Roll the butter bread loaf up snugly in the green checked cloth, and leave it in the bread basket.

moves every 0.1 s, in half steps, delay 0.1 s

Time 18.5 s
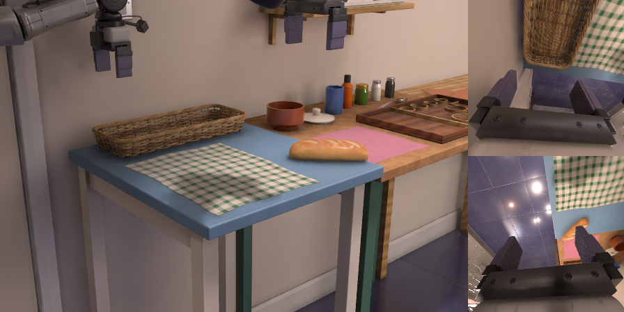C519 R542542531500600500435500576094e518502453 L430570606500600500565500424094e364537560

hold
R490508492500494500500 L502504492
R474520479500488500500 L504508481
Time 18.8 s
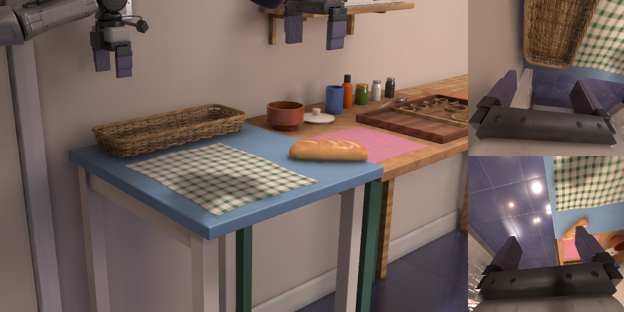C519 R542542531500600500434500575094e518502453 L430570606500600500565500424094e364537560

R455536466500478500500 L506516462
R439550454500470500500 L508522451
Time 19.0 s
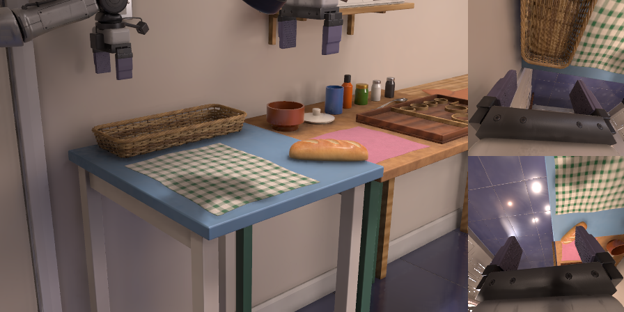C519 R538545528500600500430500571094e517503450 L430571604500600500565500424094e364537558

R432556447500466500500 L509526443
R427558443500464500500 L511528434
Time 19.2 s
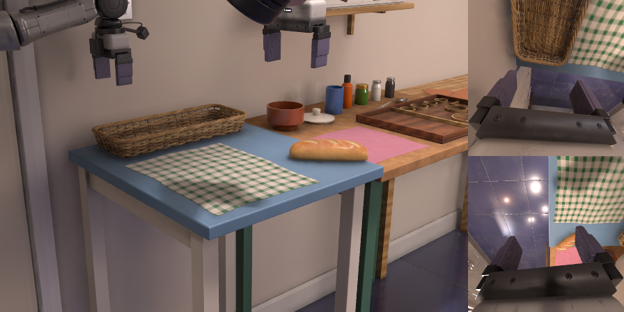C519 R531551523500600500422500562094e516506444 L431574598500600500565500424094e363538555

R429558439500464500500 L507530429
R435556433498464501500 L503530430
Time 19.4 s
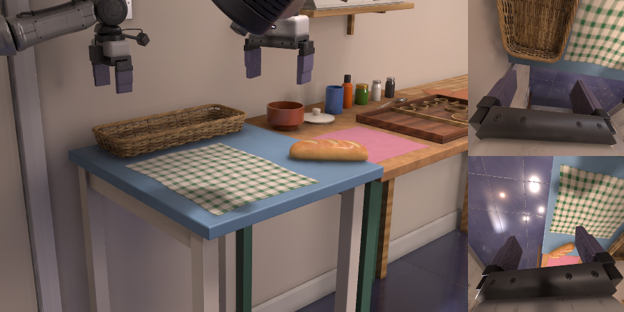C519 R523557516501600500414500550094e513509437 L432577590500600500565500424094e363540550

R443552425498462501500 L497528429
R450548418500464500500 L490526429
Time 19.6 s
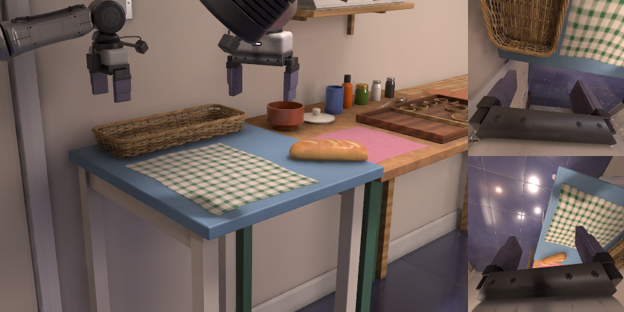C519 R516563509500600500407500538094e511510429 L432580583500600500565500424094e362540545

R455544410501464502500 L480524429
R461542405501464502500 L472524432
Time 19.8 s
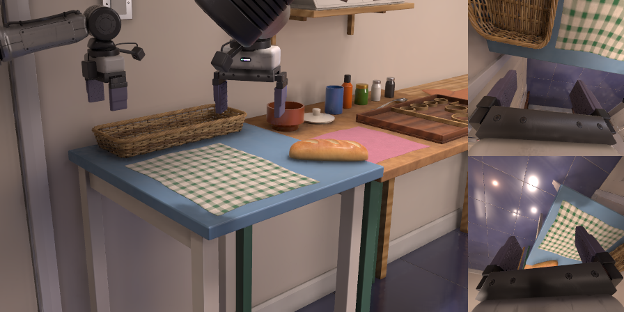C519 R511568499500600500403500524094e510510421 L431583575500600500565500424094e359541539

R467540403500466500500 L467522435
R469538402500466500500 L463520436
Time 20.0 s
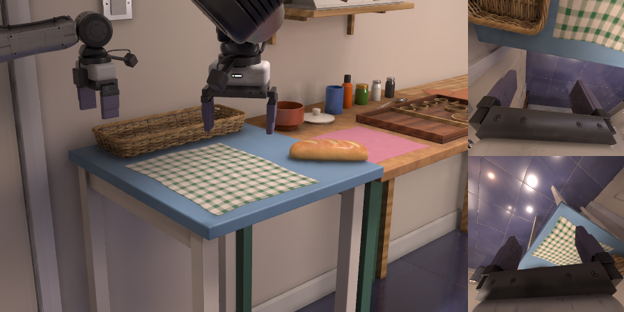C519 R507573489500600501401500511094e508507411 L428585567500600500565500424094e355541534

R467538403498466501500 L459518436
R469538402498466501500 L458518439
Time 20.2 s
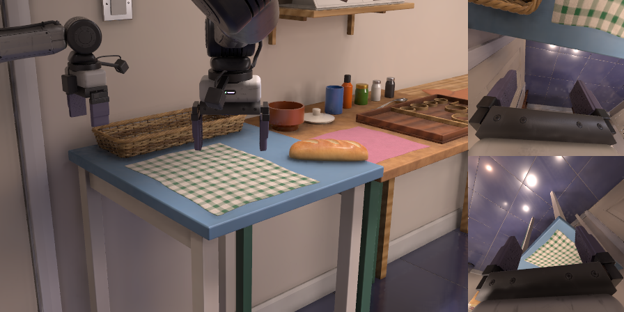C519 R503577478500600500400500498094e507504403 L423588560500600500565500424094e350540529

R469538402500464500500 L458518439
R468538401500464500500 L460518438
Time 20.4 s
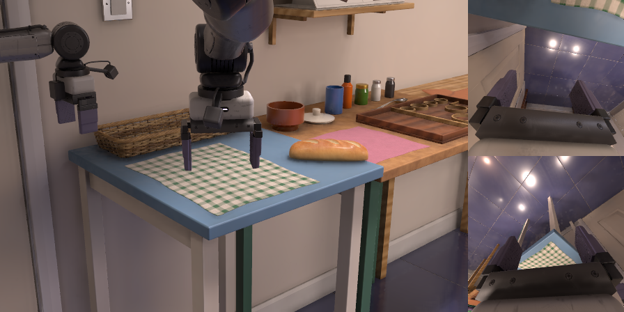C519 R500581467500600500401500484094e506500396 L419589553500600500565500424094e345539524

R467538403500466500500 L460518438
R467538403500466500500 L461518440
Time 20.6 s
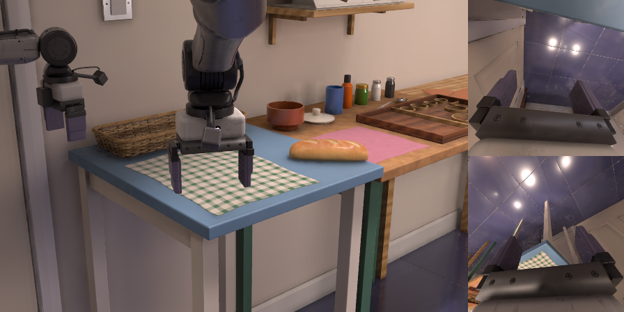C519 R496585456500600500404500471094e504496389 L414591547500600500565500424094e340537519

R469538405500466500500 L463518446
R472536410500468500500 L469514451
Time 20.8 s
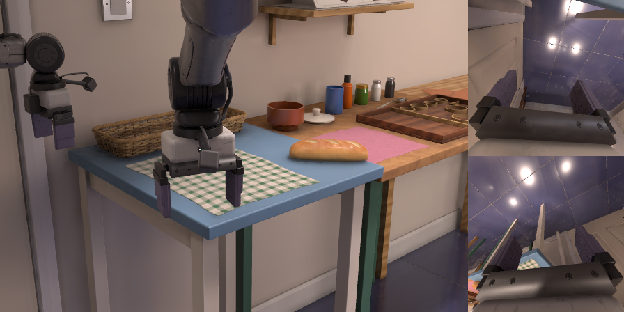C519 R493590446500600500409500458094e503492385 L410593540500600500565500424094e335535514

R477530424500474500500 L476510461
R481520445500482500500 L481508472
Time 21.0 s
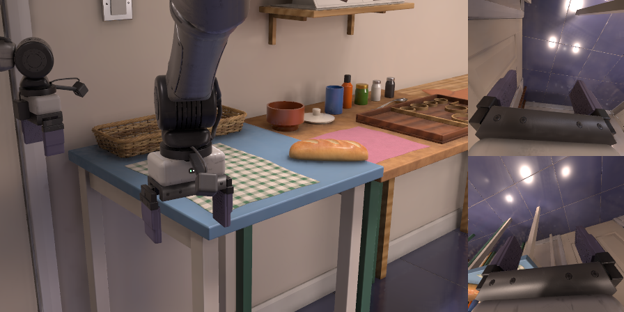C519 R490593436500600500415500448094e501489381 L407595535500600500565500424094e331533511

R490512468498490501500 L490506485
R496504488498496501500 L497502495
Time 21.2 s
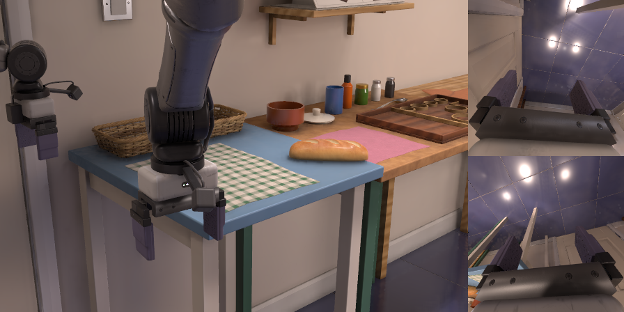C519 R488595431500600500418500443094e501487379 L405596532500600500565500424094e329532509

hold
hold
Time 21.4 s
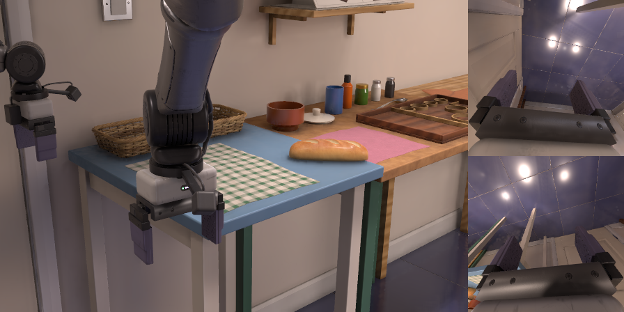C519 R488596430500600500418500442094e500487379 L405596532500600500565500424094e329531508

hold
B502500503
B508500510
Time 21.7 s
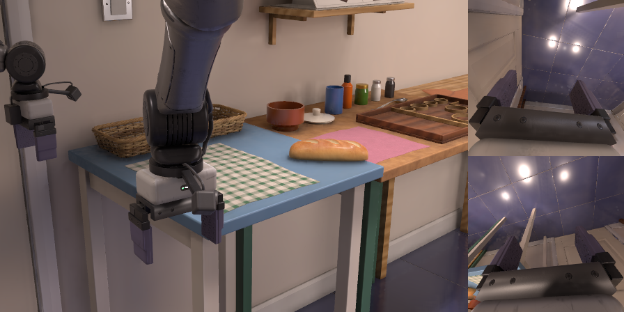C519 R488596430500600500418499442094e500487379 L405596532500600500565500424094e329531508

B517500520
B526500530
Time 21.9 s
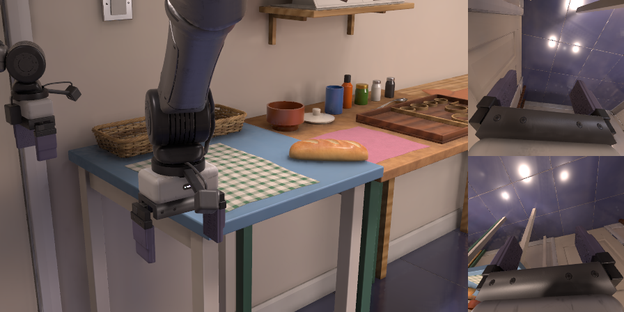C519 R489596432499600500419499441094e503487381 L405596532500600500566500425094e329531508

B534499539
B541497548
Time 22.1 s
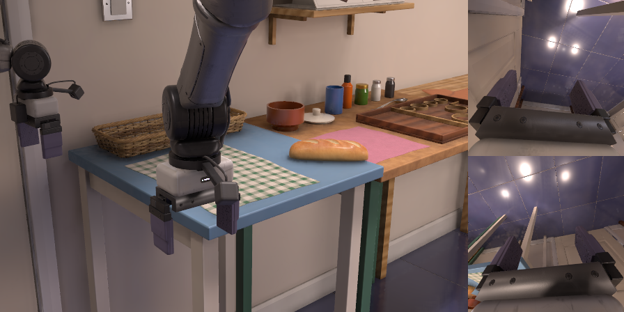C519 R495596439500600500422499438094e511487389 L407596536500600500570500428094e332531509

B547496556
B554494562
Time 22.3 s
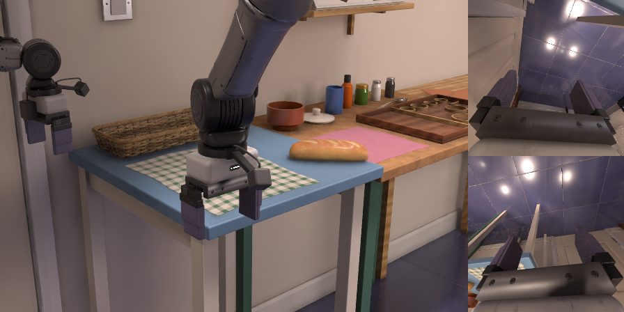C519 R505596452500600500426499432094e524487403 L410596542500600500574500433094e337531509

B559489568
B562485572
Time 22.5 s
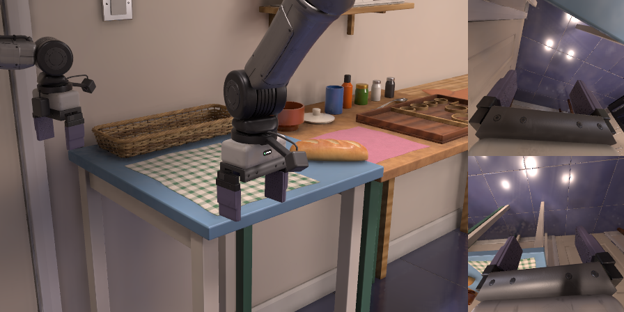C519 R516596469500600500433499426094e540487422 L413596550500600500580500441094e344531510

B564482574
B565478576
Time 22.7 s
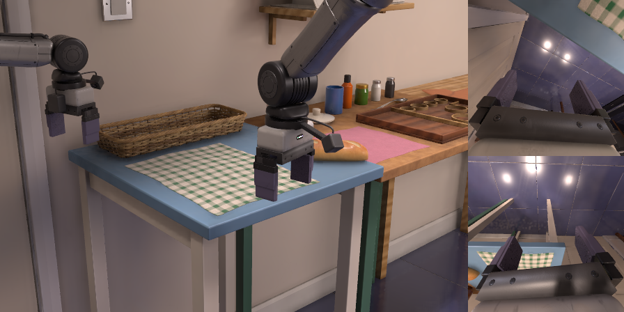C519 R530596489500600499442500419094e559487445 L419596558500600500587500450094e354531511

B564474577
B560471575
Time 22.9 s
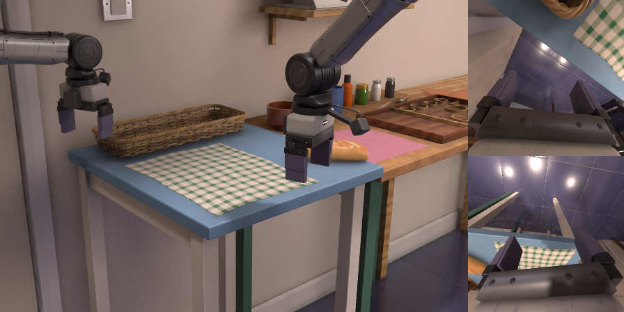C519 R542596512500600500452499413094e576487471 L423596567500600500592500460094e365531513

B556469573
B551468568
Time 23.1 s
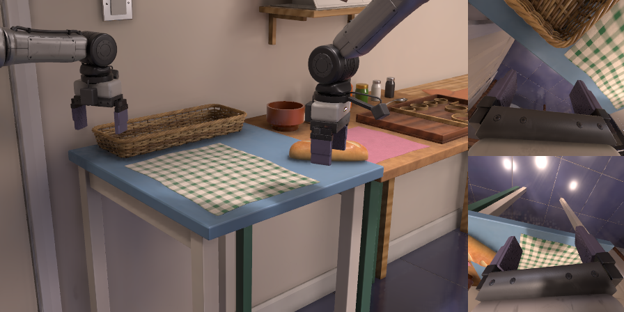C519 R554596534500600500462500407094e592487497 L429596575500600500596500471094e378531514

B545467563
B539469558
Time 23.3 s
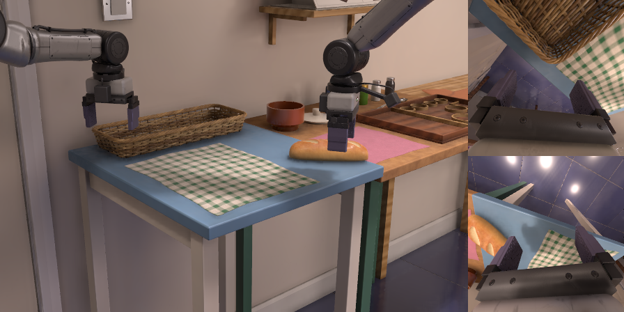C519 R563596554500600500472499404094e604487521 L434596582500600500598500482094e390531515

B532473550
B525476542
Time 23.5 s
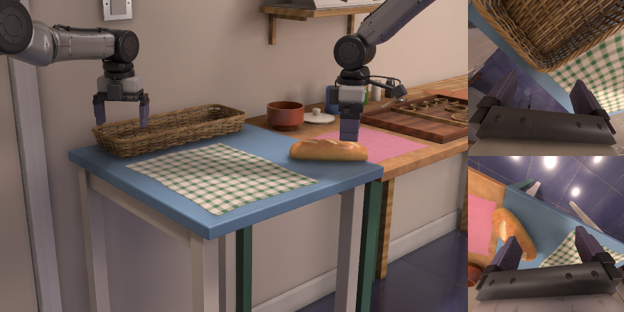C519 R570595570500600499481499402094e614487542 L439596586500600500600500491094e400531516

B518480532
B512486523
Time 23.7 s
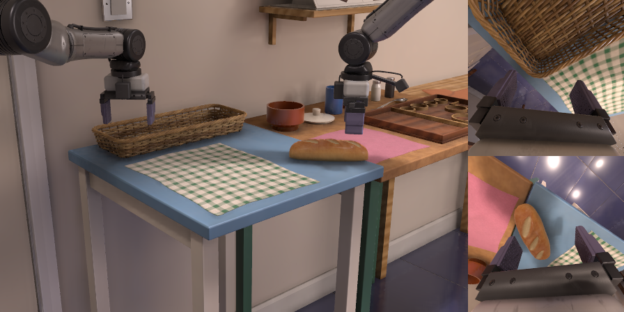C519 R573596582500600499488499401094e619487557 L442596590500600500600500497094e408531517

B507493513
hold
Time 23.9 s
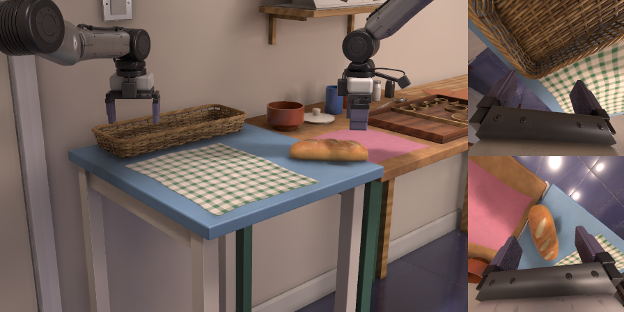C519 R576595589500600499491499400094e622487565 L444596591500600500600500501094e413531517

L498500497
hold
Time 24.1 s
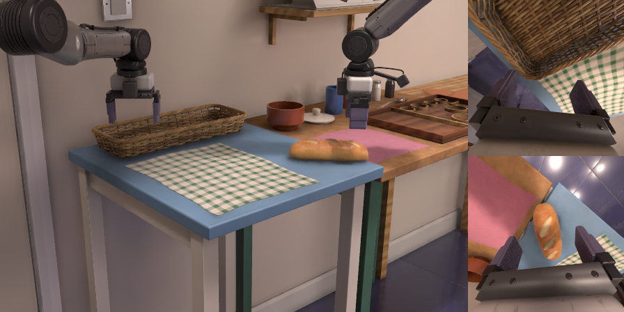C519 R575596590500600499492499400094e623487567 L444596591500600500600500502094e414531517

hold
hold
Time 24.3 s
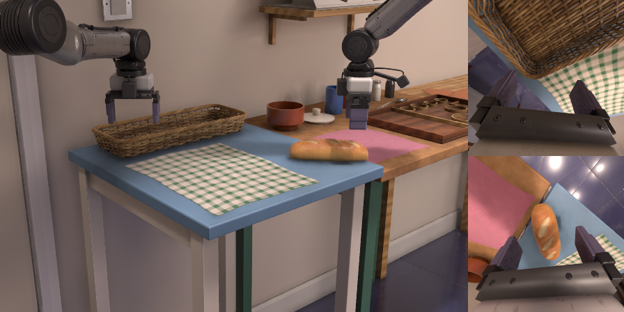C519 R575596589500600499492499400094e623487567 L444596591500600500600500502094e413531517

hold
R482510502
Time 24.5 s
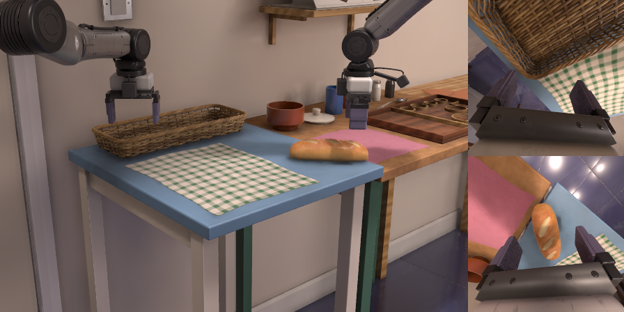C519 R575596590500600499492499400094e623487567 L444596591500600500600500502094e413531517

R465522505
R445532509500498500500
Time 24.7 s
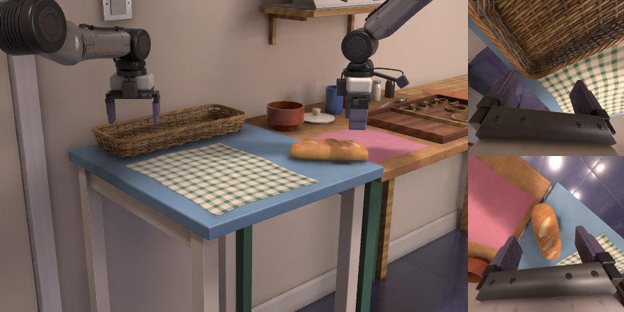C519 R574596590500600499492499400094e622488567 L444596591500600500600500502094e414531517

R441538509502498499494
R452548508
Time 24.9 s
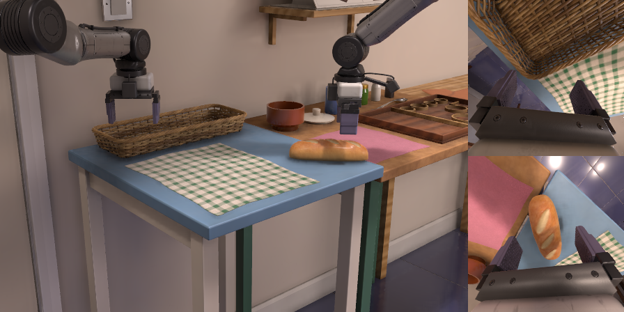C519 R568600591500600499493499400094e619494567 L444596591500600500600500502094e414531517

R472554505500498500488
R489550502
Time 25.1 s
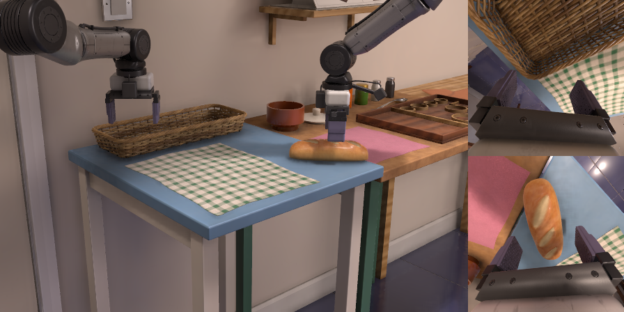C519 R563605592500600500493500400094e615501568 L444596591500600500600500502094e414531517

R497542499
R500536500
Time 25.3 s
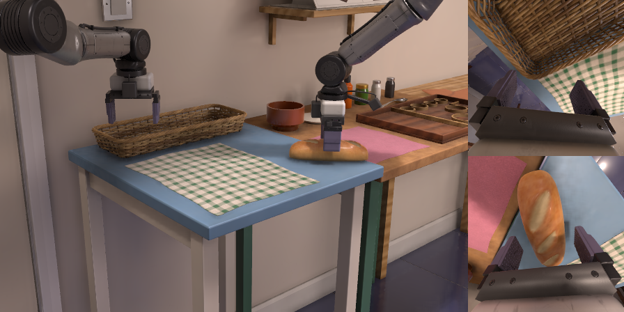C519 R561611592500600500494500400087e612505568 L444596591500600500600500502094e414531517

R500528500
R500516500
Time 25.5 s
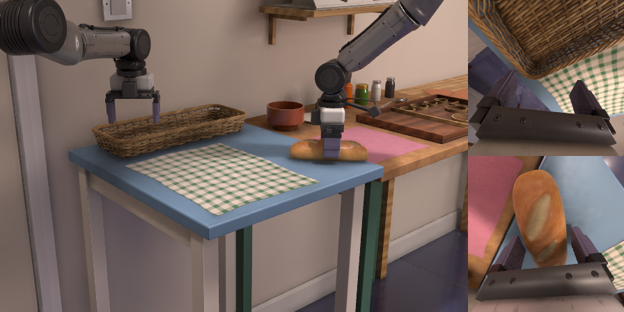C519 R561615592500600500494500400082e610507568 L444596591500600500600500502094e414531517

hold
hold
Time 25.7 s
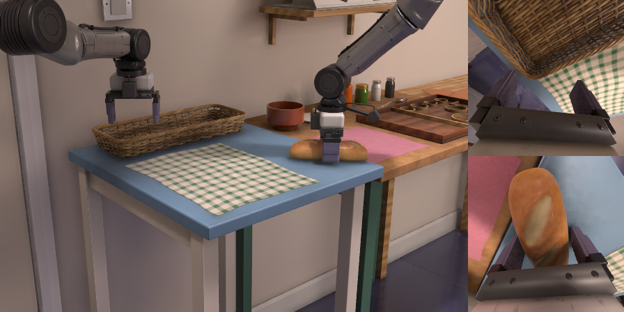C519 R561617592500600500494500400082e609509568 L444596591500600500600500502094e414531517

R500500500500500500474
hold
hold
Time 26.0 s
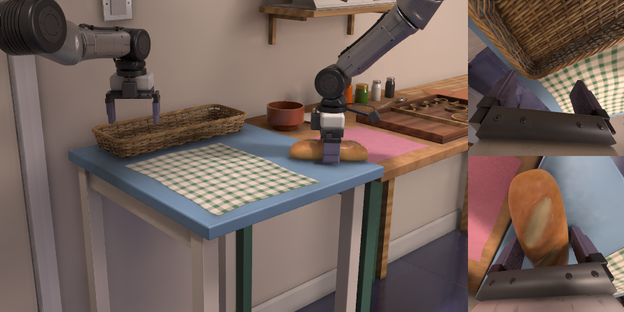C519 R561617592500600500494500400082e609509568 L444596591500600500600500502094e414531517

hold
hold
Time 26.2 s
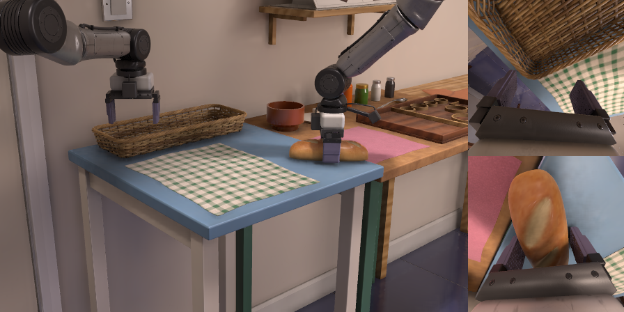C519 R561617592500600500494500400074e609509568 L444596591500600500600500502094e414531517

hold
hold
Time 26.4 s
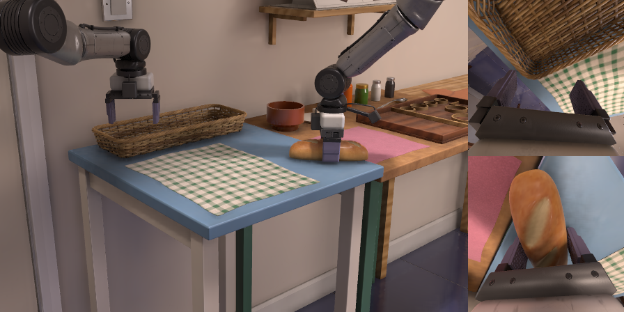C519 R561617592500600500494500400064e609509568 L444596591500600500600500502094e414531517

hold
hold
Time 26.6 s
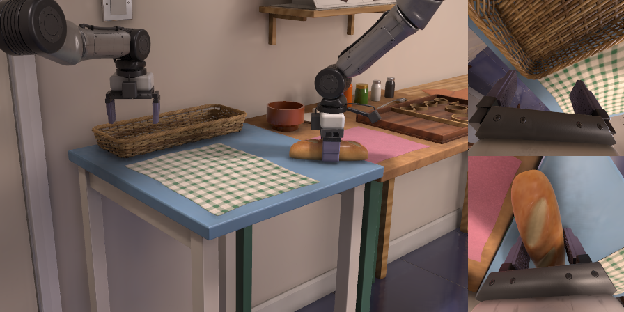C519 R561617592500600500494500400058e609509568 L444596591500600500600500502094e414531517

hold
R500476500 L500502493500512500497
R498448501 L499502484500522500500
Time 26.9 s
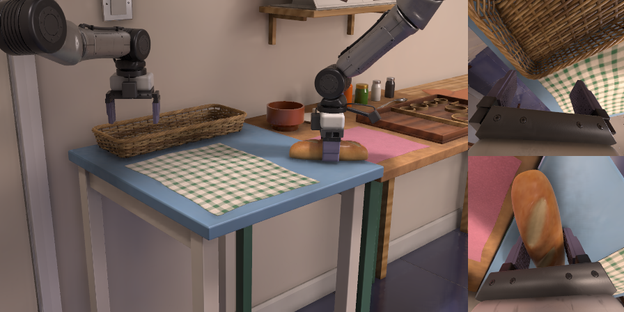C519 R561617592500600500494500400058e609509568 L444596591500600500600500502094e414531517

R496424498 L499502481500526500500
R485414493500498500500 L501504480500526500500
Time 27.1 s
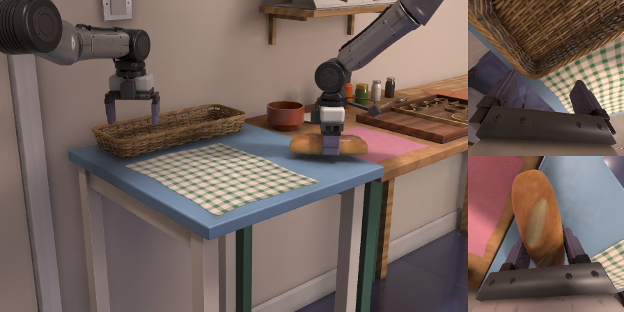C519 R561612592500600500494500400058e611505568 L444596589500600500600500494094e411531517

R459430487500488500500 L501504480500526500497
R430456476500476500500 L499504481500526500500
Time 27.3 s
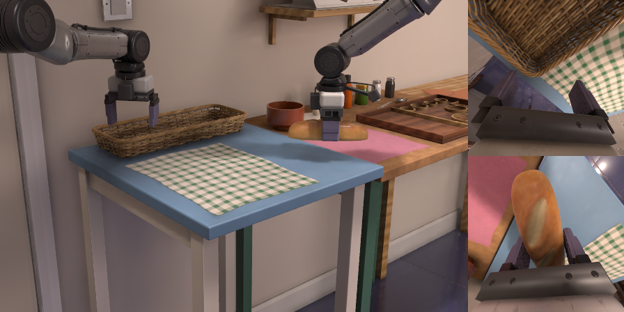C519 R560602591500600500494500400058e615501567 L444596587500600500599500484091e408530517

R406482470500470500500 L496502481500526500497
R400498464500470500500 L498502480500526500500
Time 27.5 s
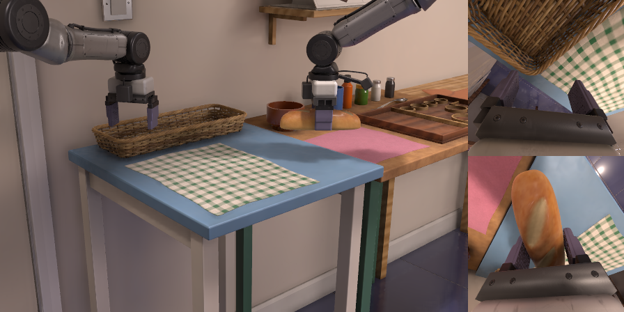C519 R553597589500600500503500400058e614502567 L444597585500600500597500474088e405530516

R399504465500470500500 L499504481499526498497
R399504465498468501500 L499504481499526498500
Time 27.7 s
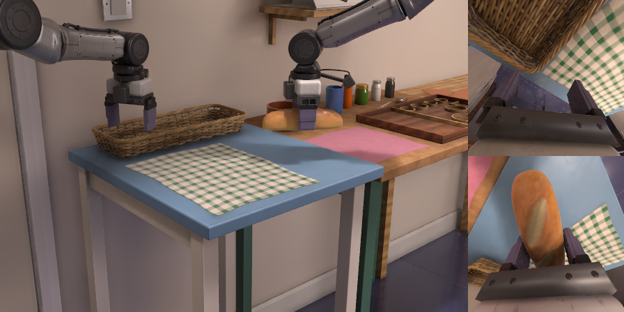C519 R542597585500600500514500401058e609508567 L444597583500600500593500464085e402529516

R399502465498468501500 L498504482500526500497
R400502464500468500500e432558510 L499502481500526500500
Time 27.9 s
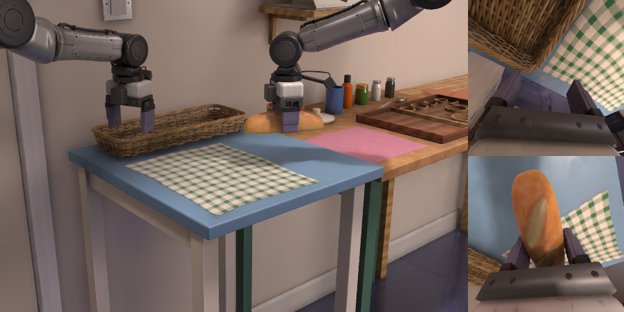C519 R531597581500600500526500404058e603515568 L443598581500600500589500455082e399528517

R399502465500470500500 L499502481500526500497
R400504467500470500500 L499504484500526500500
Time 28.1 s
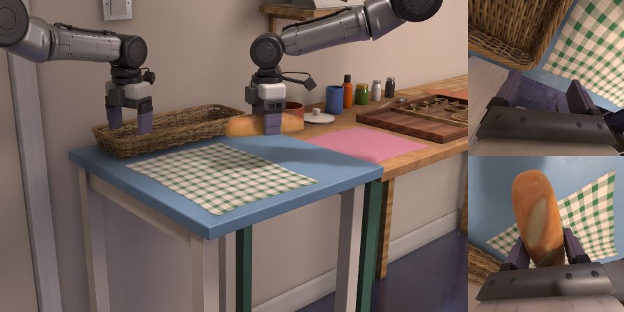C519 R520597577500600500538500408058e595522568 L443598579500600500584500446079e396528517

R404504467500470500500 L500504483500526500497
R412502468500472500500 L501504480500526500500
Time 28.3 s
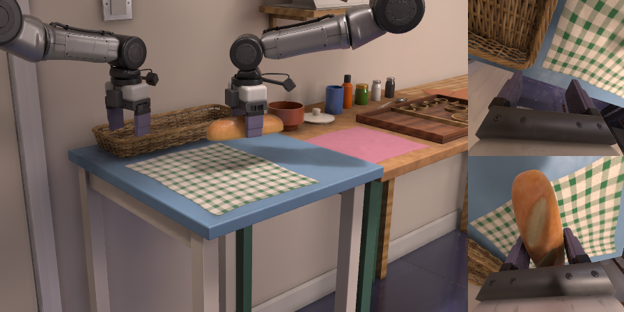C519 R508598574500600500548500412058e586528569 L443598577500600500578500438076e393527517

R430500476499478503500 L499502481500526500497
R450500484499486503500 L499502484500524500500
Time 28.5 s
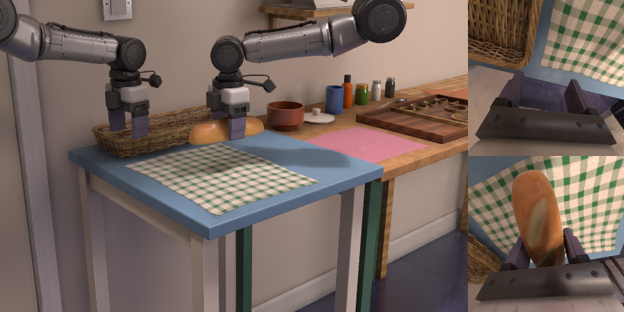C519 R499598570501600500558500418058e578532570 L443599575500600500572500430073e391527518

R477500491500494500500 L502502492500514500497
R493500497
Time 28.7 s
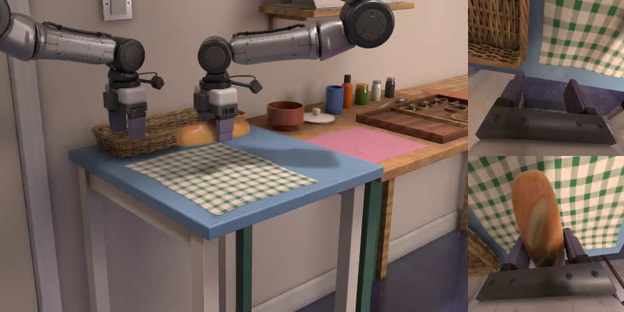C519 R493598568500600500563500422058e573534570 L443599573500600500565500424070e388526518

L502500499500500500497
R501500502500500500500
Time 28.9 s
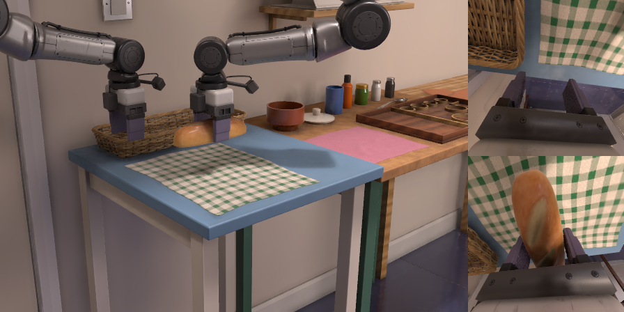C519 R492598568500600500563500422058e572535570 L443599573500600500563500423067e388526519

L500500500500500500497
hold
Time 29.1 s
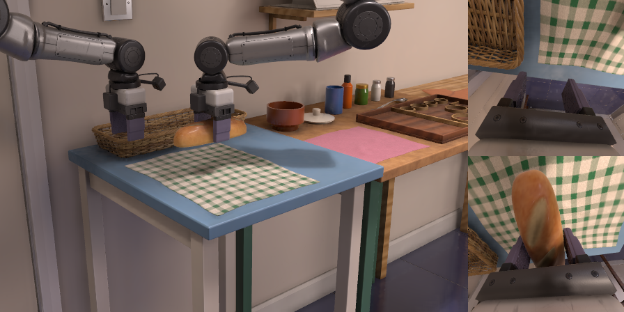C519 R492598568500600500563500422058e572535570 L443599572500600500563500423064e388526518

L500500500500500500497
L500500500
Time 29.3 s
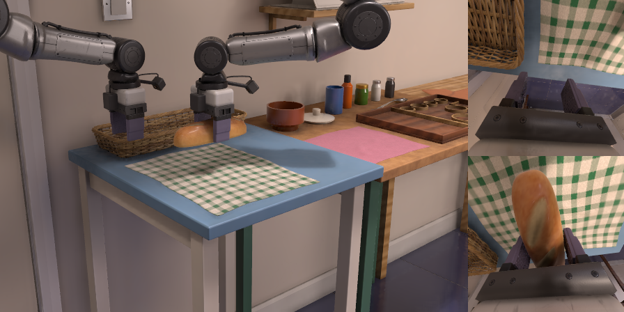C519 R492598568500600500563500422058e572535570 L443599573500600500563500423061e388526518

L500500500500500500497
hold
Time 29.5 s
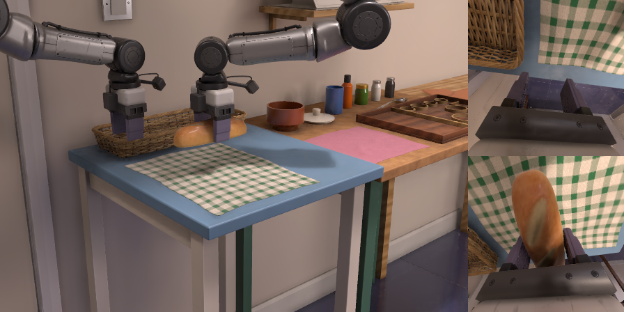C519 R492598568500600500563500422058e572535570 L443599572500600500563500423058e388526518

L500500500500500500497
hold
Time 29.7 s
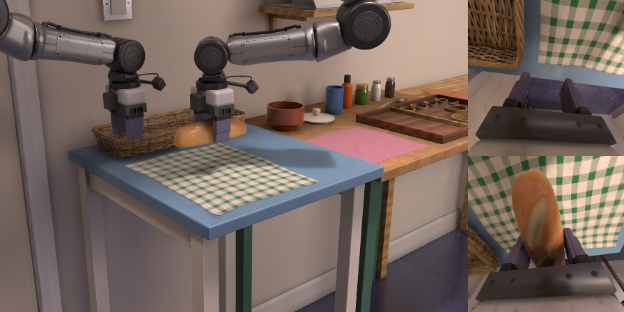C519 R492598568500600500563500422058e572535570 L443599573500600500563500423055e388526518

L500500500500500500497
hold
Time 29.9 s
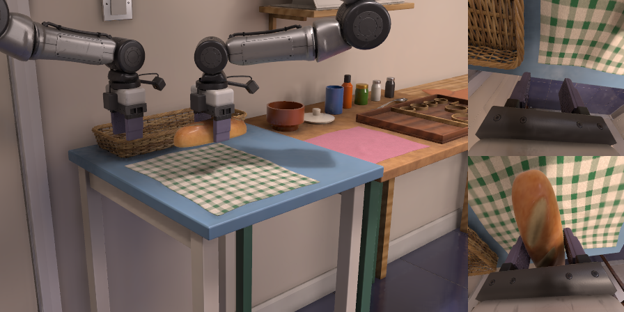C519 R492598568500600500563500422058e572535570 L443599572500600500563500423052e388526518

L500500500500500500497
hold
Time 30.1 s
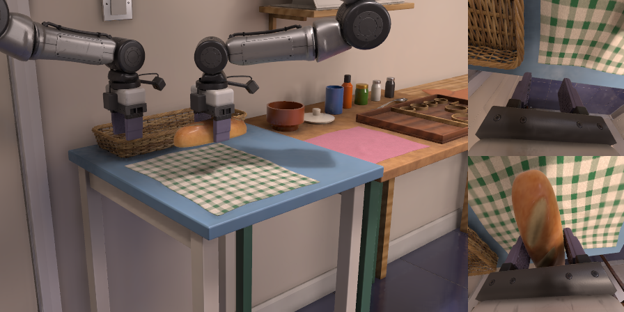C519 R492598568500600500563500422058e572535570 L443599572500600500563500423049e388526518

L500500500500500500497
hold
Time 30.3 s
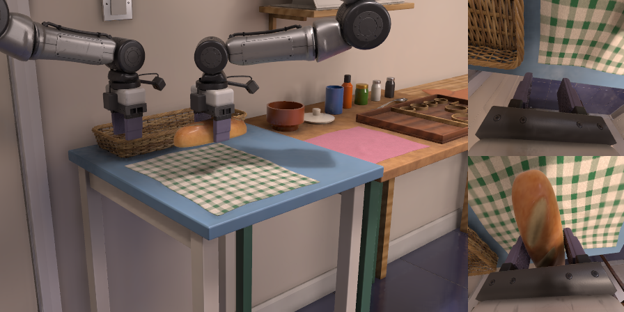C519 R492598568500600500563500422058e572535570 L443599572500600500563500423046e388526518

L500500500500500500497
R502510499
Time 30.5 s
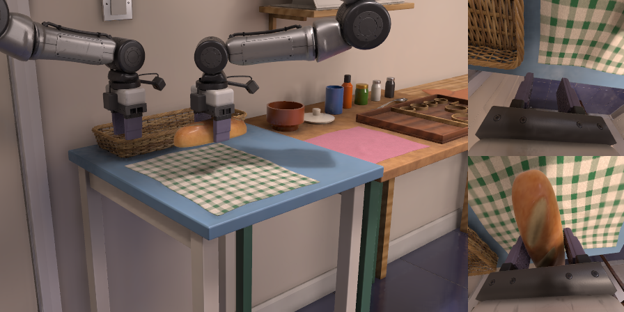C519 R492598568500600500563500422058e572535570 L443599572500600500563500423043e388526518

R504530499500498500500
R504548499
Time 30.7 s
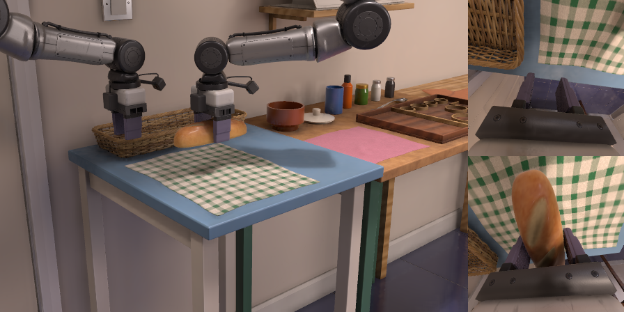C519 R492599568500600500563500422058e572535570 L443599573500600500563500423040e388526518

R504556499
R506552498
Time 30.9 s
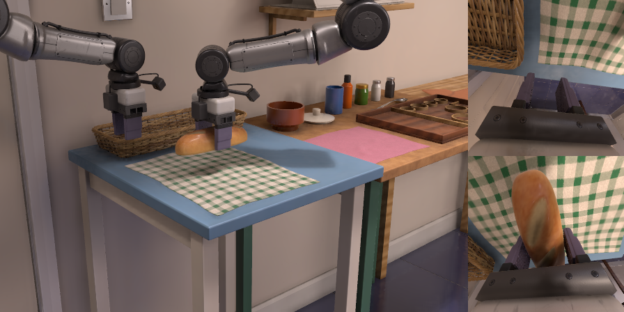C519 R492604568500600500564500423058e571535570 L443599572500600500563500423040e388526518

R504540499 L500500500500500500497
R500532500 L500500500500500500497
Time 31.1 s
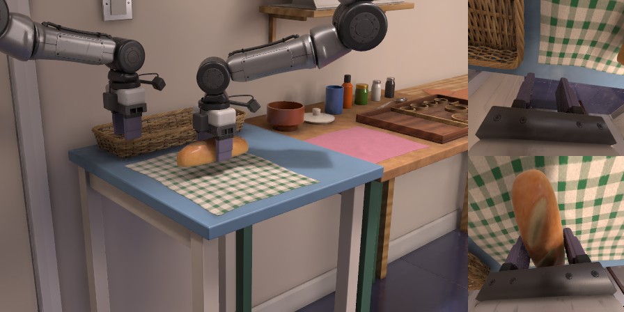C519 R493610568500600500564500423058e570536569 L443599572500600500563500423040e388526518

R500528500 L500500500500500500497
R500520500500500500522 L500500500
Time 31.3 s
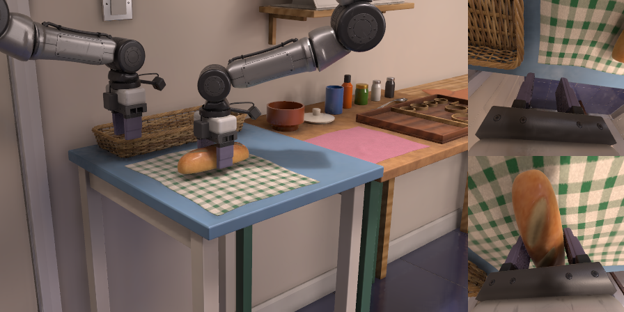C519 R493614568500600500564500423058e568536569 L443599573500600500563500423037e388526518

hold
R500502500
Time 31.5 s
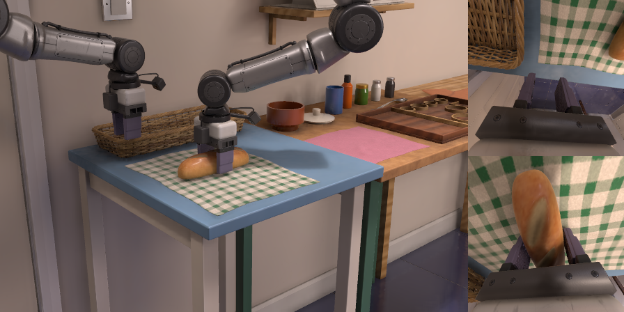C519 R493617568500600500564500423058e568536569 L443599572500600500563500423037e388526518

hold
hold
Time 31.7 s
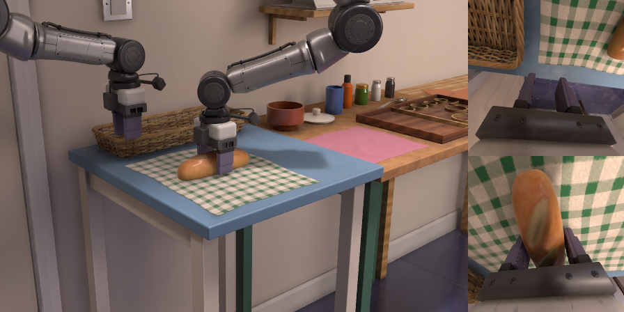C519 R493617568500600500564500423064e568536569 L443599573500600500563500423037e388526518

hold
hold
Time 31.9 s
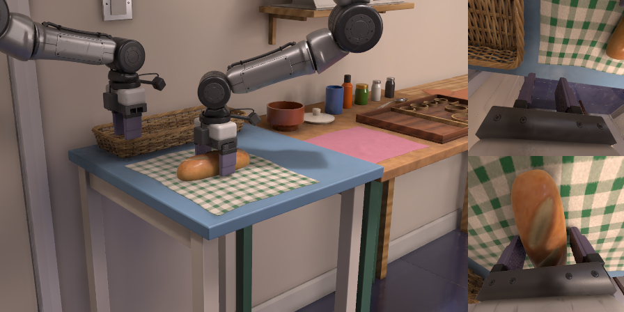C519 R493617568500600500564500423080e568536569 L443599573500600500563500423037e388526518

hold
hold
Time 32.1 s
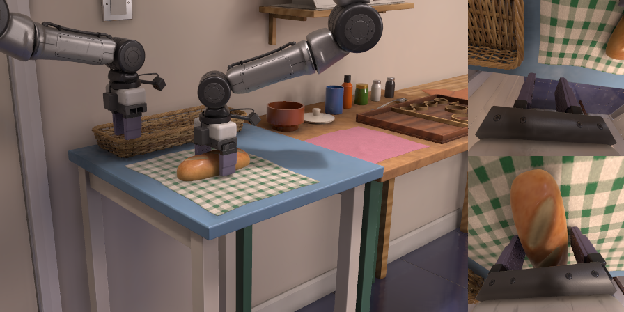C519 R493617568500600500564500423080e568536569 L443599573500600500563500423037e388526518

hold
R500476500 L505500504
R499450503500500500480 L510502508
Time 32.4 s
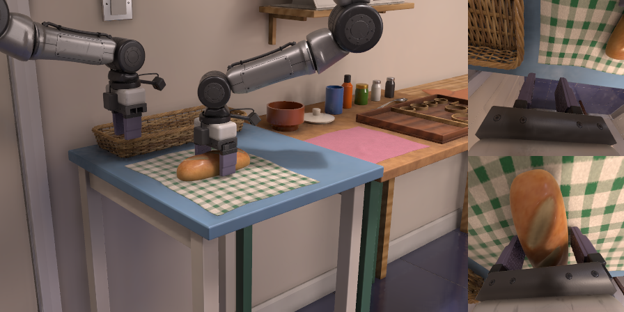C519 R493617568500600500564500423080e568536569 L443599573500600500563500423037e388526518

R501428512 L517504510
R498422526 L518504512
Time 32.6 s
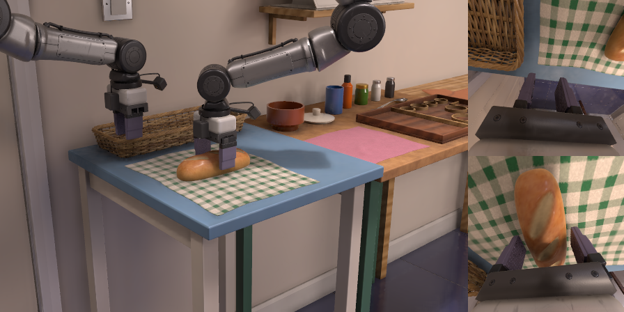C519 R493611568500600500564500423080e569536569 L444599573500600500563500423037e389527519

R492442559 L520504515
R489472590e492494559 L523504516
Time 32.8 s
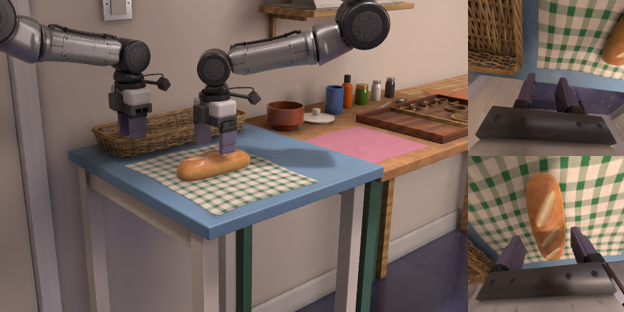C519 R493603570500600500564500423080e572535571 L446600574500600500563500423037e391528520

R485492605500500500465 L522504519500498500500
R486502607 L523504516
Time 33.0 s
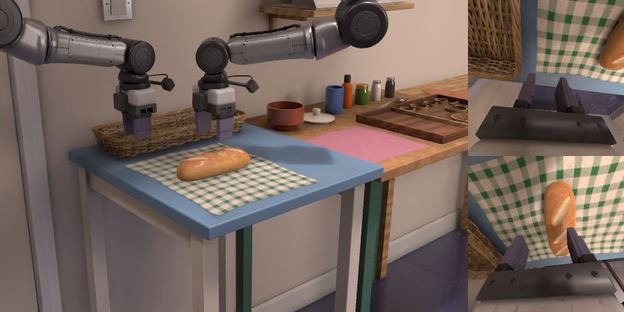C519 R492599579500600500564500423064e571534577 L449600576500600500563500423037e393529521

R488508598 L520504511
R488510591 L516504509
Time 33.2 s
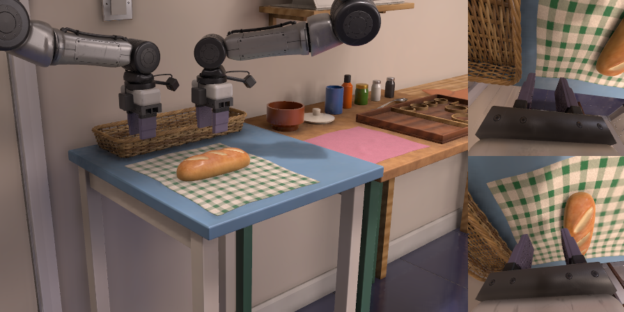C519 R490600591500600500564500423046e569533583 L451601578500600500564500423037e396531523

R489508573 L511504509
R494506551 L509502506
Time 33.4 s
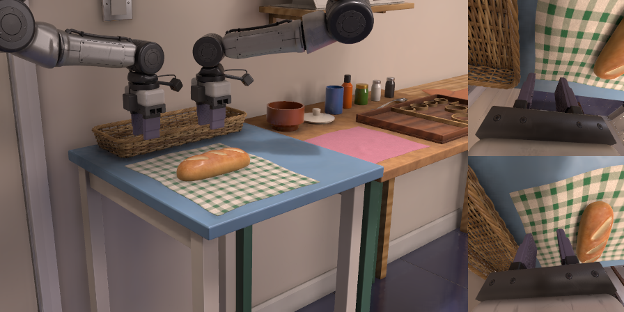C519 R489601601500600500564500423038e567533589 L453601579500600500564500423037e398532524

R498504526
L501500502
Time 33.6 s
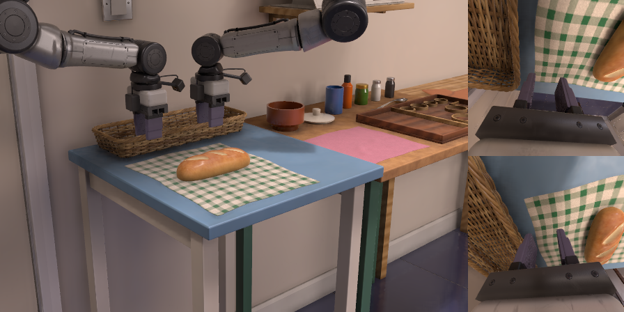C519 R488601607500600500564500423038e565532592 L454601580500600500564500423037e399532524

hold
L500500500
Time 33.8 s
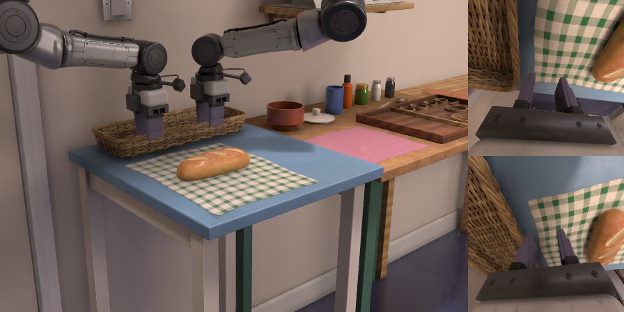C519 R488602608500600500564500423038e565532592 L454601580500600500564500423037e399532525

R498502501 L500504500
R495520506 L497522502
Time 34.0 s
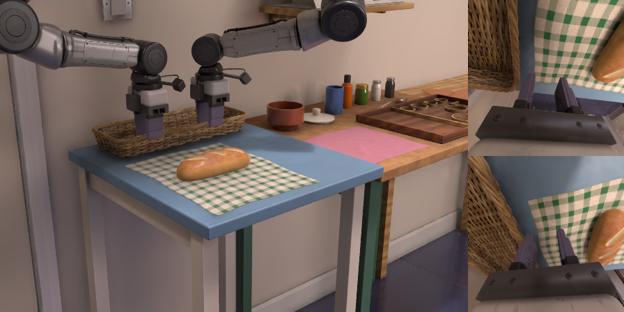C519 R488602608500600500564500423038e565532592 L454601580500600500564500423037e399532525

R489538512 L495540506
R491552511 L496552505
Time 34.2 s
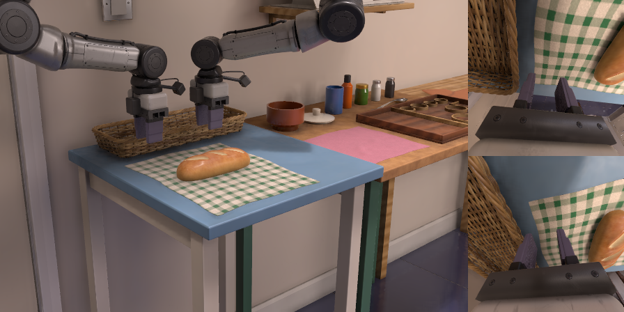C519 R487605609500600500564500423038e564533592 L454605580500600500564500423037e399533525

R498556504 L498556501
R501546497 L502546499
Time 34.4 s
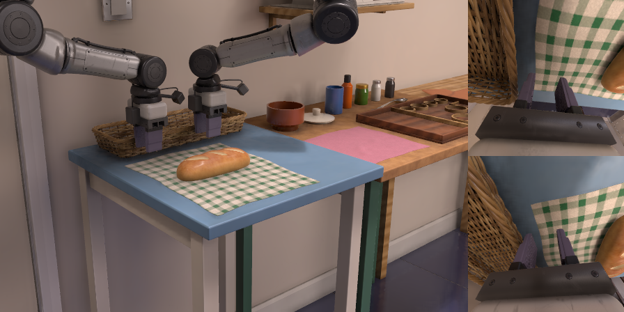C519 R486611610500600500564500423038e561534592 L453611581500600500564500423037e400533527

R501532497 L500530500
R500524500 L500522500
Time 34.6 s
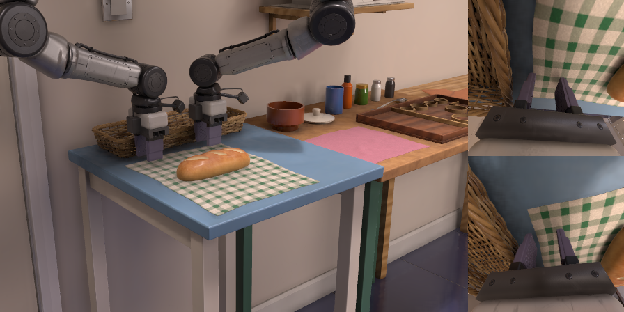C519 R487615610500600500564500423038e559534591 L454615581500600500564500423037e401534528

R500520500 L500520500
R500512500 L500512500
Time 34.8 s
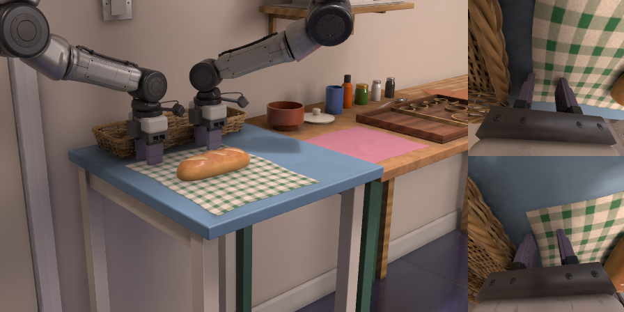C519 R486618610500600500564500423038e557535591 L454618581500600500564500423037e402535529

hold
hold
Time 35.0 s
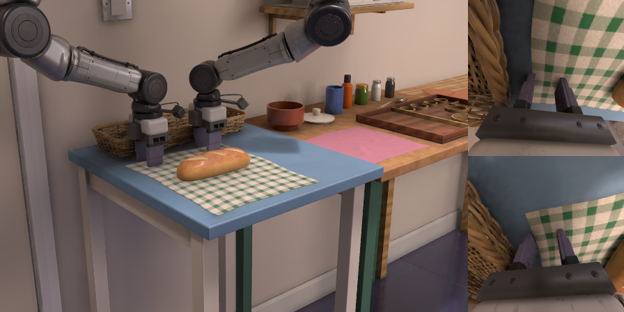C519 R486618610500600500564500423038e557535591 L454618581500600500564500423037e402535530

R505504497500500500490 L504504495500500500490
R507506493500500500490 L506506491500500500490
R510506490500500500490 L509506489499500498490
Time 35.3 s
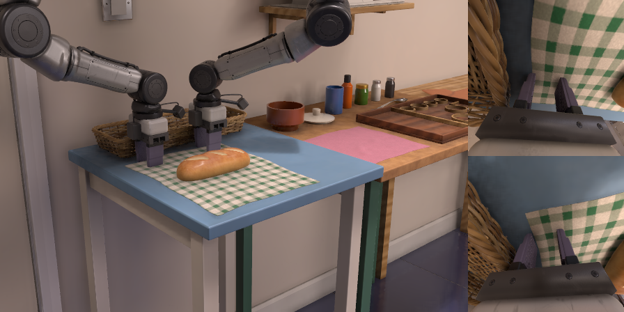C519 R486618610500600500564500423037e557535591 L454618581500600500564500423037e402535529

R513506486 L510506486499500498490
R514506485500500500490 L510506486500500500490
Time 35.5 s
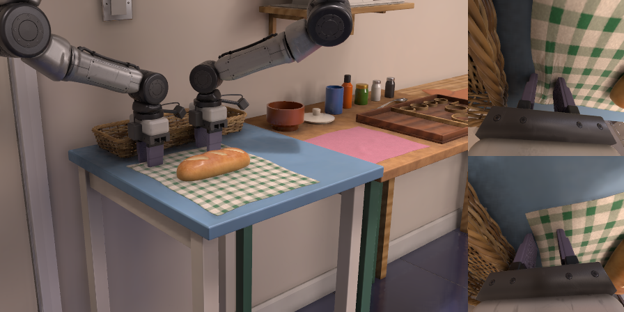C519 R487618609500600500564500423036e557535590 L455618580500600500564500423027e403535529

R513506486501500502490 L510506483498500501490
R510506490500500500490 L508506487498500501490
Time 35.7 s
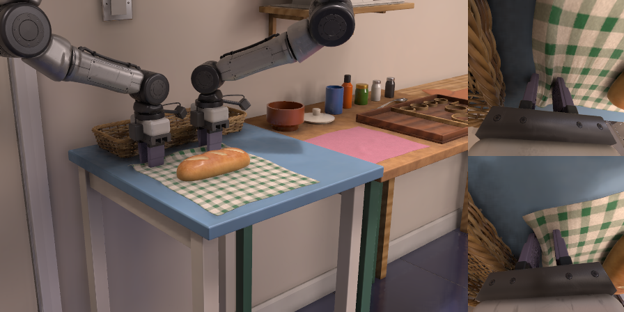C519 R488618608500600499564500423025e559535590 L455618579500600501564500423027e403535528

R505504497500500500491 L503504491499500498490
R503502498500500500492 L499502496499500498491
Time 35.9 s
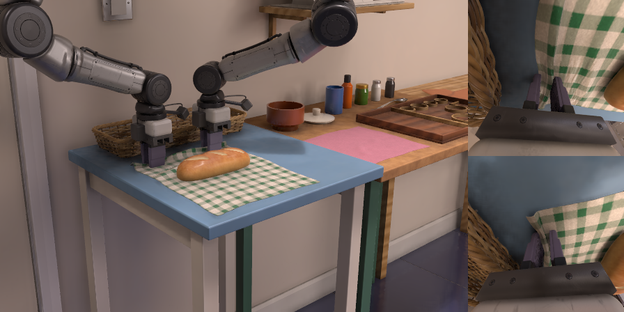C519 R489618607500600500564500423015e559535589 L456618578500600500564500423017e404535528

R502498499 L498496497498500501493
R502488499 L499488498
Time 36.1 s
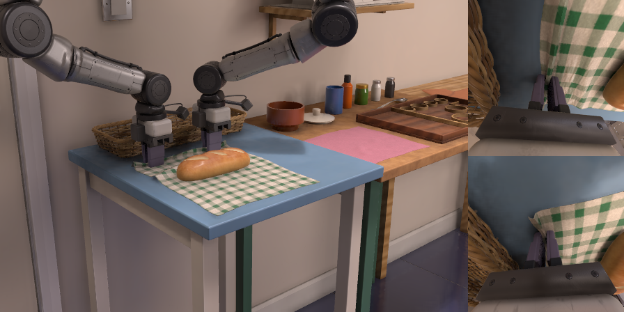C519 R489618607500600499564500423007e560535589 L456618578500600500564500423008e404535527

R502478499 L500478500
R501472502 L498474501
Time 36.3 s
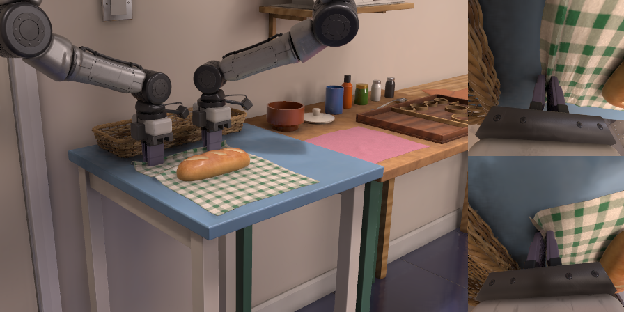C519 R489617607500600499564500423007e560535589 L456617578500600500564500423008e404534527

R501474502 L500476500
R500486500 L500484500
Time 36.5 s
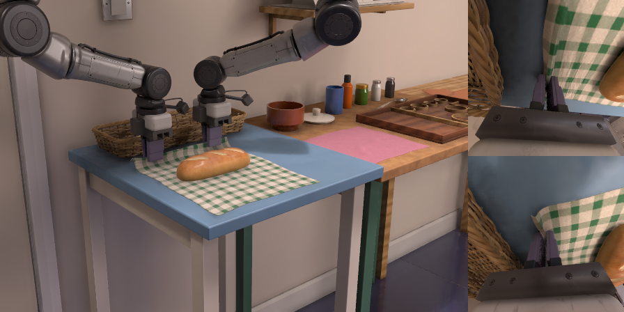C519 R489614607500600500564500423007e562534589 L456614578500600500564500423008e403534526

R500496500
hold
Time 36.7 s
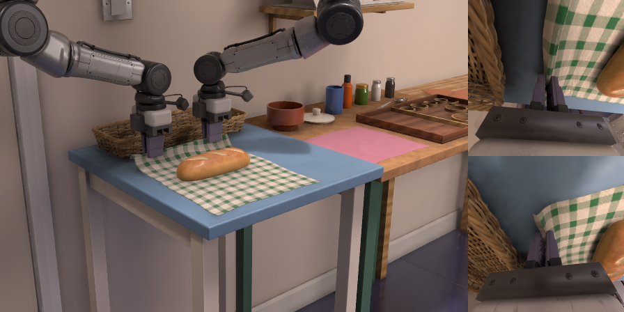C519 R489612607500600500564500423007e563534590 L456612578500600500564500423008e402534526

hold
hold
R510482490 L508484487
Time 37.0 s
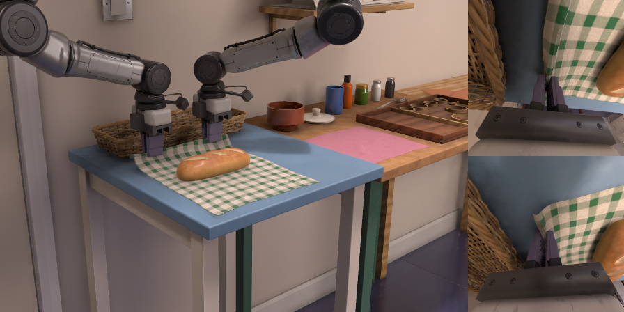C519 R489612607500600500564500423007e563534590 L456612578500600500564500423008e402534526

R521460478 L517464476
R536444463 L528450464
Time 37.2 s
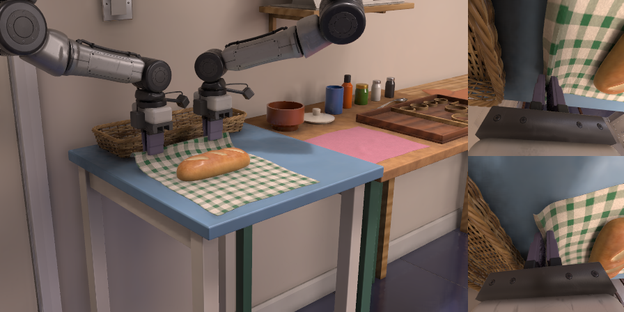C519 R490609606500600500564500423007e564534589 L457609576500600500564500423008e402533525

R541436454 L535442456
R549440444 L541444447
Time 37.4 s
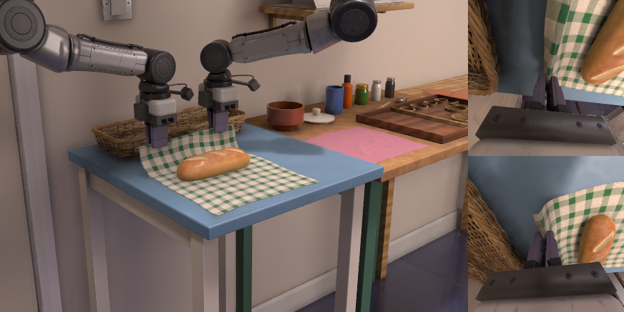C519 R494603601499600500564500423007e570532588 L461603572500600500564500423008e403532521

R555454435 L548456440
R559476428 L554476434
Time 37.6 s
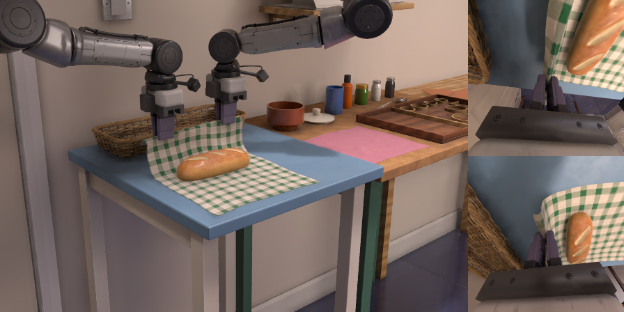C519 R500596595499600500564500423007e577530585 L466597566500600500564500423008e405530516

R564496427 L556492430
R559520430 L552514435
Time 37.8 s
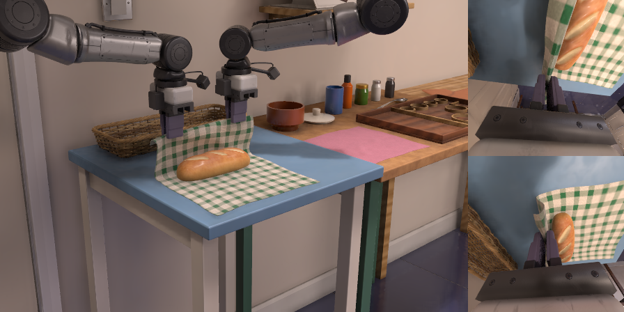C519 R506594587499600500564500423007e584527580 L472595559500600500564500423008e408528512

R548538443 L545532445
R535544459 L532540458
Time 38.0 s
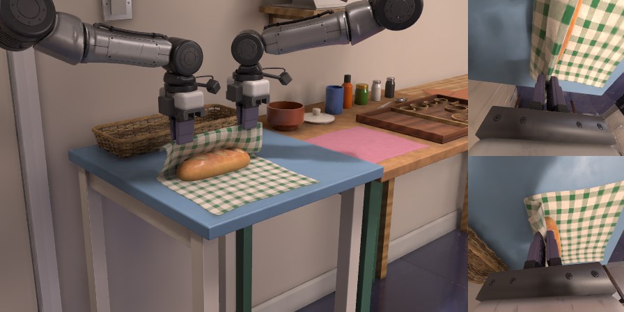C519 R513597579500600500564500423007e589525575 L478598552500600500564500423008e412526509

R525546473 L522542472
R515550483 L513546484
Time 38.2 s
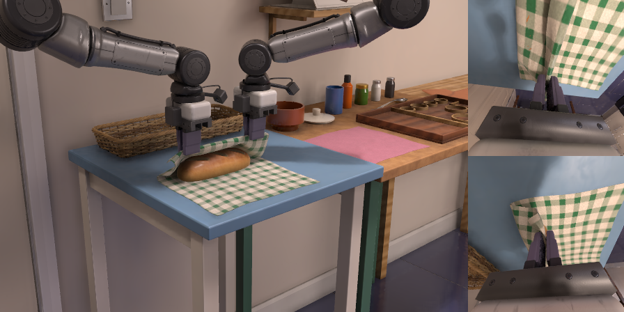C519 R516602575500600499564500423007e591524572 L481602548500600500564500423008e416526508

R509552492 L508548490
R504548495 L504546492
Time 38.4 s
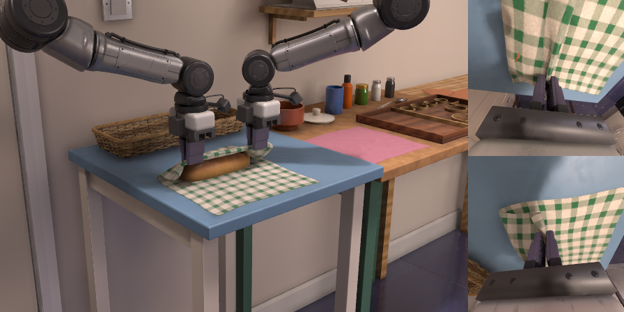C519 R517608574500600500564500423007e591524571 L483607546500600500564500423008e418527509

R502542499502500499507 L501540494500500500506
R501524502 L499524498
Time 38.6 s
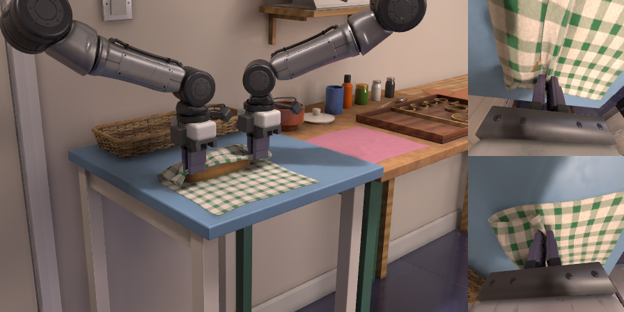C519 R518613573500600500564500423005e589526570 L483611545500600500564500423008e419528510

R498504501500500500500 L495512503500500500500
hold
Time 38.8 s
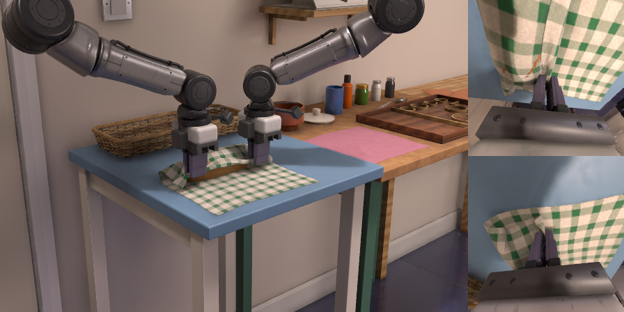C519 R518614573500600500564500423005e588526570 L484612544500600500564500423011e420528510

hold
hold
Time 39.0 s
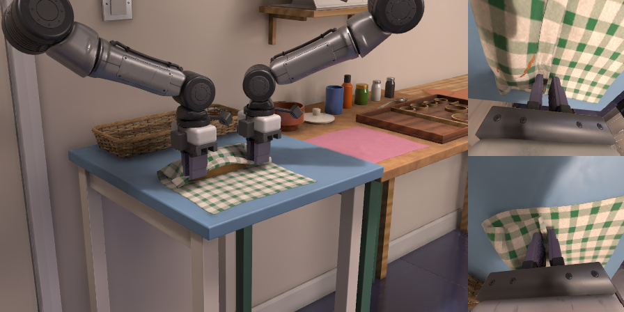C519 R518614573500600500564500423014e588526570 L484613545500600500564500423014e420528511

R498500501
hold
hold
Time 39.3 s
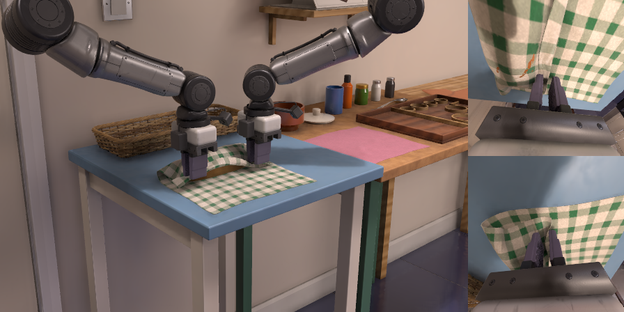C519 R518614573500600500564500423014e588526570 L484613545500600500564500423014e420528511

R505484494500500500508 L502488496500500500508
R511466485500500500524 L509472489500500500524
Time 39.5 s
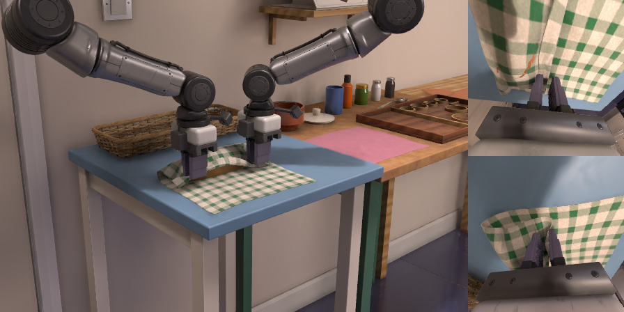C519 R518614573500600500564500423014e588526570 L483612545500600500564500423014e420528511

R522462472 L522464475
R531466464 L531466464
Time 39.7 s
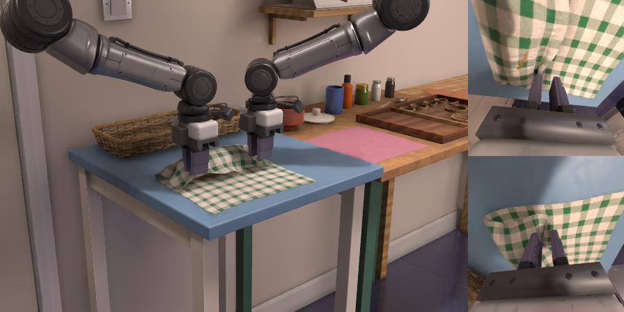C519 R520610571500600500564500423023e590525569 L485609543500600500564500423021e420527509

R540472448 L544476451
R549480437 L553484439
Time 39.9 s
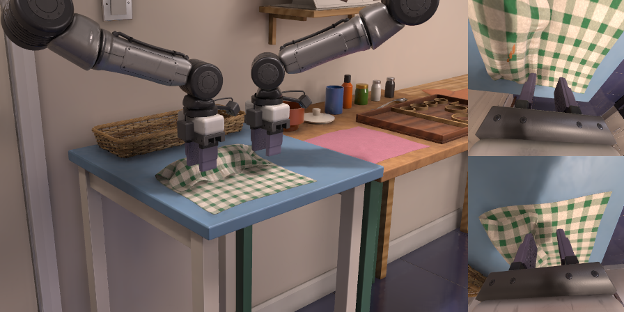C519 R523606567500600500564500423038e594522567 L489605539500600500564500423038e421525506

R552484435 L553486437
R545486442 L548488443
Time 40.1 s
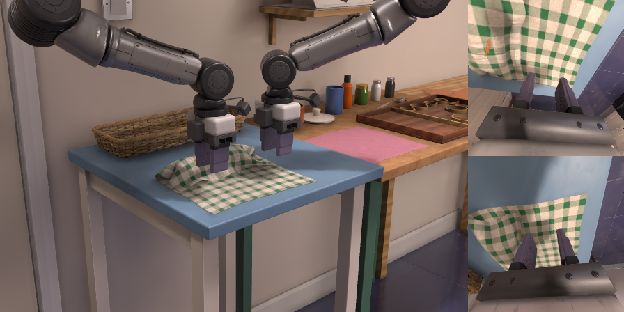C519 R529604560500600500564500423038e599519563 L495603531500600500564500423038e426523503

R535490456 L538492457
R524492469 L527494469
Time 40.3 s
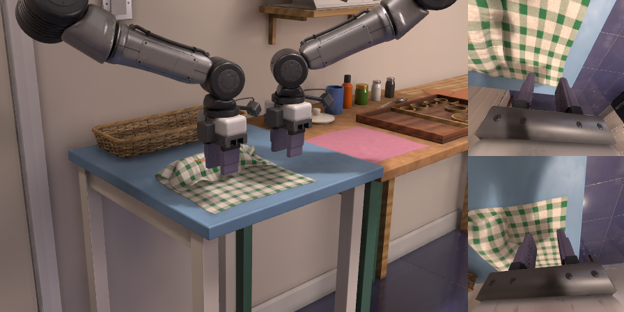C519 R534602554500600500564500423038e603515560 L500602526500600500564500423038e430521501

R511496485 L514498485
R502500496 L502500496
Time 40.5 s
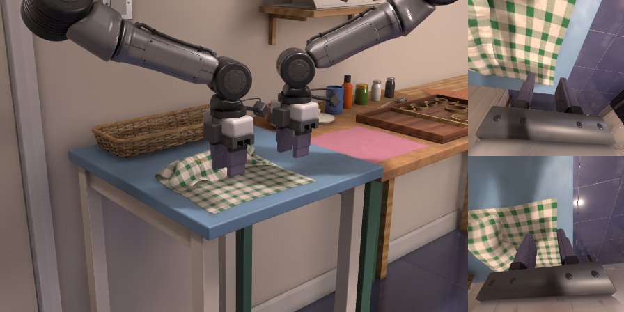C519 R536602551500600500564500423038e605513558 L503602523500600500564500423038e432520500

Le496504505
Re501500509
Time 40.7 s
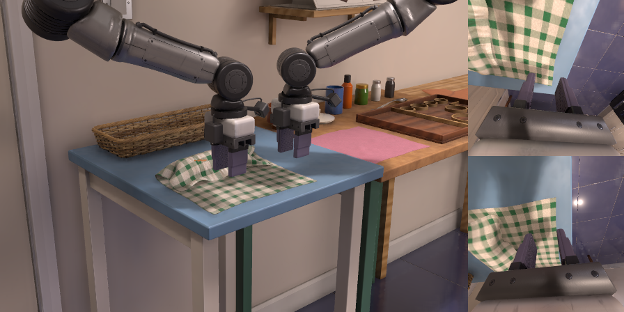C519 R536602551500600500564500423038e605513558 L502602523500600500564500423038e433519500

hold
hold
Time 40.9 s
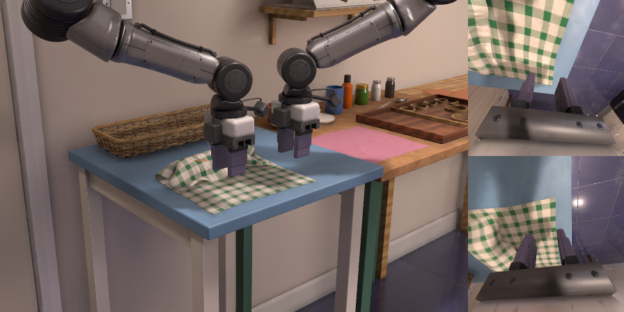C519 R536602551500600500564500423038e605513558 L502602523500600500564500423038e432520501

R506518491 L504520495
R511540488 L508540490
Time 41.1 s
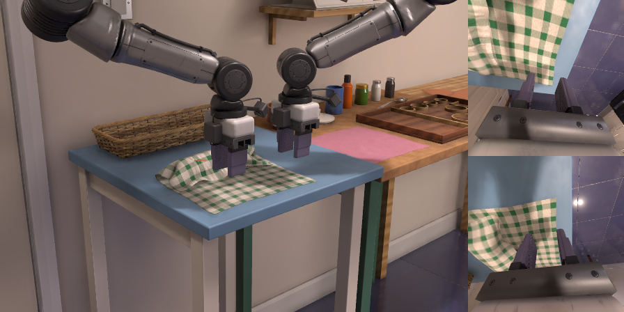C519 R536602551500600500564500423038e605513559 L502602522500600500564500423038e432520501

R508552490 L507552493
R501556497 L503556498
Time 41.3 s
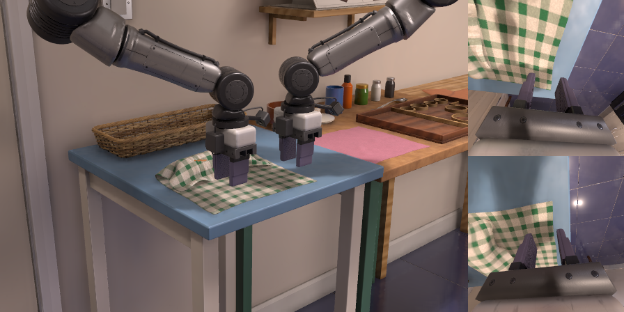C519 R537607549500600500564500423038e604514558 L503608521500600500564500423038e434521502

R500546500 L498546501
R499532503 L498532501
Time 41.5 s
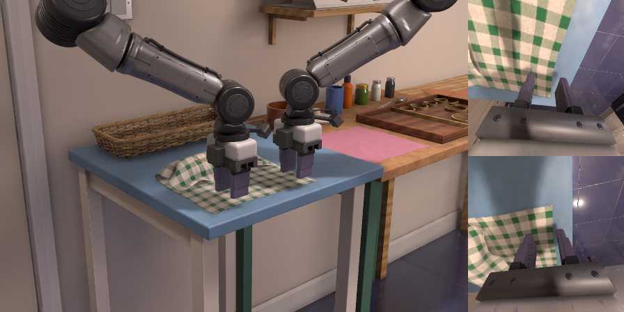C519 R537614549500600500564500423038e602516558 L503614521500600500564500423038e436523505

R500524500 L502524499
R498520501500500500489 L500518500500500500489
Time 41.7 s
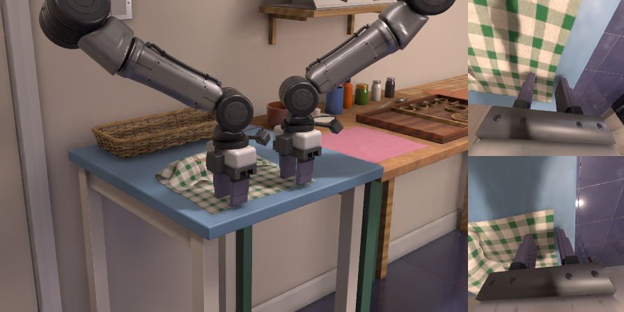C519 R537617549500600500564500423038e600518558 L503617521500600500564500423038e437524507

R498512504 L496510505
R496504508500500500479 L493504507500500500479
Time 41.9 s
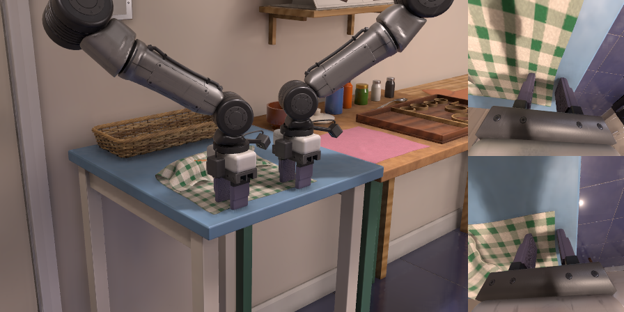C519 R537618549500600500564500423038e599519558 L504618521500600500564500423038e438525509

R492504510 L489504512
R493504507499500498490 L490504510498500501490
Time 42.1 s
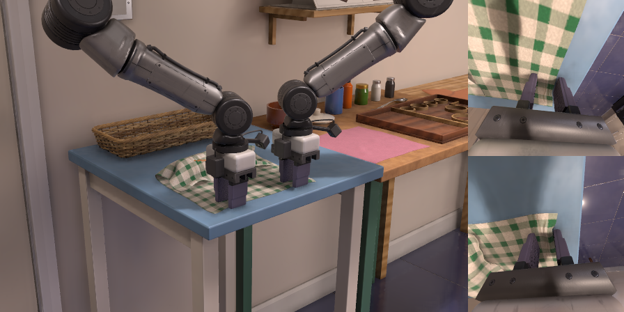C519 R536618550500600500564501423024e598519558 L503618522500600501564500423027e438525509

R495504506499500498490 L491504508498500501490
R492504510500500500492 L491504508499500498492
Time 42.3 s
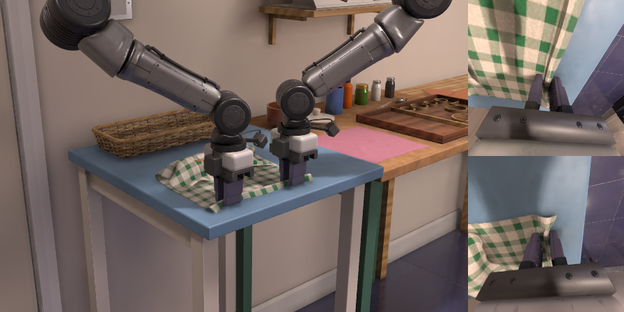C519 R536618551500600500564500423016e598519558 L502618523499600500564500423017e437525509

R492504510500500500492 L491504508499500498491
R495504506500500500492 L493504505500500500490
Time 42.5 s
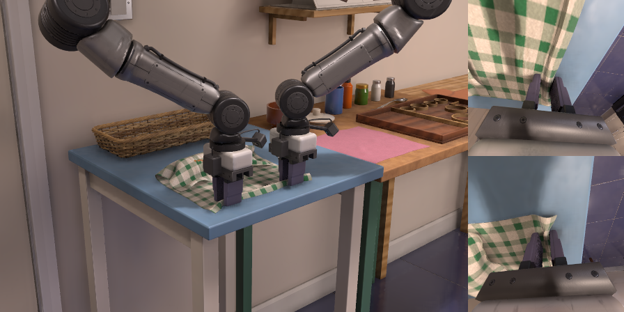C519 R535618552500600500564500423015e598520559 L501618524500600500564500423022e436525509

R500500500499500498495 L497500502500500500490
R502496499 L499496498500500500493
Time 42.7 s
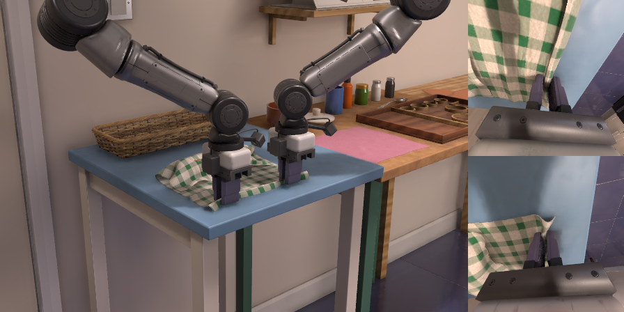C519 R535618552500600500564500423006e597520559 L501618525500600500564500423011e436525509

R502488499 L499486498500500500494
R500478500 L500478500500500500494
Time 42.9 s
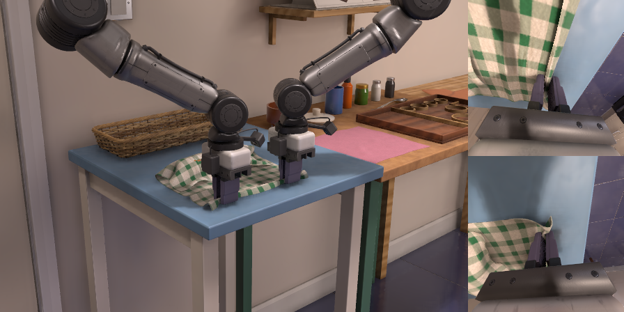C519 R535618552500600500564500423005e598520559 L501618525500600500564500423012e435525509

R499474498 L500474500
R500474500500498500490 L500474500
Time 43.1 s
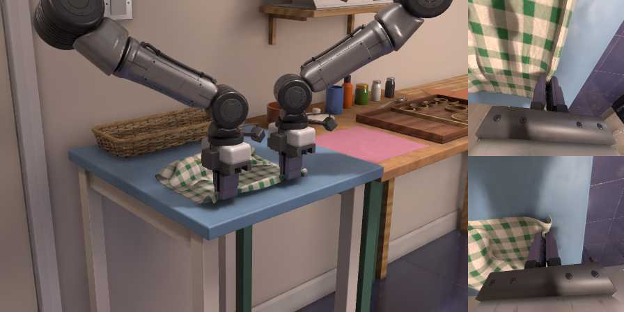C519 R535615552500600500564500423005e599519559 L501615525500600500564500423007e435525507

R502484499 L500484500
hold
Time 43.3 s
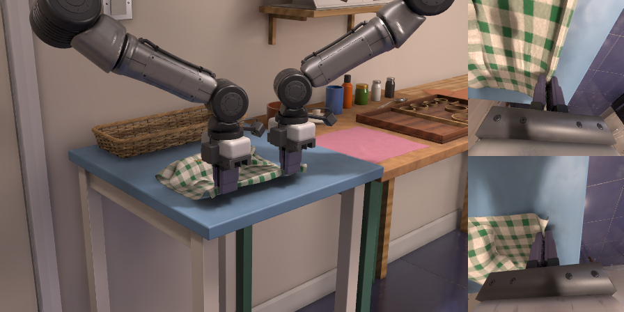C519 R535612552500600500564500423002e600518559 L501612524500600500564500423007e434524506

hold
hold
hold
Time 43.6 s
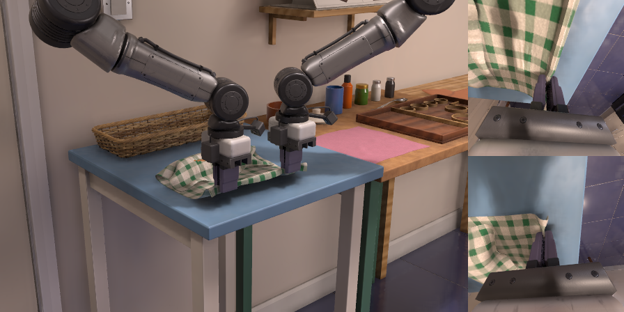C519 R535612552500600500564500423002e600518559 L501612525500600500564500423007e434523505

R494482509 L493482507
R486460519 L484462516
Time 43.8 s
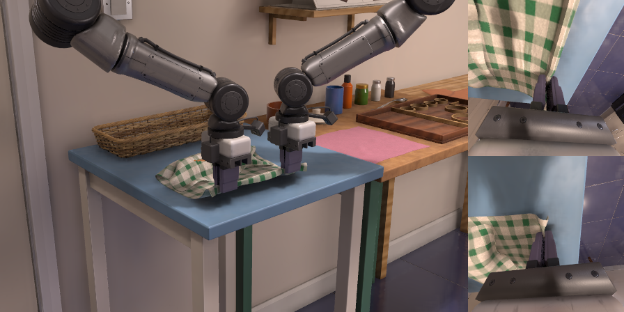C519 R535612552500600500564500423002e600518559 L501612525500600500564500423007e434523505

R478442532 L475446527
R472434541 L468436534e460492484
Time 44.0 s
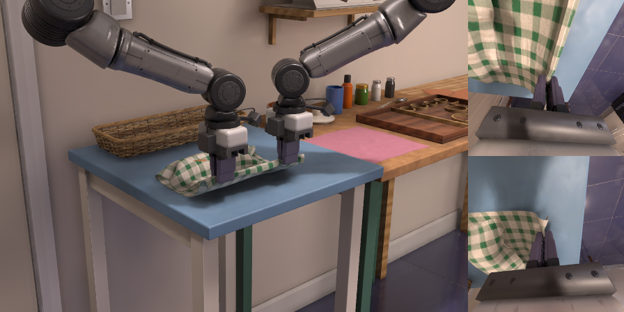C519 R533606555500600500564500423002e601517560 L498606527500600500564500423007e431522504

R464432547 L462434543
R457438554 L456438549
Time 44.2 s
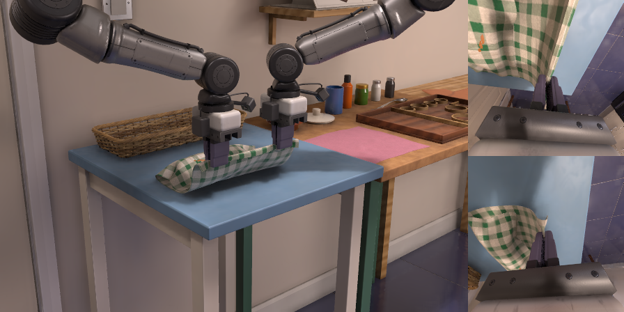C519 R529599559500600500564500423002e602516562 L495599531500600500564500423007e427521502

R452450560 L451450556
R448462565e469524543 L447464561
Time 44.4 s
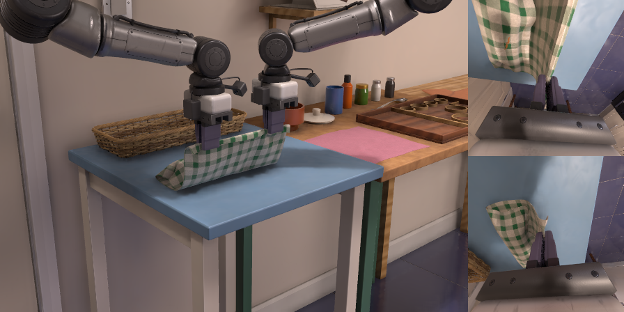C519 R524592565500600500564500423002e601516565 L490592537500600500564500423007e422521501

R443478569 L443480566
R442492571 L441494570
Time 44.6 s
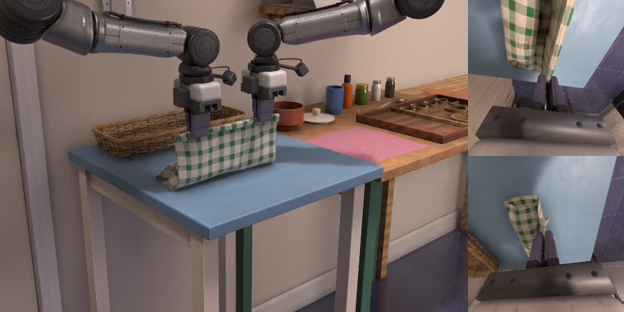C519 R518588573500600500564500423002e598519569 L484589544500600500564500423007e418521501

R444512570 L442512567
R446526566 L447526563
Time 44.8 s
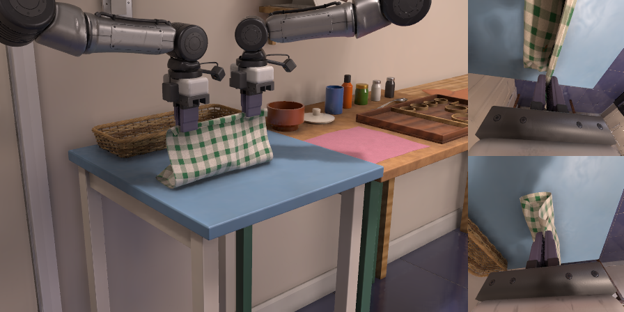C519 R512588580500600500564500424002e593523574 L478589552500600500564500423007e414523504

R454538556 L455536555
R464546547 L463544542
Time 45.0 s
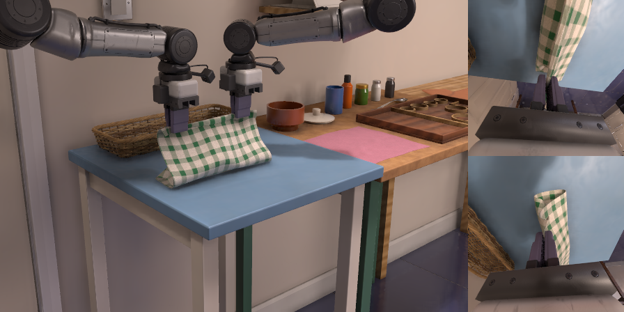C519 R506592587500600500564499423002e587526579 L472592558500600500564500423007e411526508

R476548531 L474546530
R483546521 L482546520
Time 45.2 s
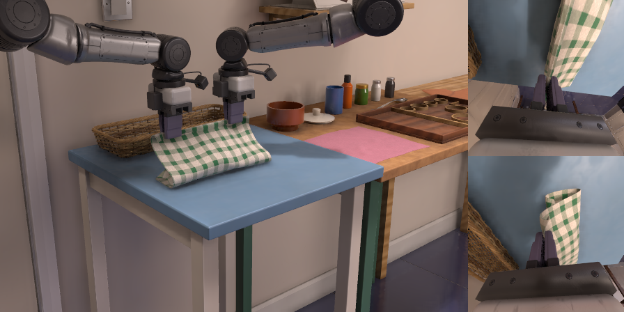C519 R502597592500600500564499423002e581528581 L469597563500600500564500423007e409528511

R490546514 L488546511
R494548509 L491548508
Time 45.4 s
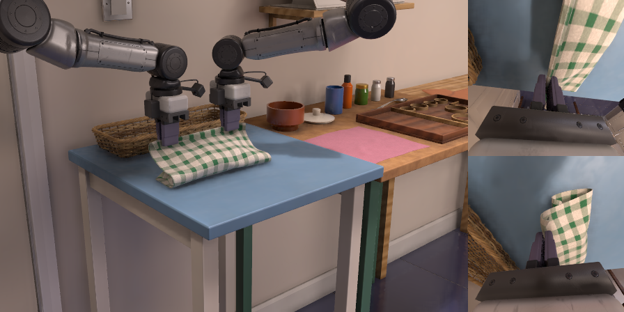C519 R501602594501600500564499423002e578530582 L467602565500600500564500423007e408529514

R499550503 L497550502
R503550498 L502548496
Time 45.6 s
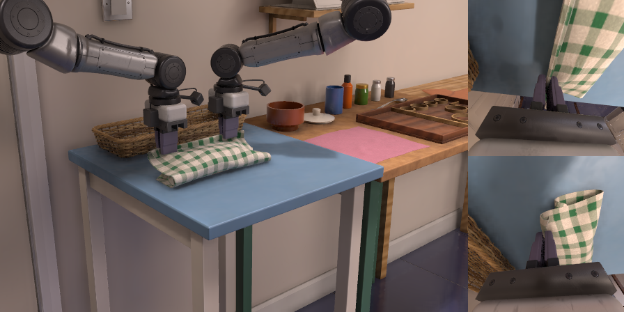C519 R500607595500600500564499423002e575531583 L466608566500600500564500423007e408530516

R504546495 L504544492
R505538497500500500512 L502538496500500500507
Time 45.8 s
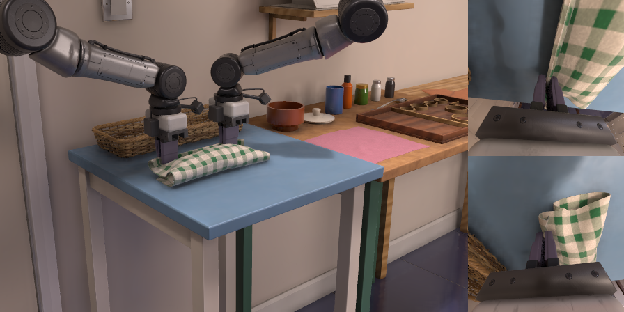C519 R500613594500600500564499423002e574532582 L466613565500600500564500423007e409531518

R503522498 L501522497
L501506497
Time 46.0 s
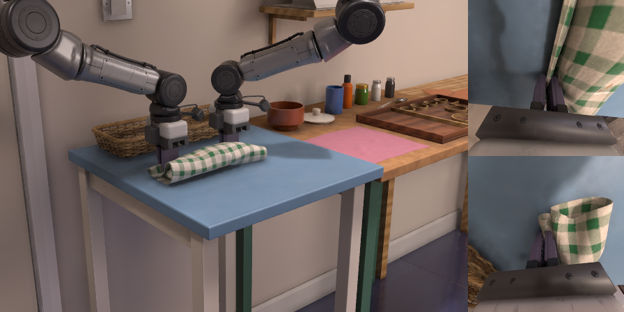C519 R500616594500600499564499423002e572533581 L467616565500600500564500423007e410532519

R502500499
hold
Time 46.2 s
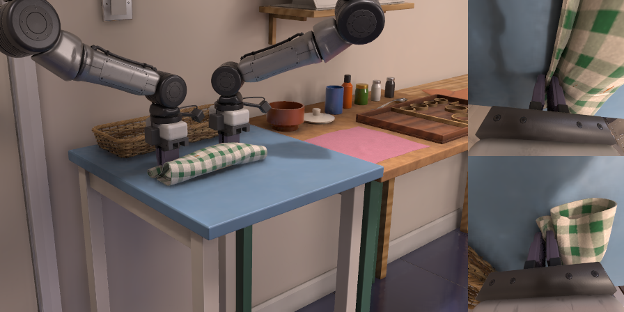C519 R501616594500600499564499423011e572533581 L466616565500600500564500423013e410532519

hold
hold
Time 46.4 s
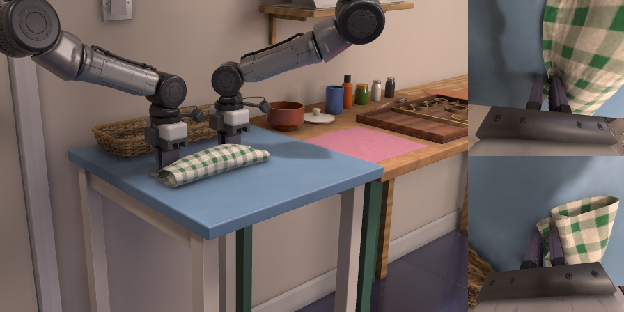C519 R501616594500600500564499423014e572533581 L466616565500600500564500423014e410532519

hold
hold
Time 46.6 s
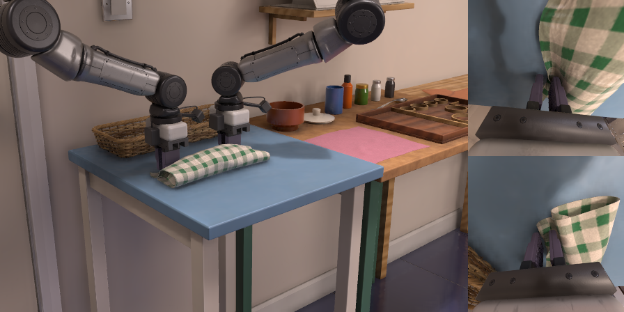C519 R501616594500600500564499423014e572533581 L467616565500600500564500423014e410532519

hold
R499484503500500500508 L498480504500500500508
R496466505 L495458506500500500540
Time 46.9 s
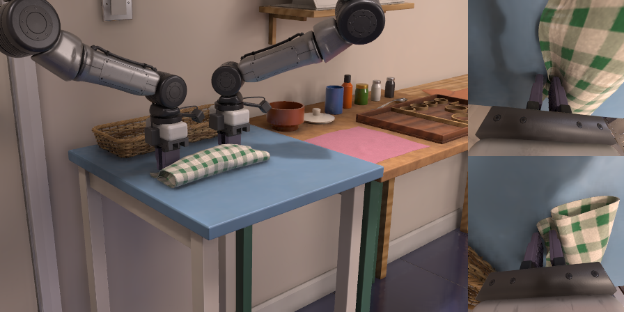C519 R501616594500600500564499423014e572533581 L467616565500600500564500423014e410532519

R492454506 L489444502500500500540
R490448500500500500540 L484440491500500500540
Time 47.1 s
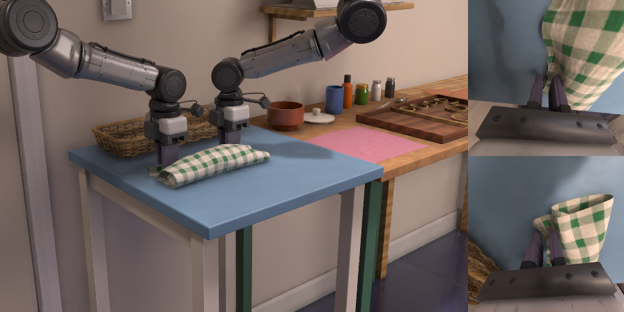C519 R500613595500600500564500423014e573532582 L466612566500600500564500423016e409531518

R489448481500500500540 L477450463500500500540
R488456457500500500540 L469466437500500500540
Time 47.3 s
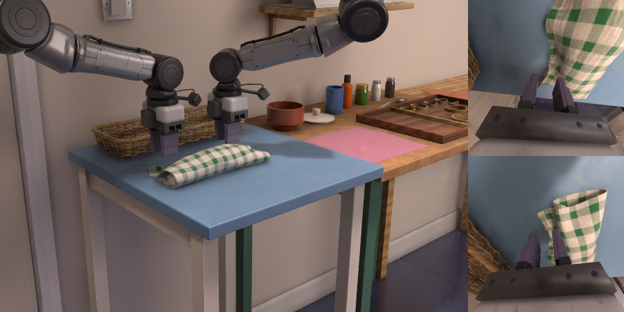C519 R499607595500600500564500423028e574532582 L464605565500600500564500423034e406529515

R486466437500500500540 L465474417500500500540
R486474427500500500540 L465478415500500500540
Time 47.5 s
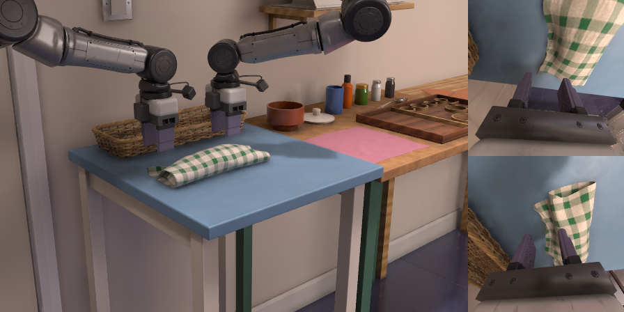C519 R498602591500600500564500423046e575532581 L461601558500600500564500423052e402525510

R490480432500500500538 L467482421500500500533e454454459
R489484442 L470484428
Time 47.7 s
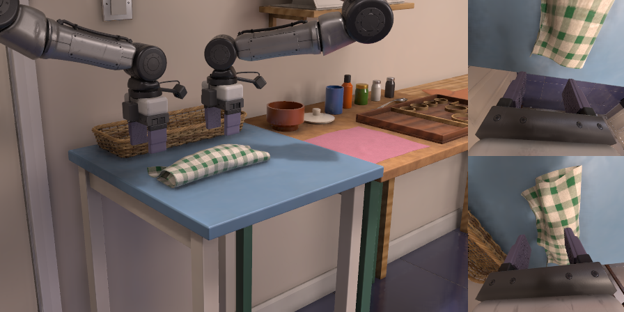C519 R496599583500600500564500423064e575532577 L457599549500600500564500423070e397520504

R490486458 L475488447
R495490467 L484492463
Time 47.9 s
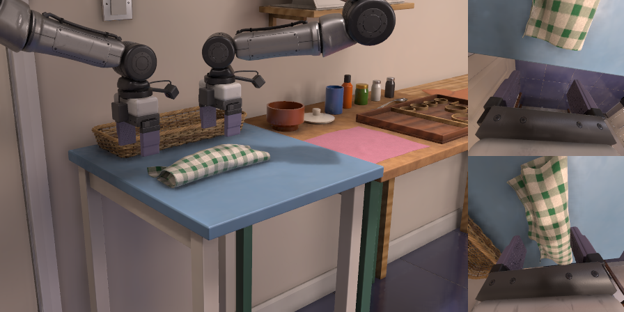C519 R495597576500600500564500423082e575533574 L454597541500600500564500423088e392515500

R499496484 L494496480
R499500496
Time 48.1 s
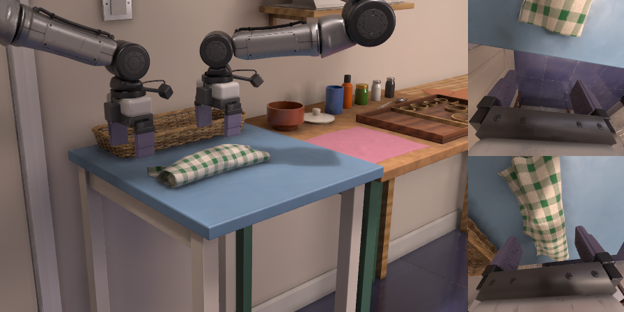C519 R495596572500600500564500423093e575533572 L452596537500600500564500423094e390512498

hold
hold
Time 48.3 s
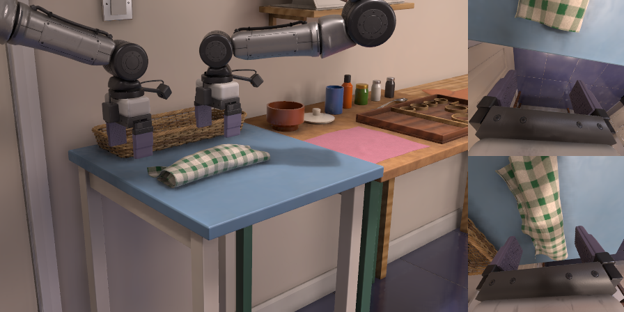C519 R495596572500600500564500423093e575534571 L452596535500600500564500423094e390511497

R497520495
R493544493
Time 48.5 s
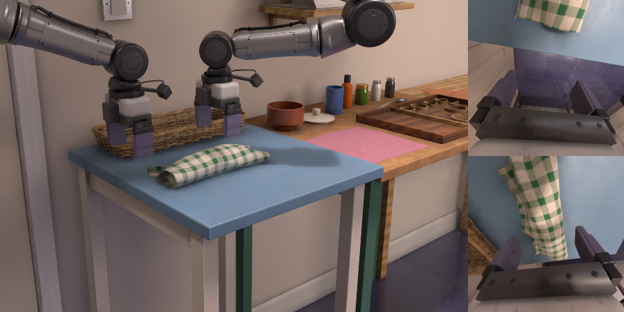C519 R495596572500600500564500423093e575534571 L452596536500600500564500423094e390511497

R493558493
R495562496
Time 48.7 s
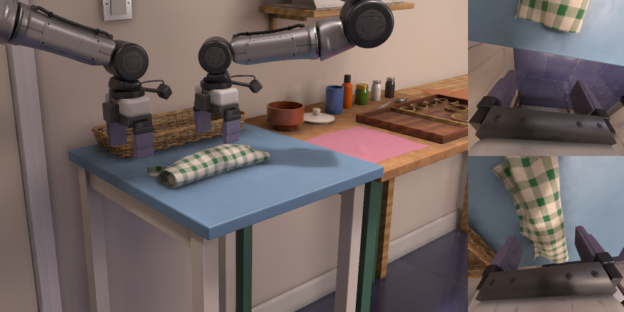C519 R494600571500600500564500423093e573534570 L452596536500600500564500423094e390512497

R499556498
R500548500
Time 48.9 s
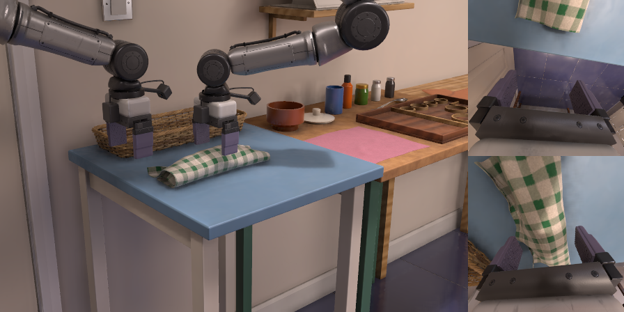C519 R493607570500600500564500423093e571535570 L452596536500600500564500423094e390512497

R500540500
R500532500
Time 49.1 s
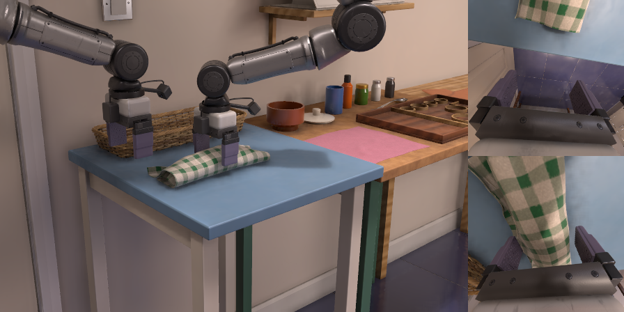C519 R493613570500600500564500423093e569536569 L452596536500600500564500423094e390512497

R500518500
hold
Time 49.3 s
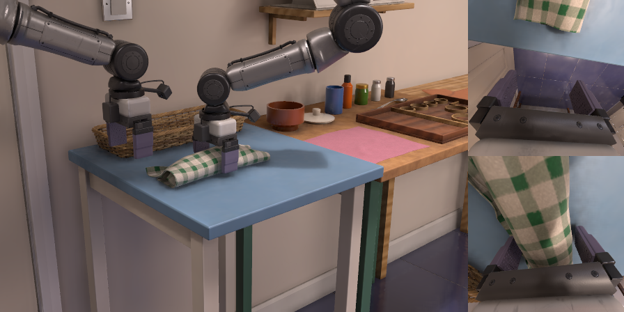C519 R493616570500600500564500423093e568536569 L452596536500600500564500423094e390512497

hold
R500500500500500500497
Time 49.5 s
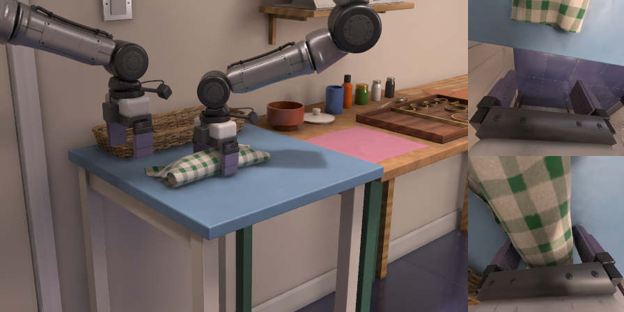C519 R493617570500600500564500423093e567537569 L452596536500600500564500423094e390512497

hold
hold
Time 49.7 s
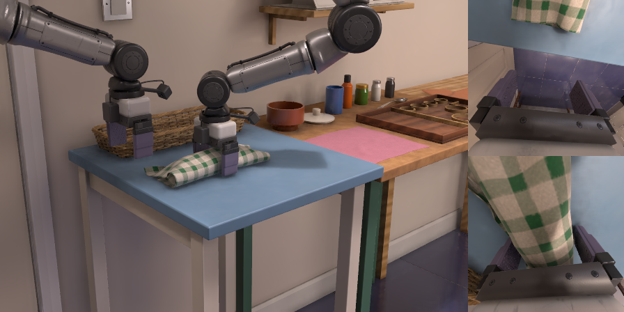C519 R493617570500600500564500423093e567537569 L452596536500600500564500423094e390512498

R500500500500500500497
hold
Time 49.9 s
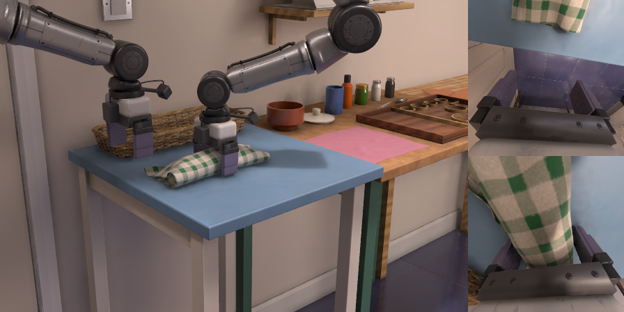C519 R493617570500600500564500423090e567537569 L452596536500600500564500423094e390512498

R500500500500500500497
hold
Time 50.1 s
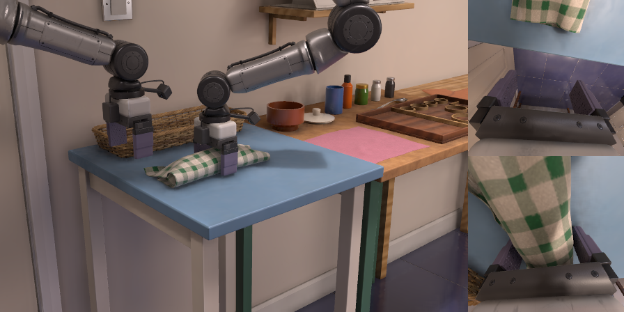C519 R493617570500600500564500423087e567537569 L452596536500600500564500423094e390512498

R500500500500500500497
hold
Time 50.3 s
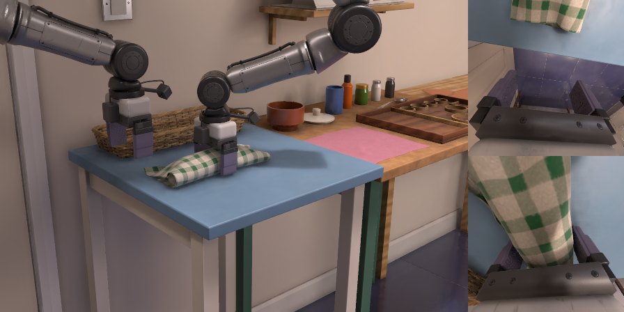C519 R493617570500600500564500423084e567537569 L452596536500600500564500423094e390512498

R500500500500500500497
hold
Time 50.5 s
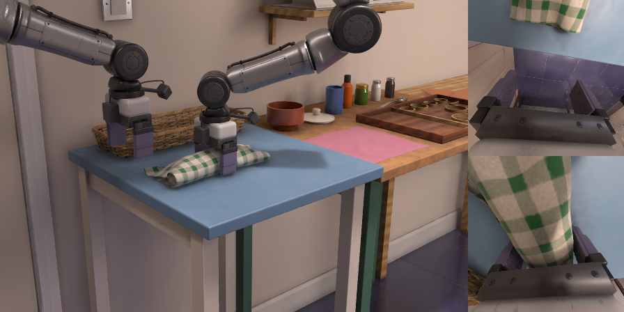C519 R493617570500600500564500423081e567537569 L452596536500600500564500423094e390512498

R500500500500500500497
hold
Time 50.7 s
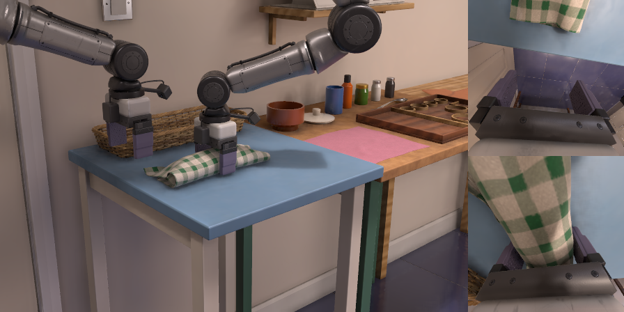C519 R493617570500600500564500423078e567537569 L452596536500600500564500423094e390512498

R500500500500500500497
hold
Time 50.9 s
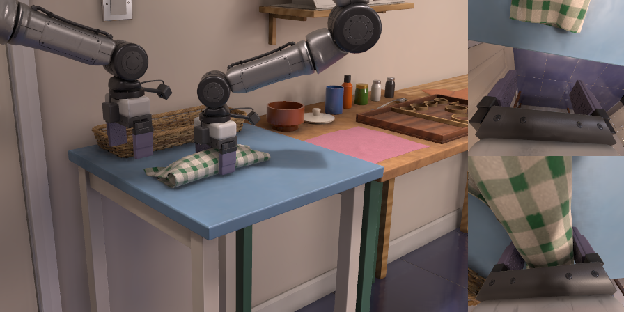C519 R493617570500600500564500423076e567537569 L452596536500600500564500423094e390512498

hold
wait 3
R500476500
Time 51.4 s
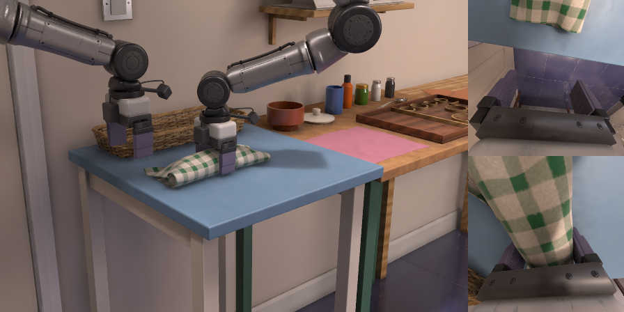C519 R493617570500600500564500423074e567537569 L452596536500600500564500423094e390512498

R500448500
R499424503500500500497e525490512
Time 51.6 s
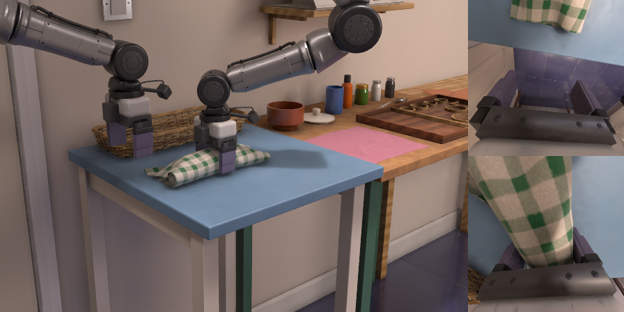C519 R493615570500600500564500423074e568536569 L452596536500600500564500423094e390512498

R497410509500500500508
R481414532
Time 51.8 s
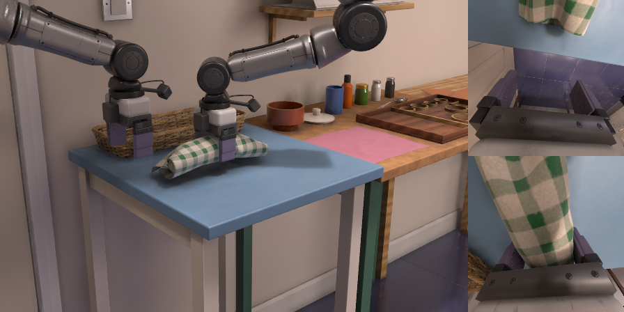C519 R493607571500600500564500423074e571535570 L452596536500600500564500423094e390512498

R466432557
R452460579
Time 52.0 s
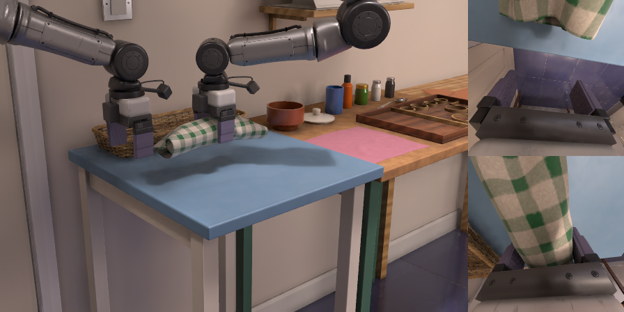C519 R492597573500600500564500423073e572535573 L452596536500600500564500423094e390512498

R449486588500498500500
R447500592
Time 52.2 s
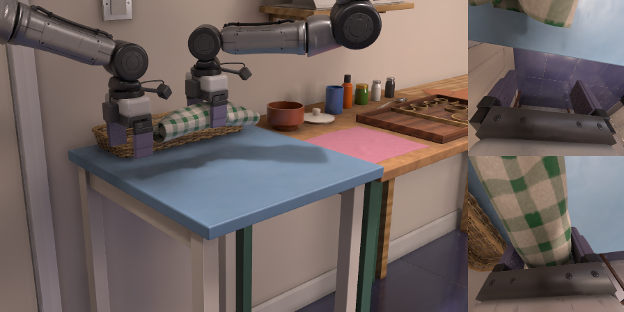C519 R487593582500600500564500423074e567535578 L452596536500600500564500423094e390512498

R447502595
R447502595500498500500
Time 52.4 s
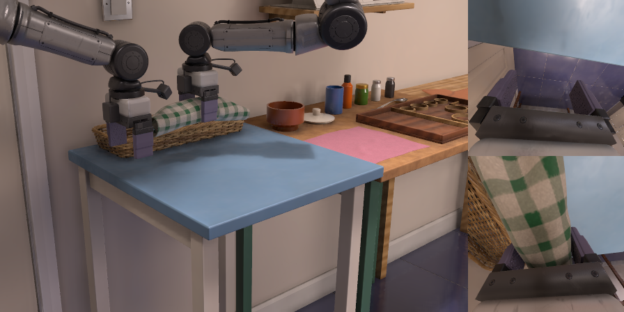C519 R481593592500600500565500424074e561536584 L452596536500600500564500423094e390512497

R445500593
R449500588
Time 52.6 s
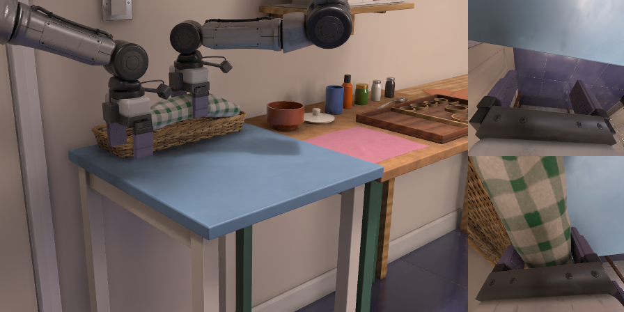C519 R475593603500600500565499424074e555536590 L452596536500600500564500423094e390512497

R454500581501498502500
R464500564
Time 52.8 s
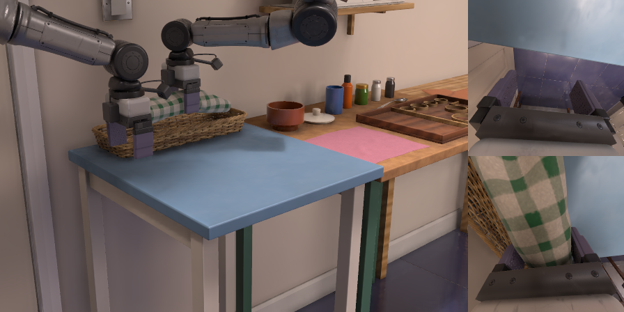C519 R469593612501600500566499425074e548535596 L452596536500600500564500423094e390512497

R474500547
R487500523
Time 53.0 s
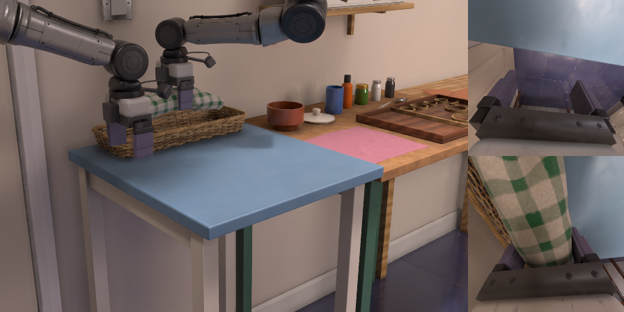C519 R465593620500600500566500425074e543534600 L452596536500600500564500423094e390512497

hold
hold
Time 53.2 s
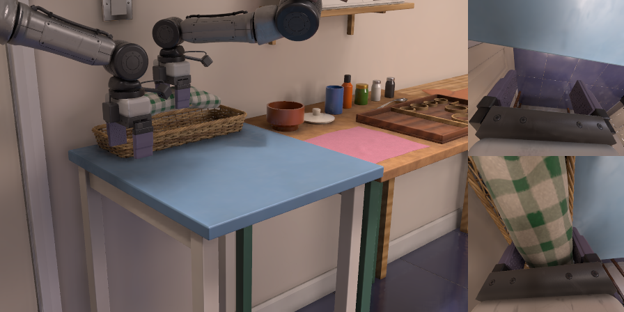C519 R463593623500600500566500425074e541533601 L452596536500600500564500423094e390512497

hold
hold
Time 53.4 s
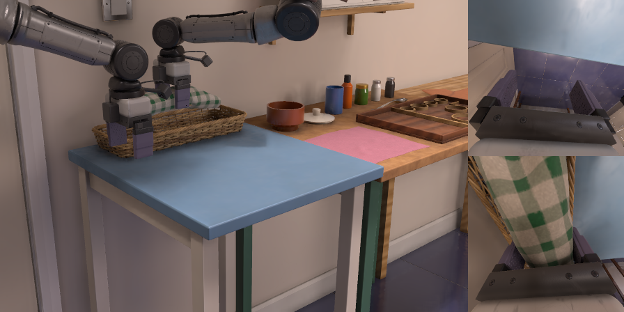C519 R463593623500600500566500425074e541533601 L452596536500600500564500423094e390512497

hold
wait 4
R496516505
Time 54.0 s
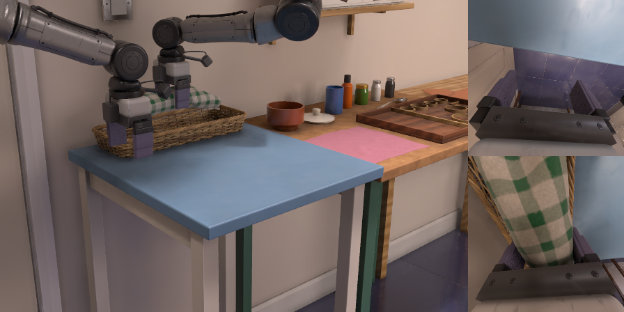C519 R463593623500600500566500425074e541533601 L452596536500600500564500423094e390512498

R493534507
R490548510
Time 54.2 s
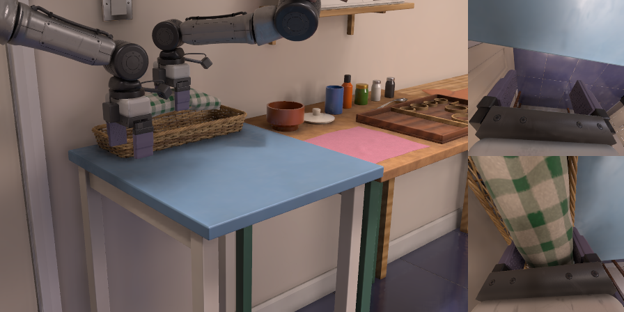C519 R463596624500600500566500425074e540533601 L452596536500600500564500423094e390512498

R489556512
R489552512
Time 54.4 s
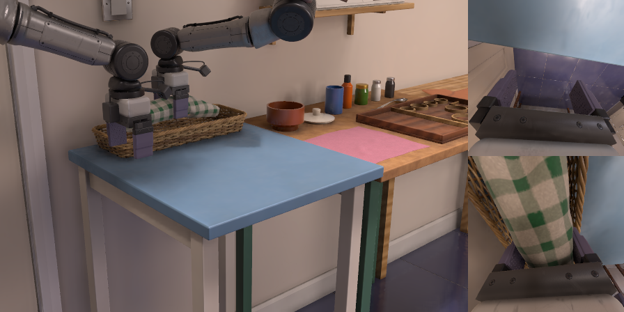C519 R462601625500600500566500425074e538533601 L452596536500600500564500423094e390512498

R489544512
R491538511
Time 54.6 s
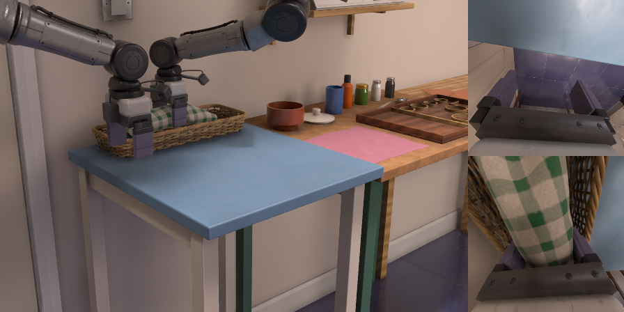C519 R460607626500600500566500425074e534533601 L452596536500600500564500423094e390512497

R492534510
R496526508
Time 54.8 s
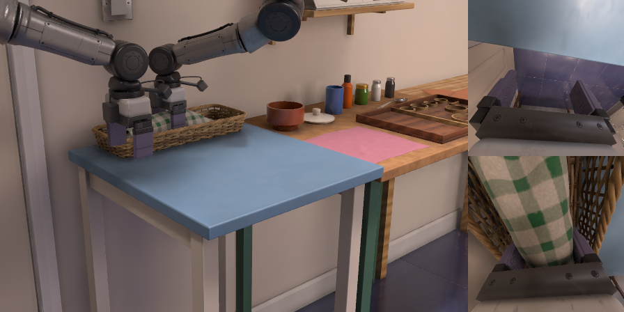C519 R459611627500600500566500425074e530533601 L452596536500600500564500423094e390512497

R499520503500500500513
R500512500
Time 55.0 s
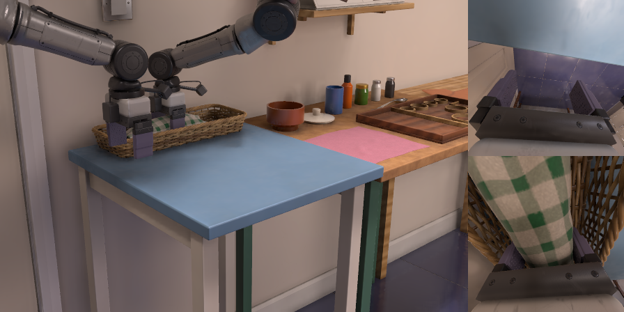C519 R459614628500600500566500425074e528533600 L452596536500600500564500423094e390512497

hold
hold
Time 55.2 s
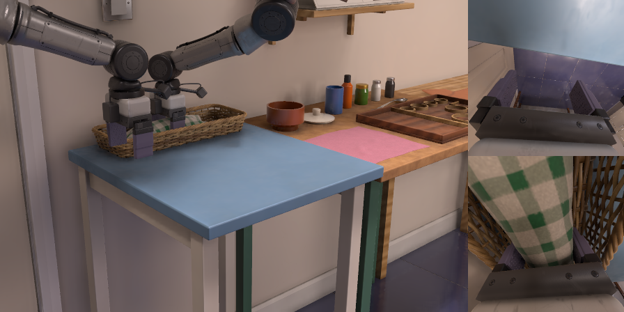C519 R459615628500600500566500425074e527533600 L452596536500600500564500423094e390512497

hold
hold
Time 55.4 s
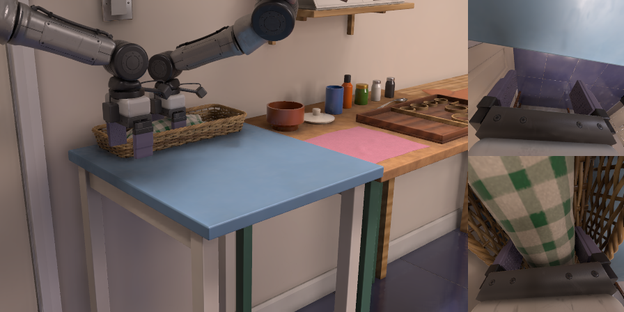C519 R459615628500600500566500425087e527533600 L452596536500600500564500423094e390512497

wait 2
R500478500
R500452500
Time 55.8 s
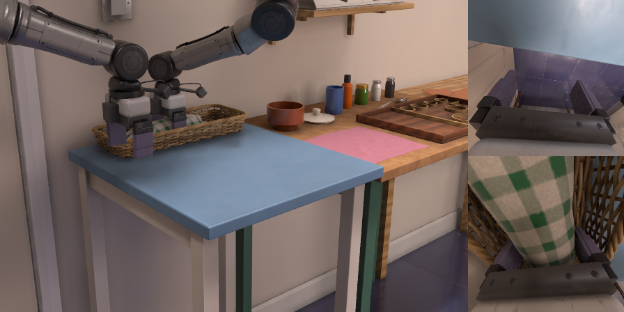C519 R459615628500600500566500425087e527533600 L452596536500600500564500423094e390512498

R501430502
R503414501500500500507
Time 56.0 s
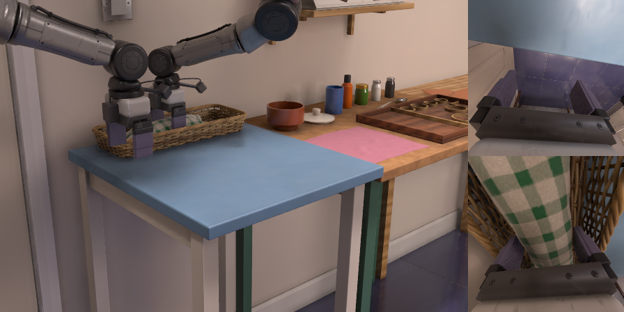C519 R459610628500600500566500425087e530533601 L452596536500600500564500423094e390512498

R512406496
R526410489
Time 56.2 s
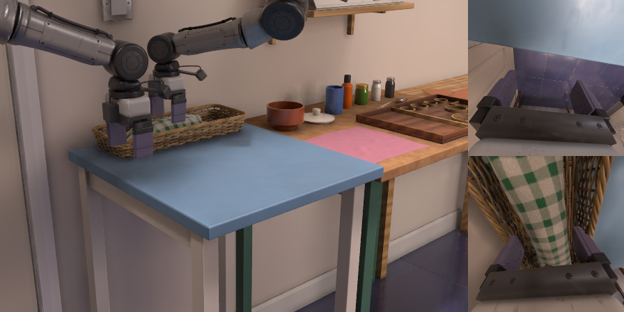C519 R459601628500600500566500425087e534533602 L452596536500600500564500423094e390512498

R552430476
R575454468
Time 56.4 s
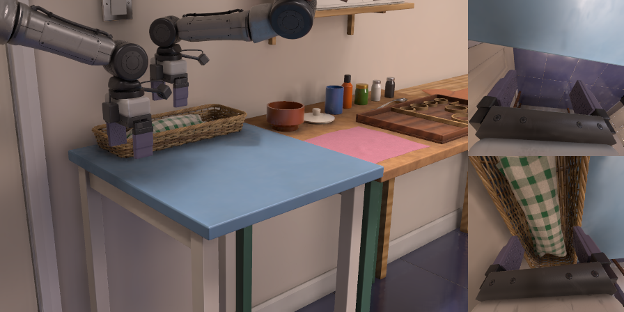C519 R462590627500600500566501425087e539532603 L452596536500600500564500423094e390512498

R586474463
R580482464
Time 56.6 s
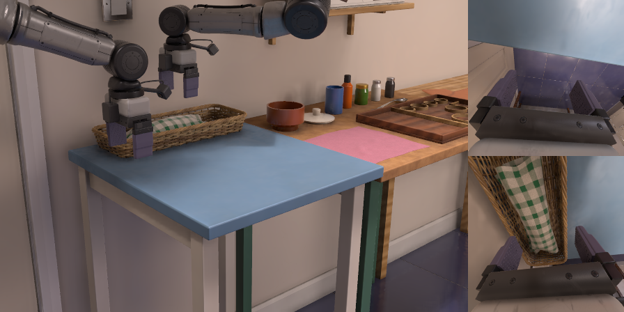C519 R469585623500600500566501425094e548532602 L452596536500600500564500423094e390512498

R563488471
R545494481
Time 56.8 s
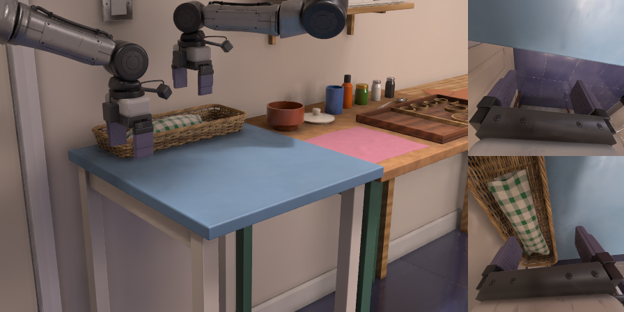C519 R478583619500600500566501425094e558531600 L452596536500600500564500423094e390512498

R523498491
hold
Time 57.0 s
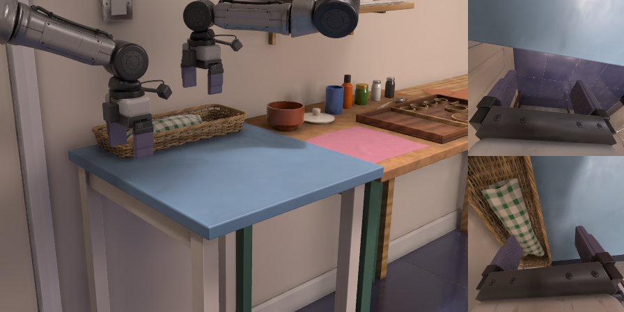C519 R484582617500600500566501425094e563531598 L452596536500600500564500423094e390512498

hold
hold
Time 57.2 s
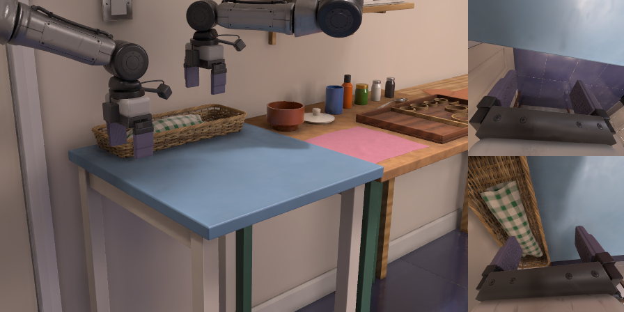C519 R485582617500600500566500425094e564530598 L452596536500600500564500423094e390512498

hold
hold
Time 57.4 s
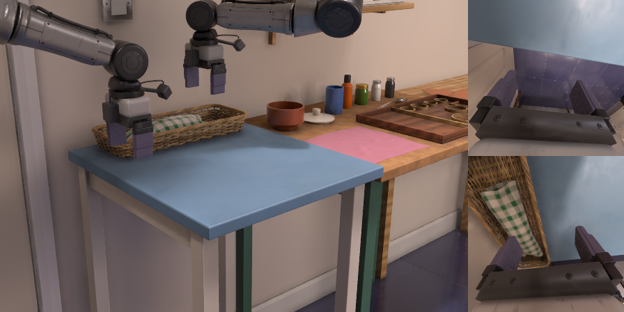C519 R484582617500600500566500425094e564531598 L452596536500600500564500423094e390512498

hold
hold
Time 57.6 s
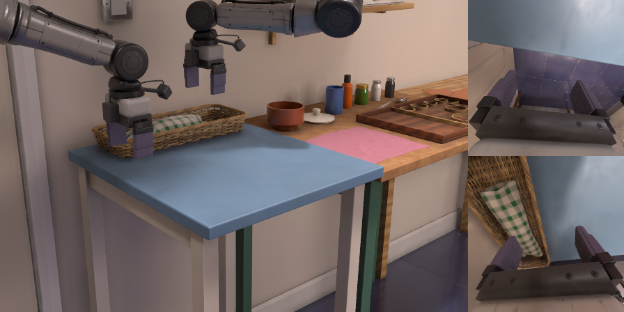C519 R484582617500600500566500425094e564531598 L452596536500600500564500423094e390512498

hold
hold
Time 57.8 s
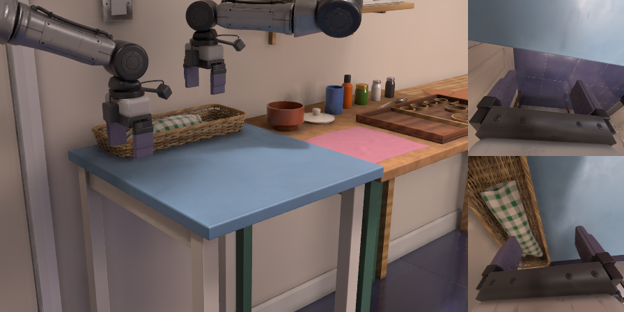C519 R484582617500600500566500425094e564531598 L452596536500600500564500423094e390512498

hold
hold
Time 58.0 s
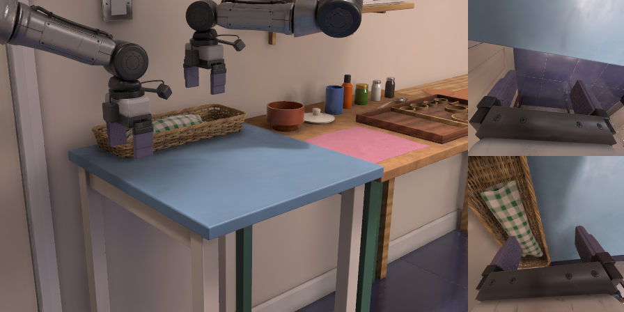C519 R484582617500600500566500425094e564531598 L452596536500600500564500423094e390512498

done
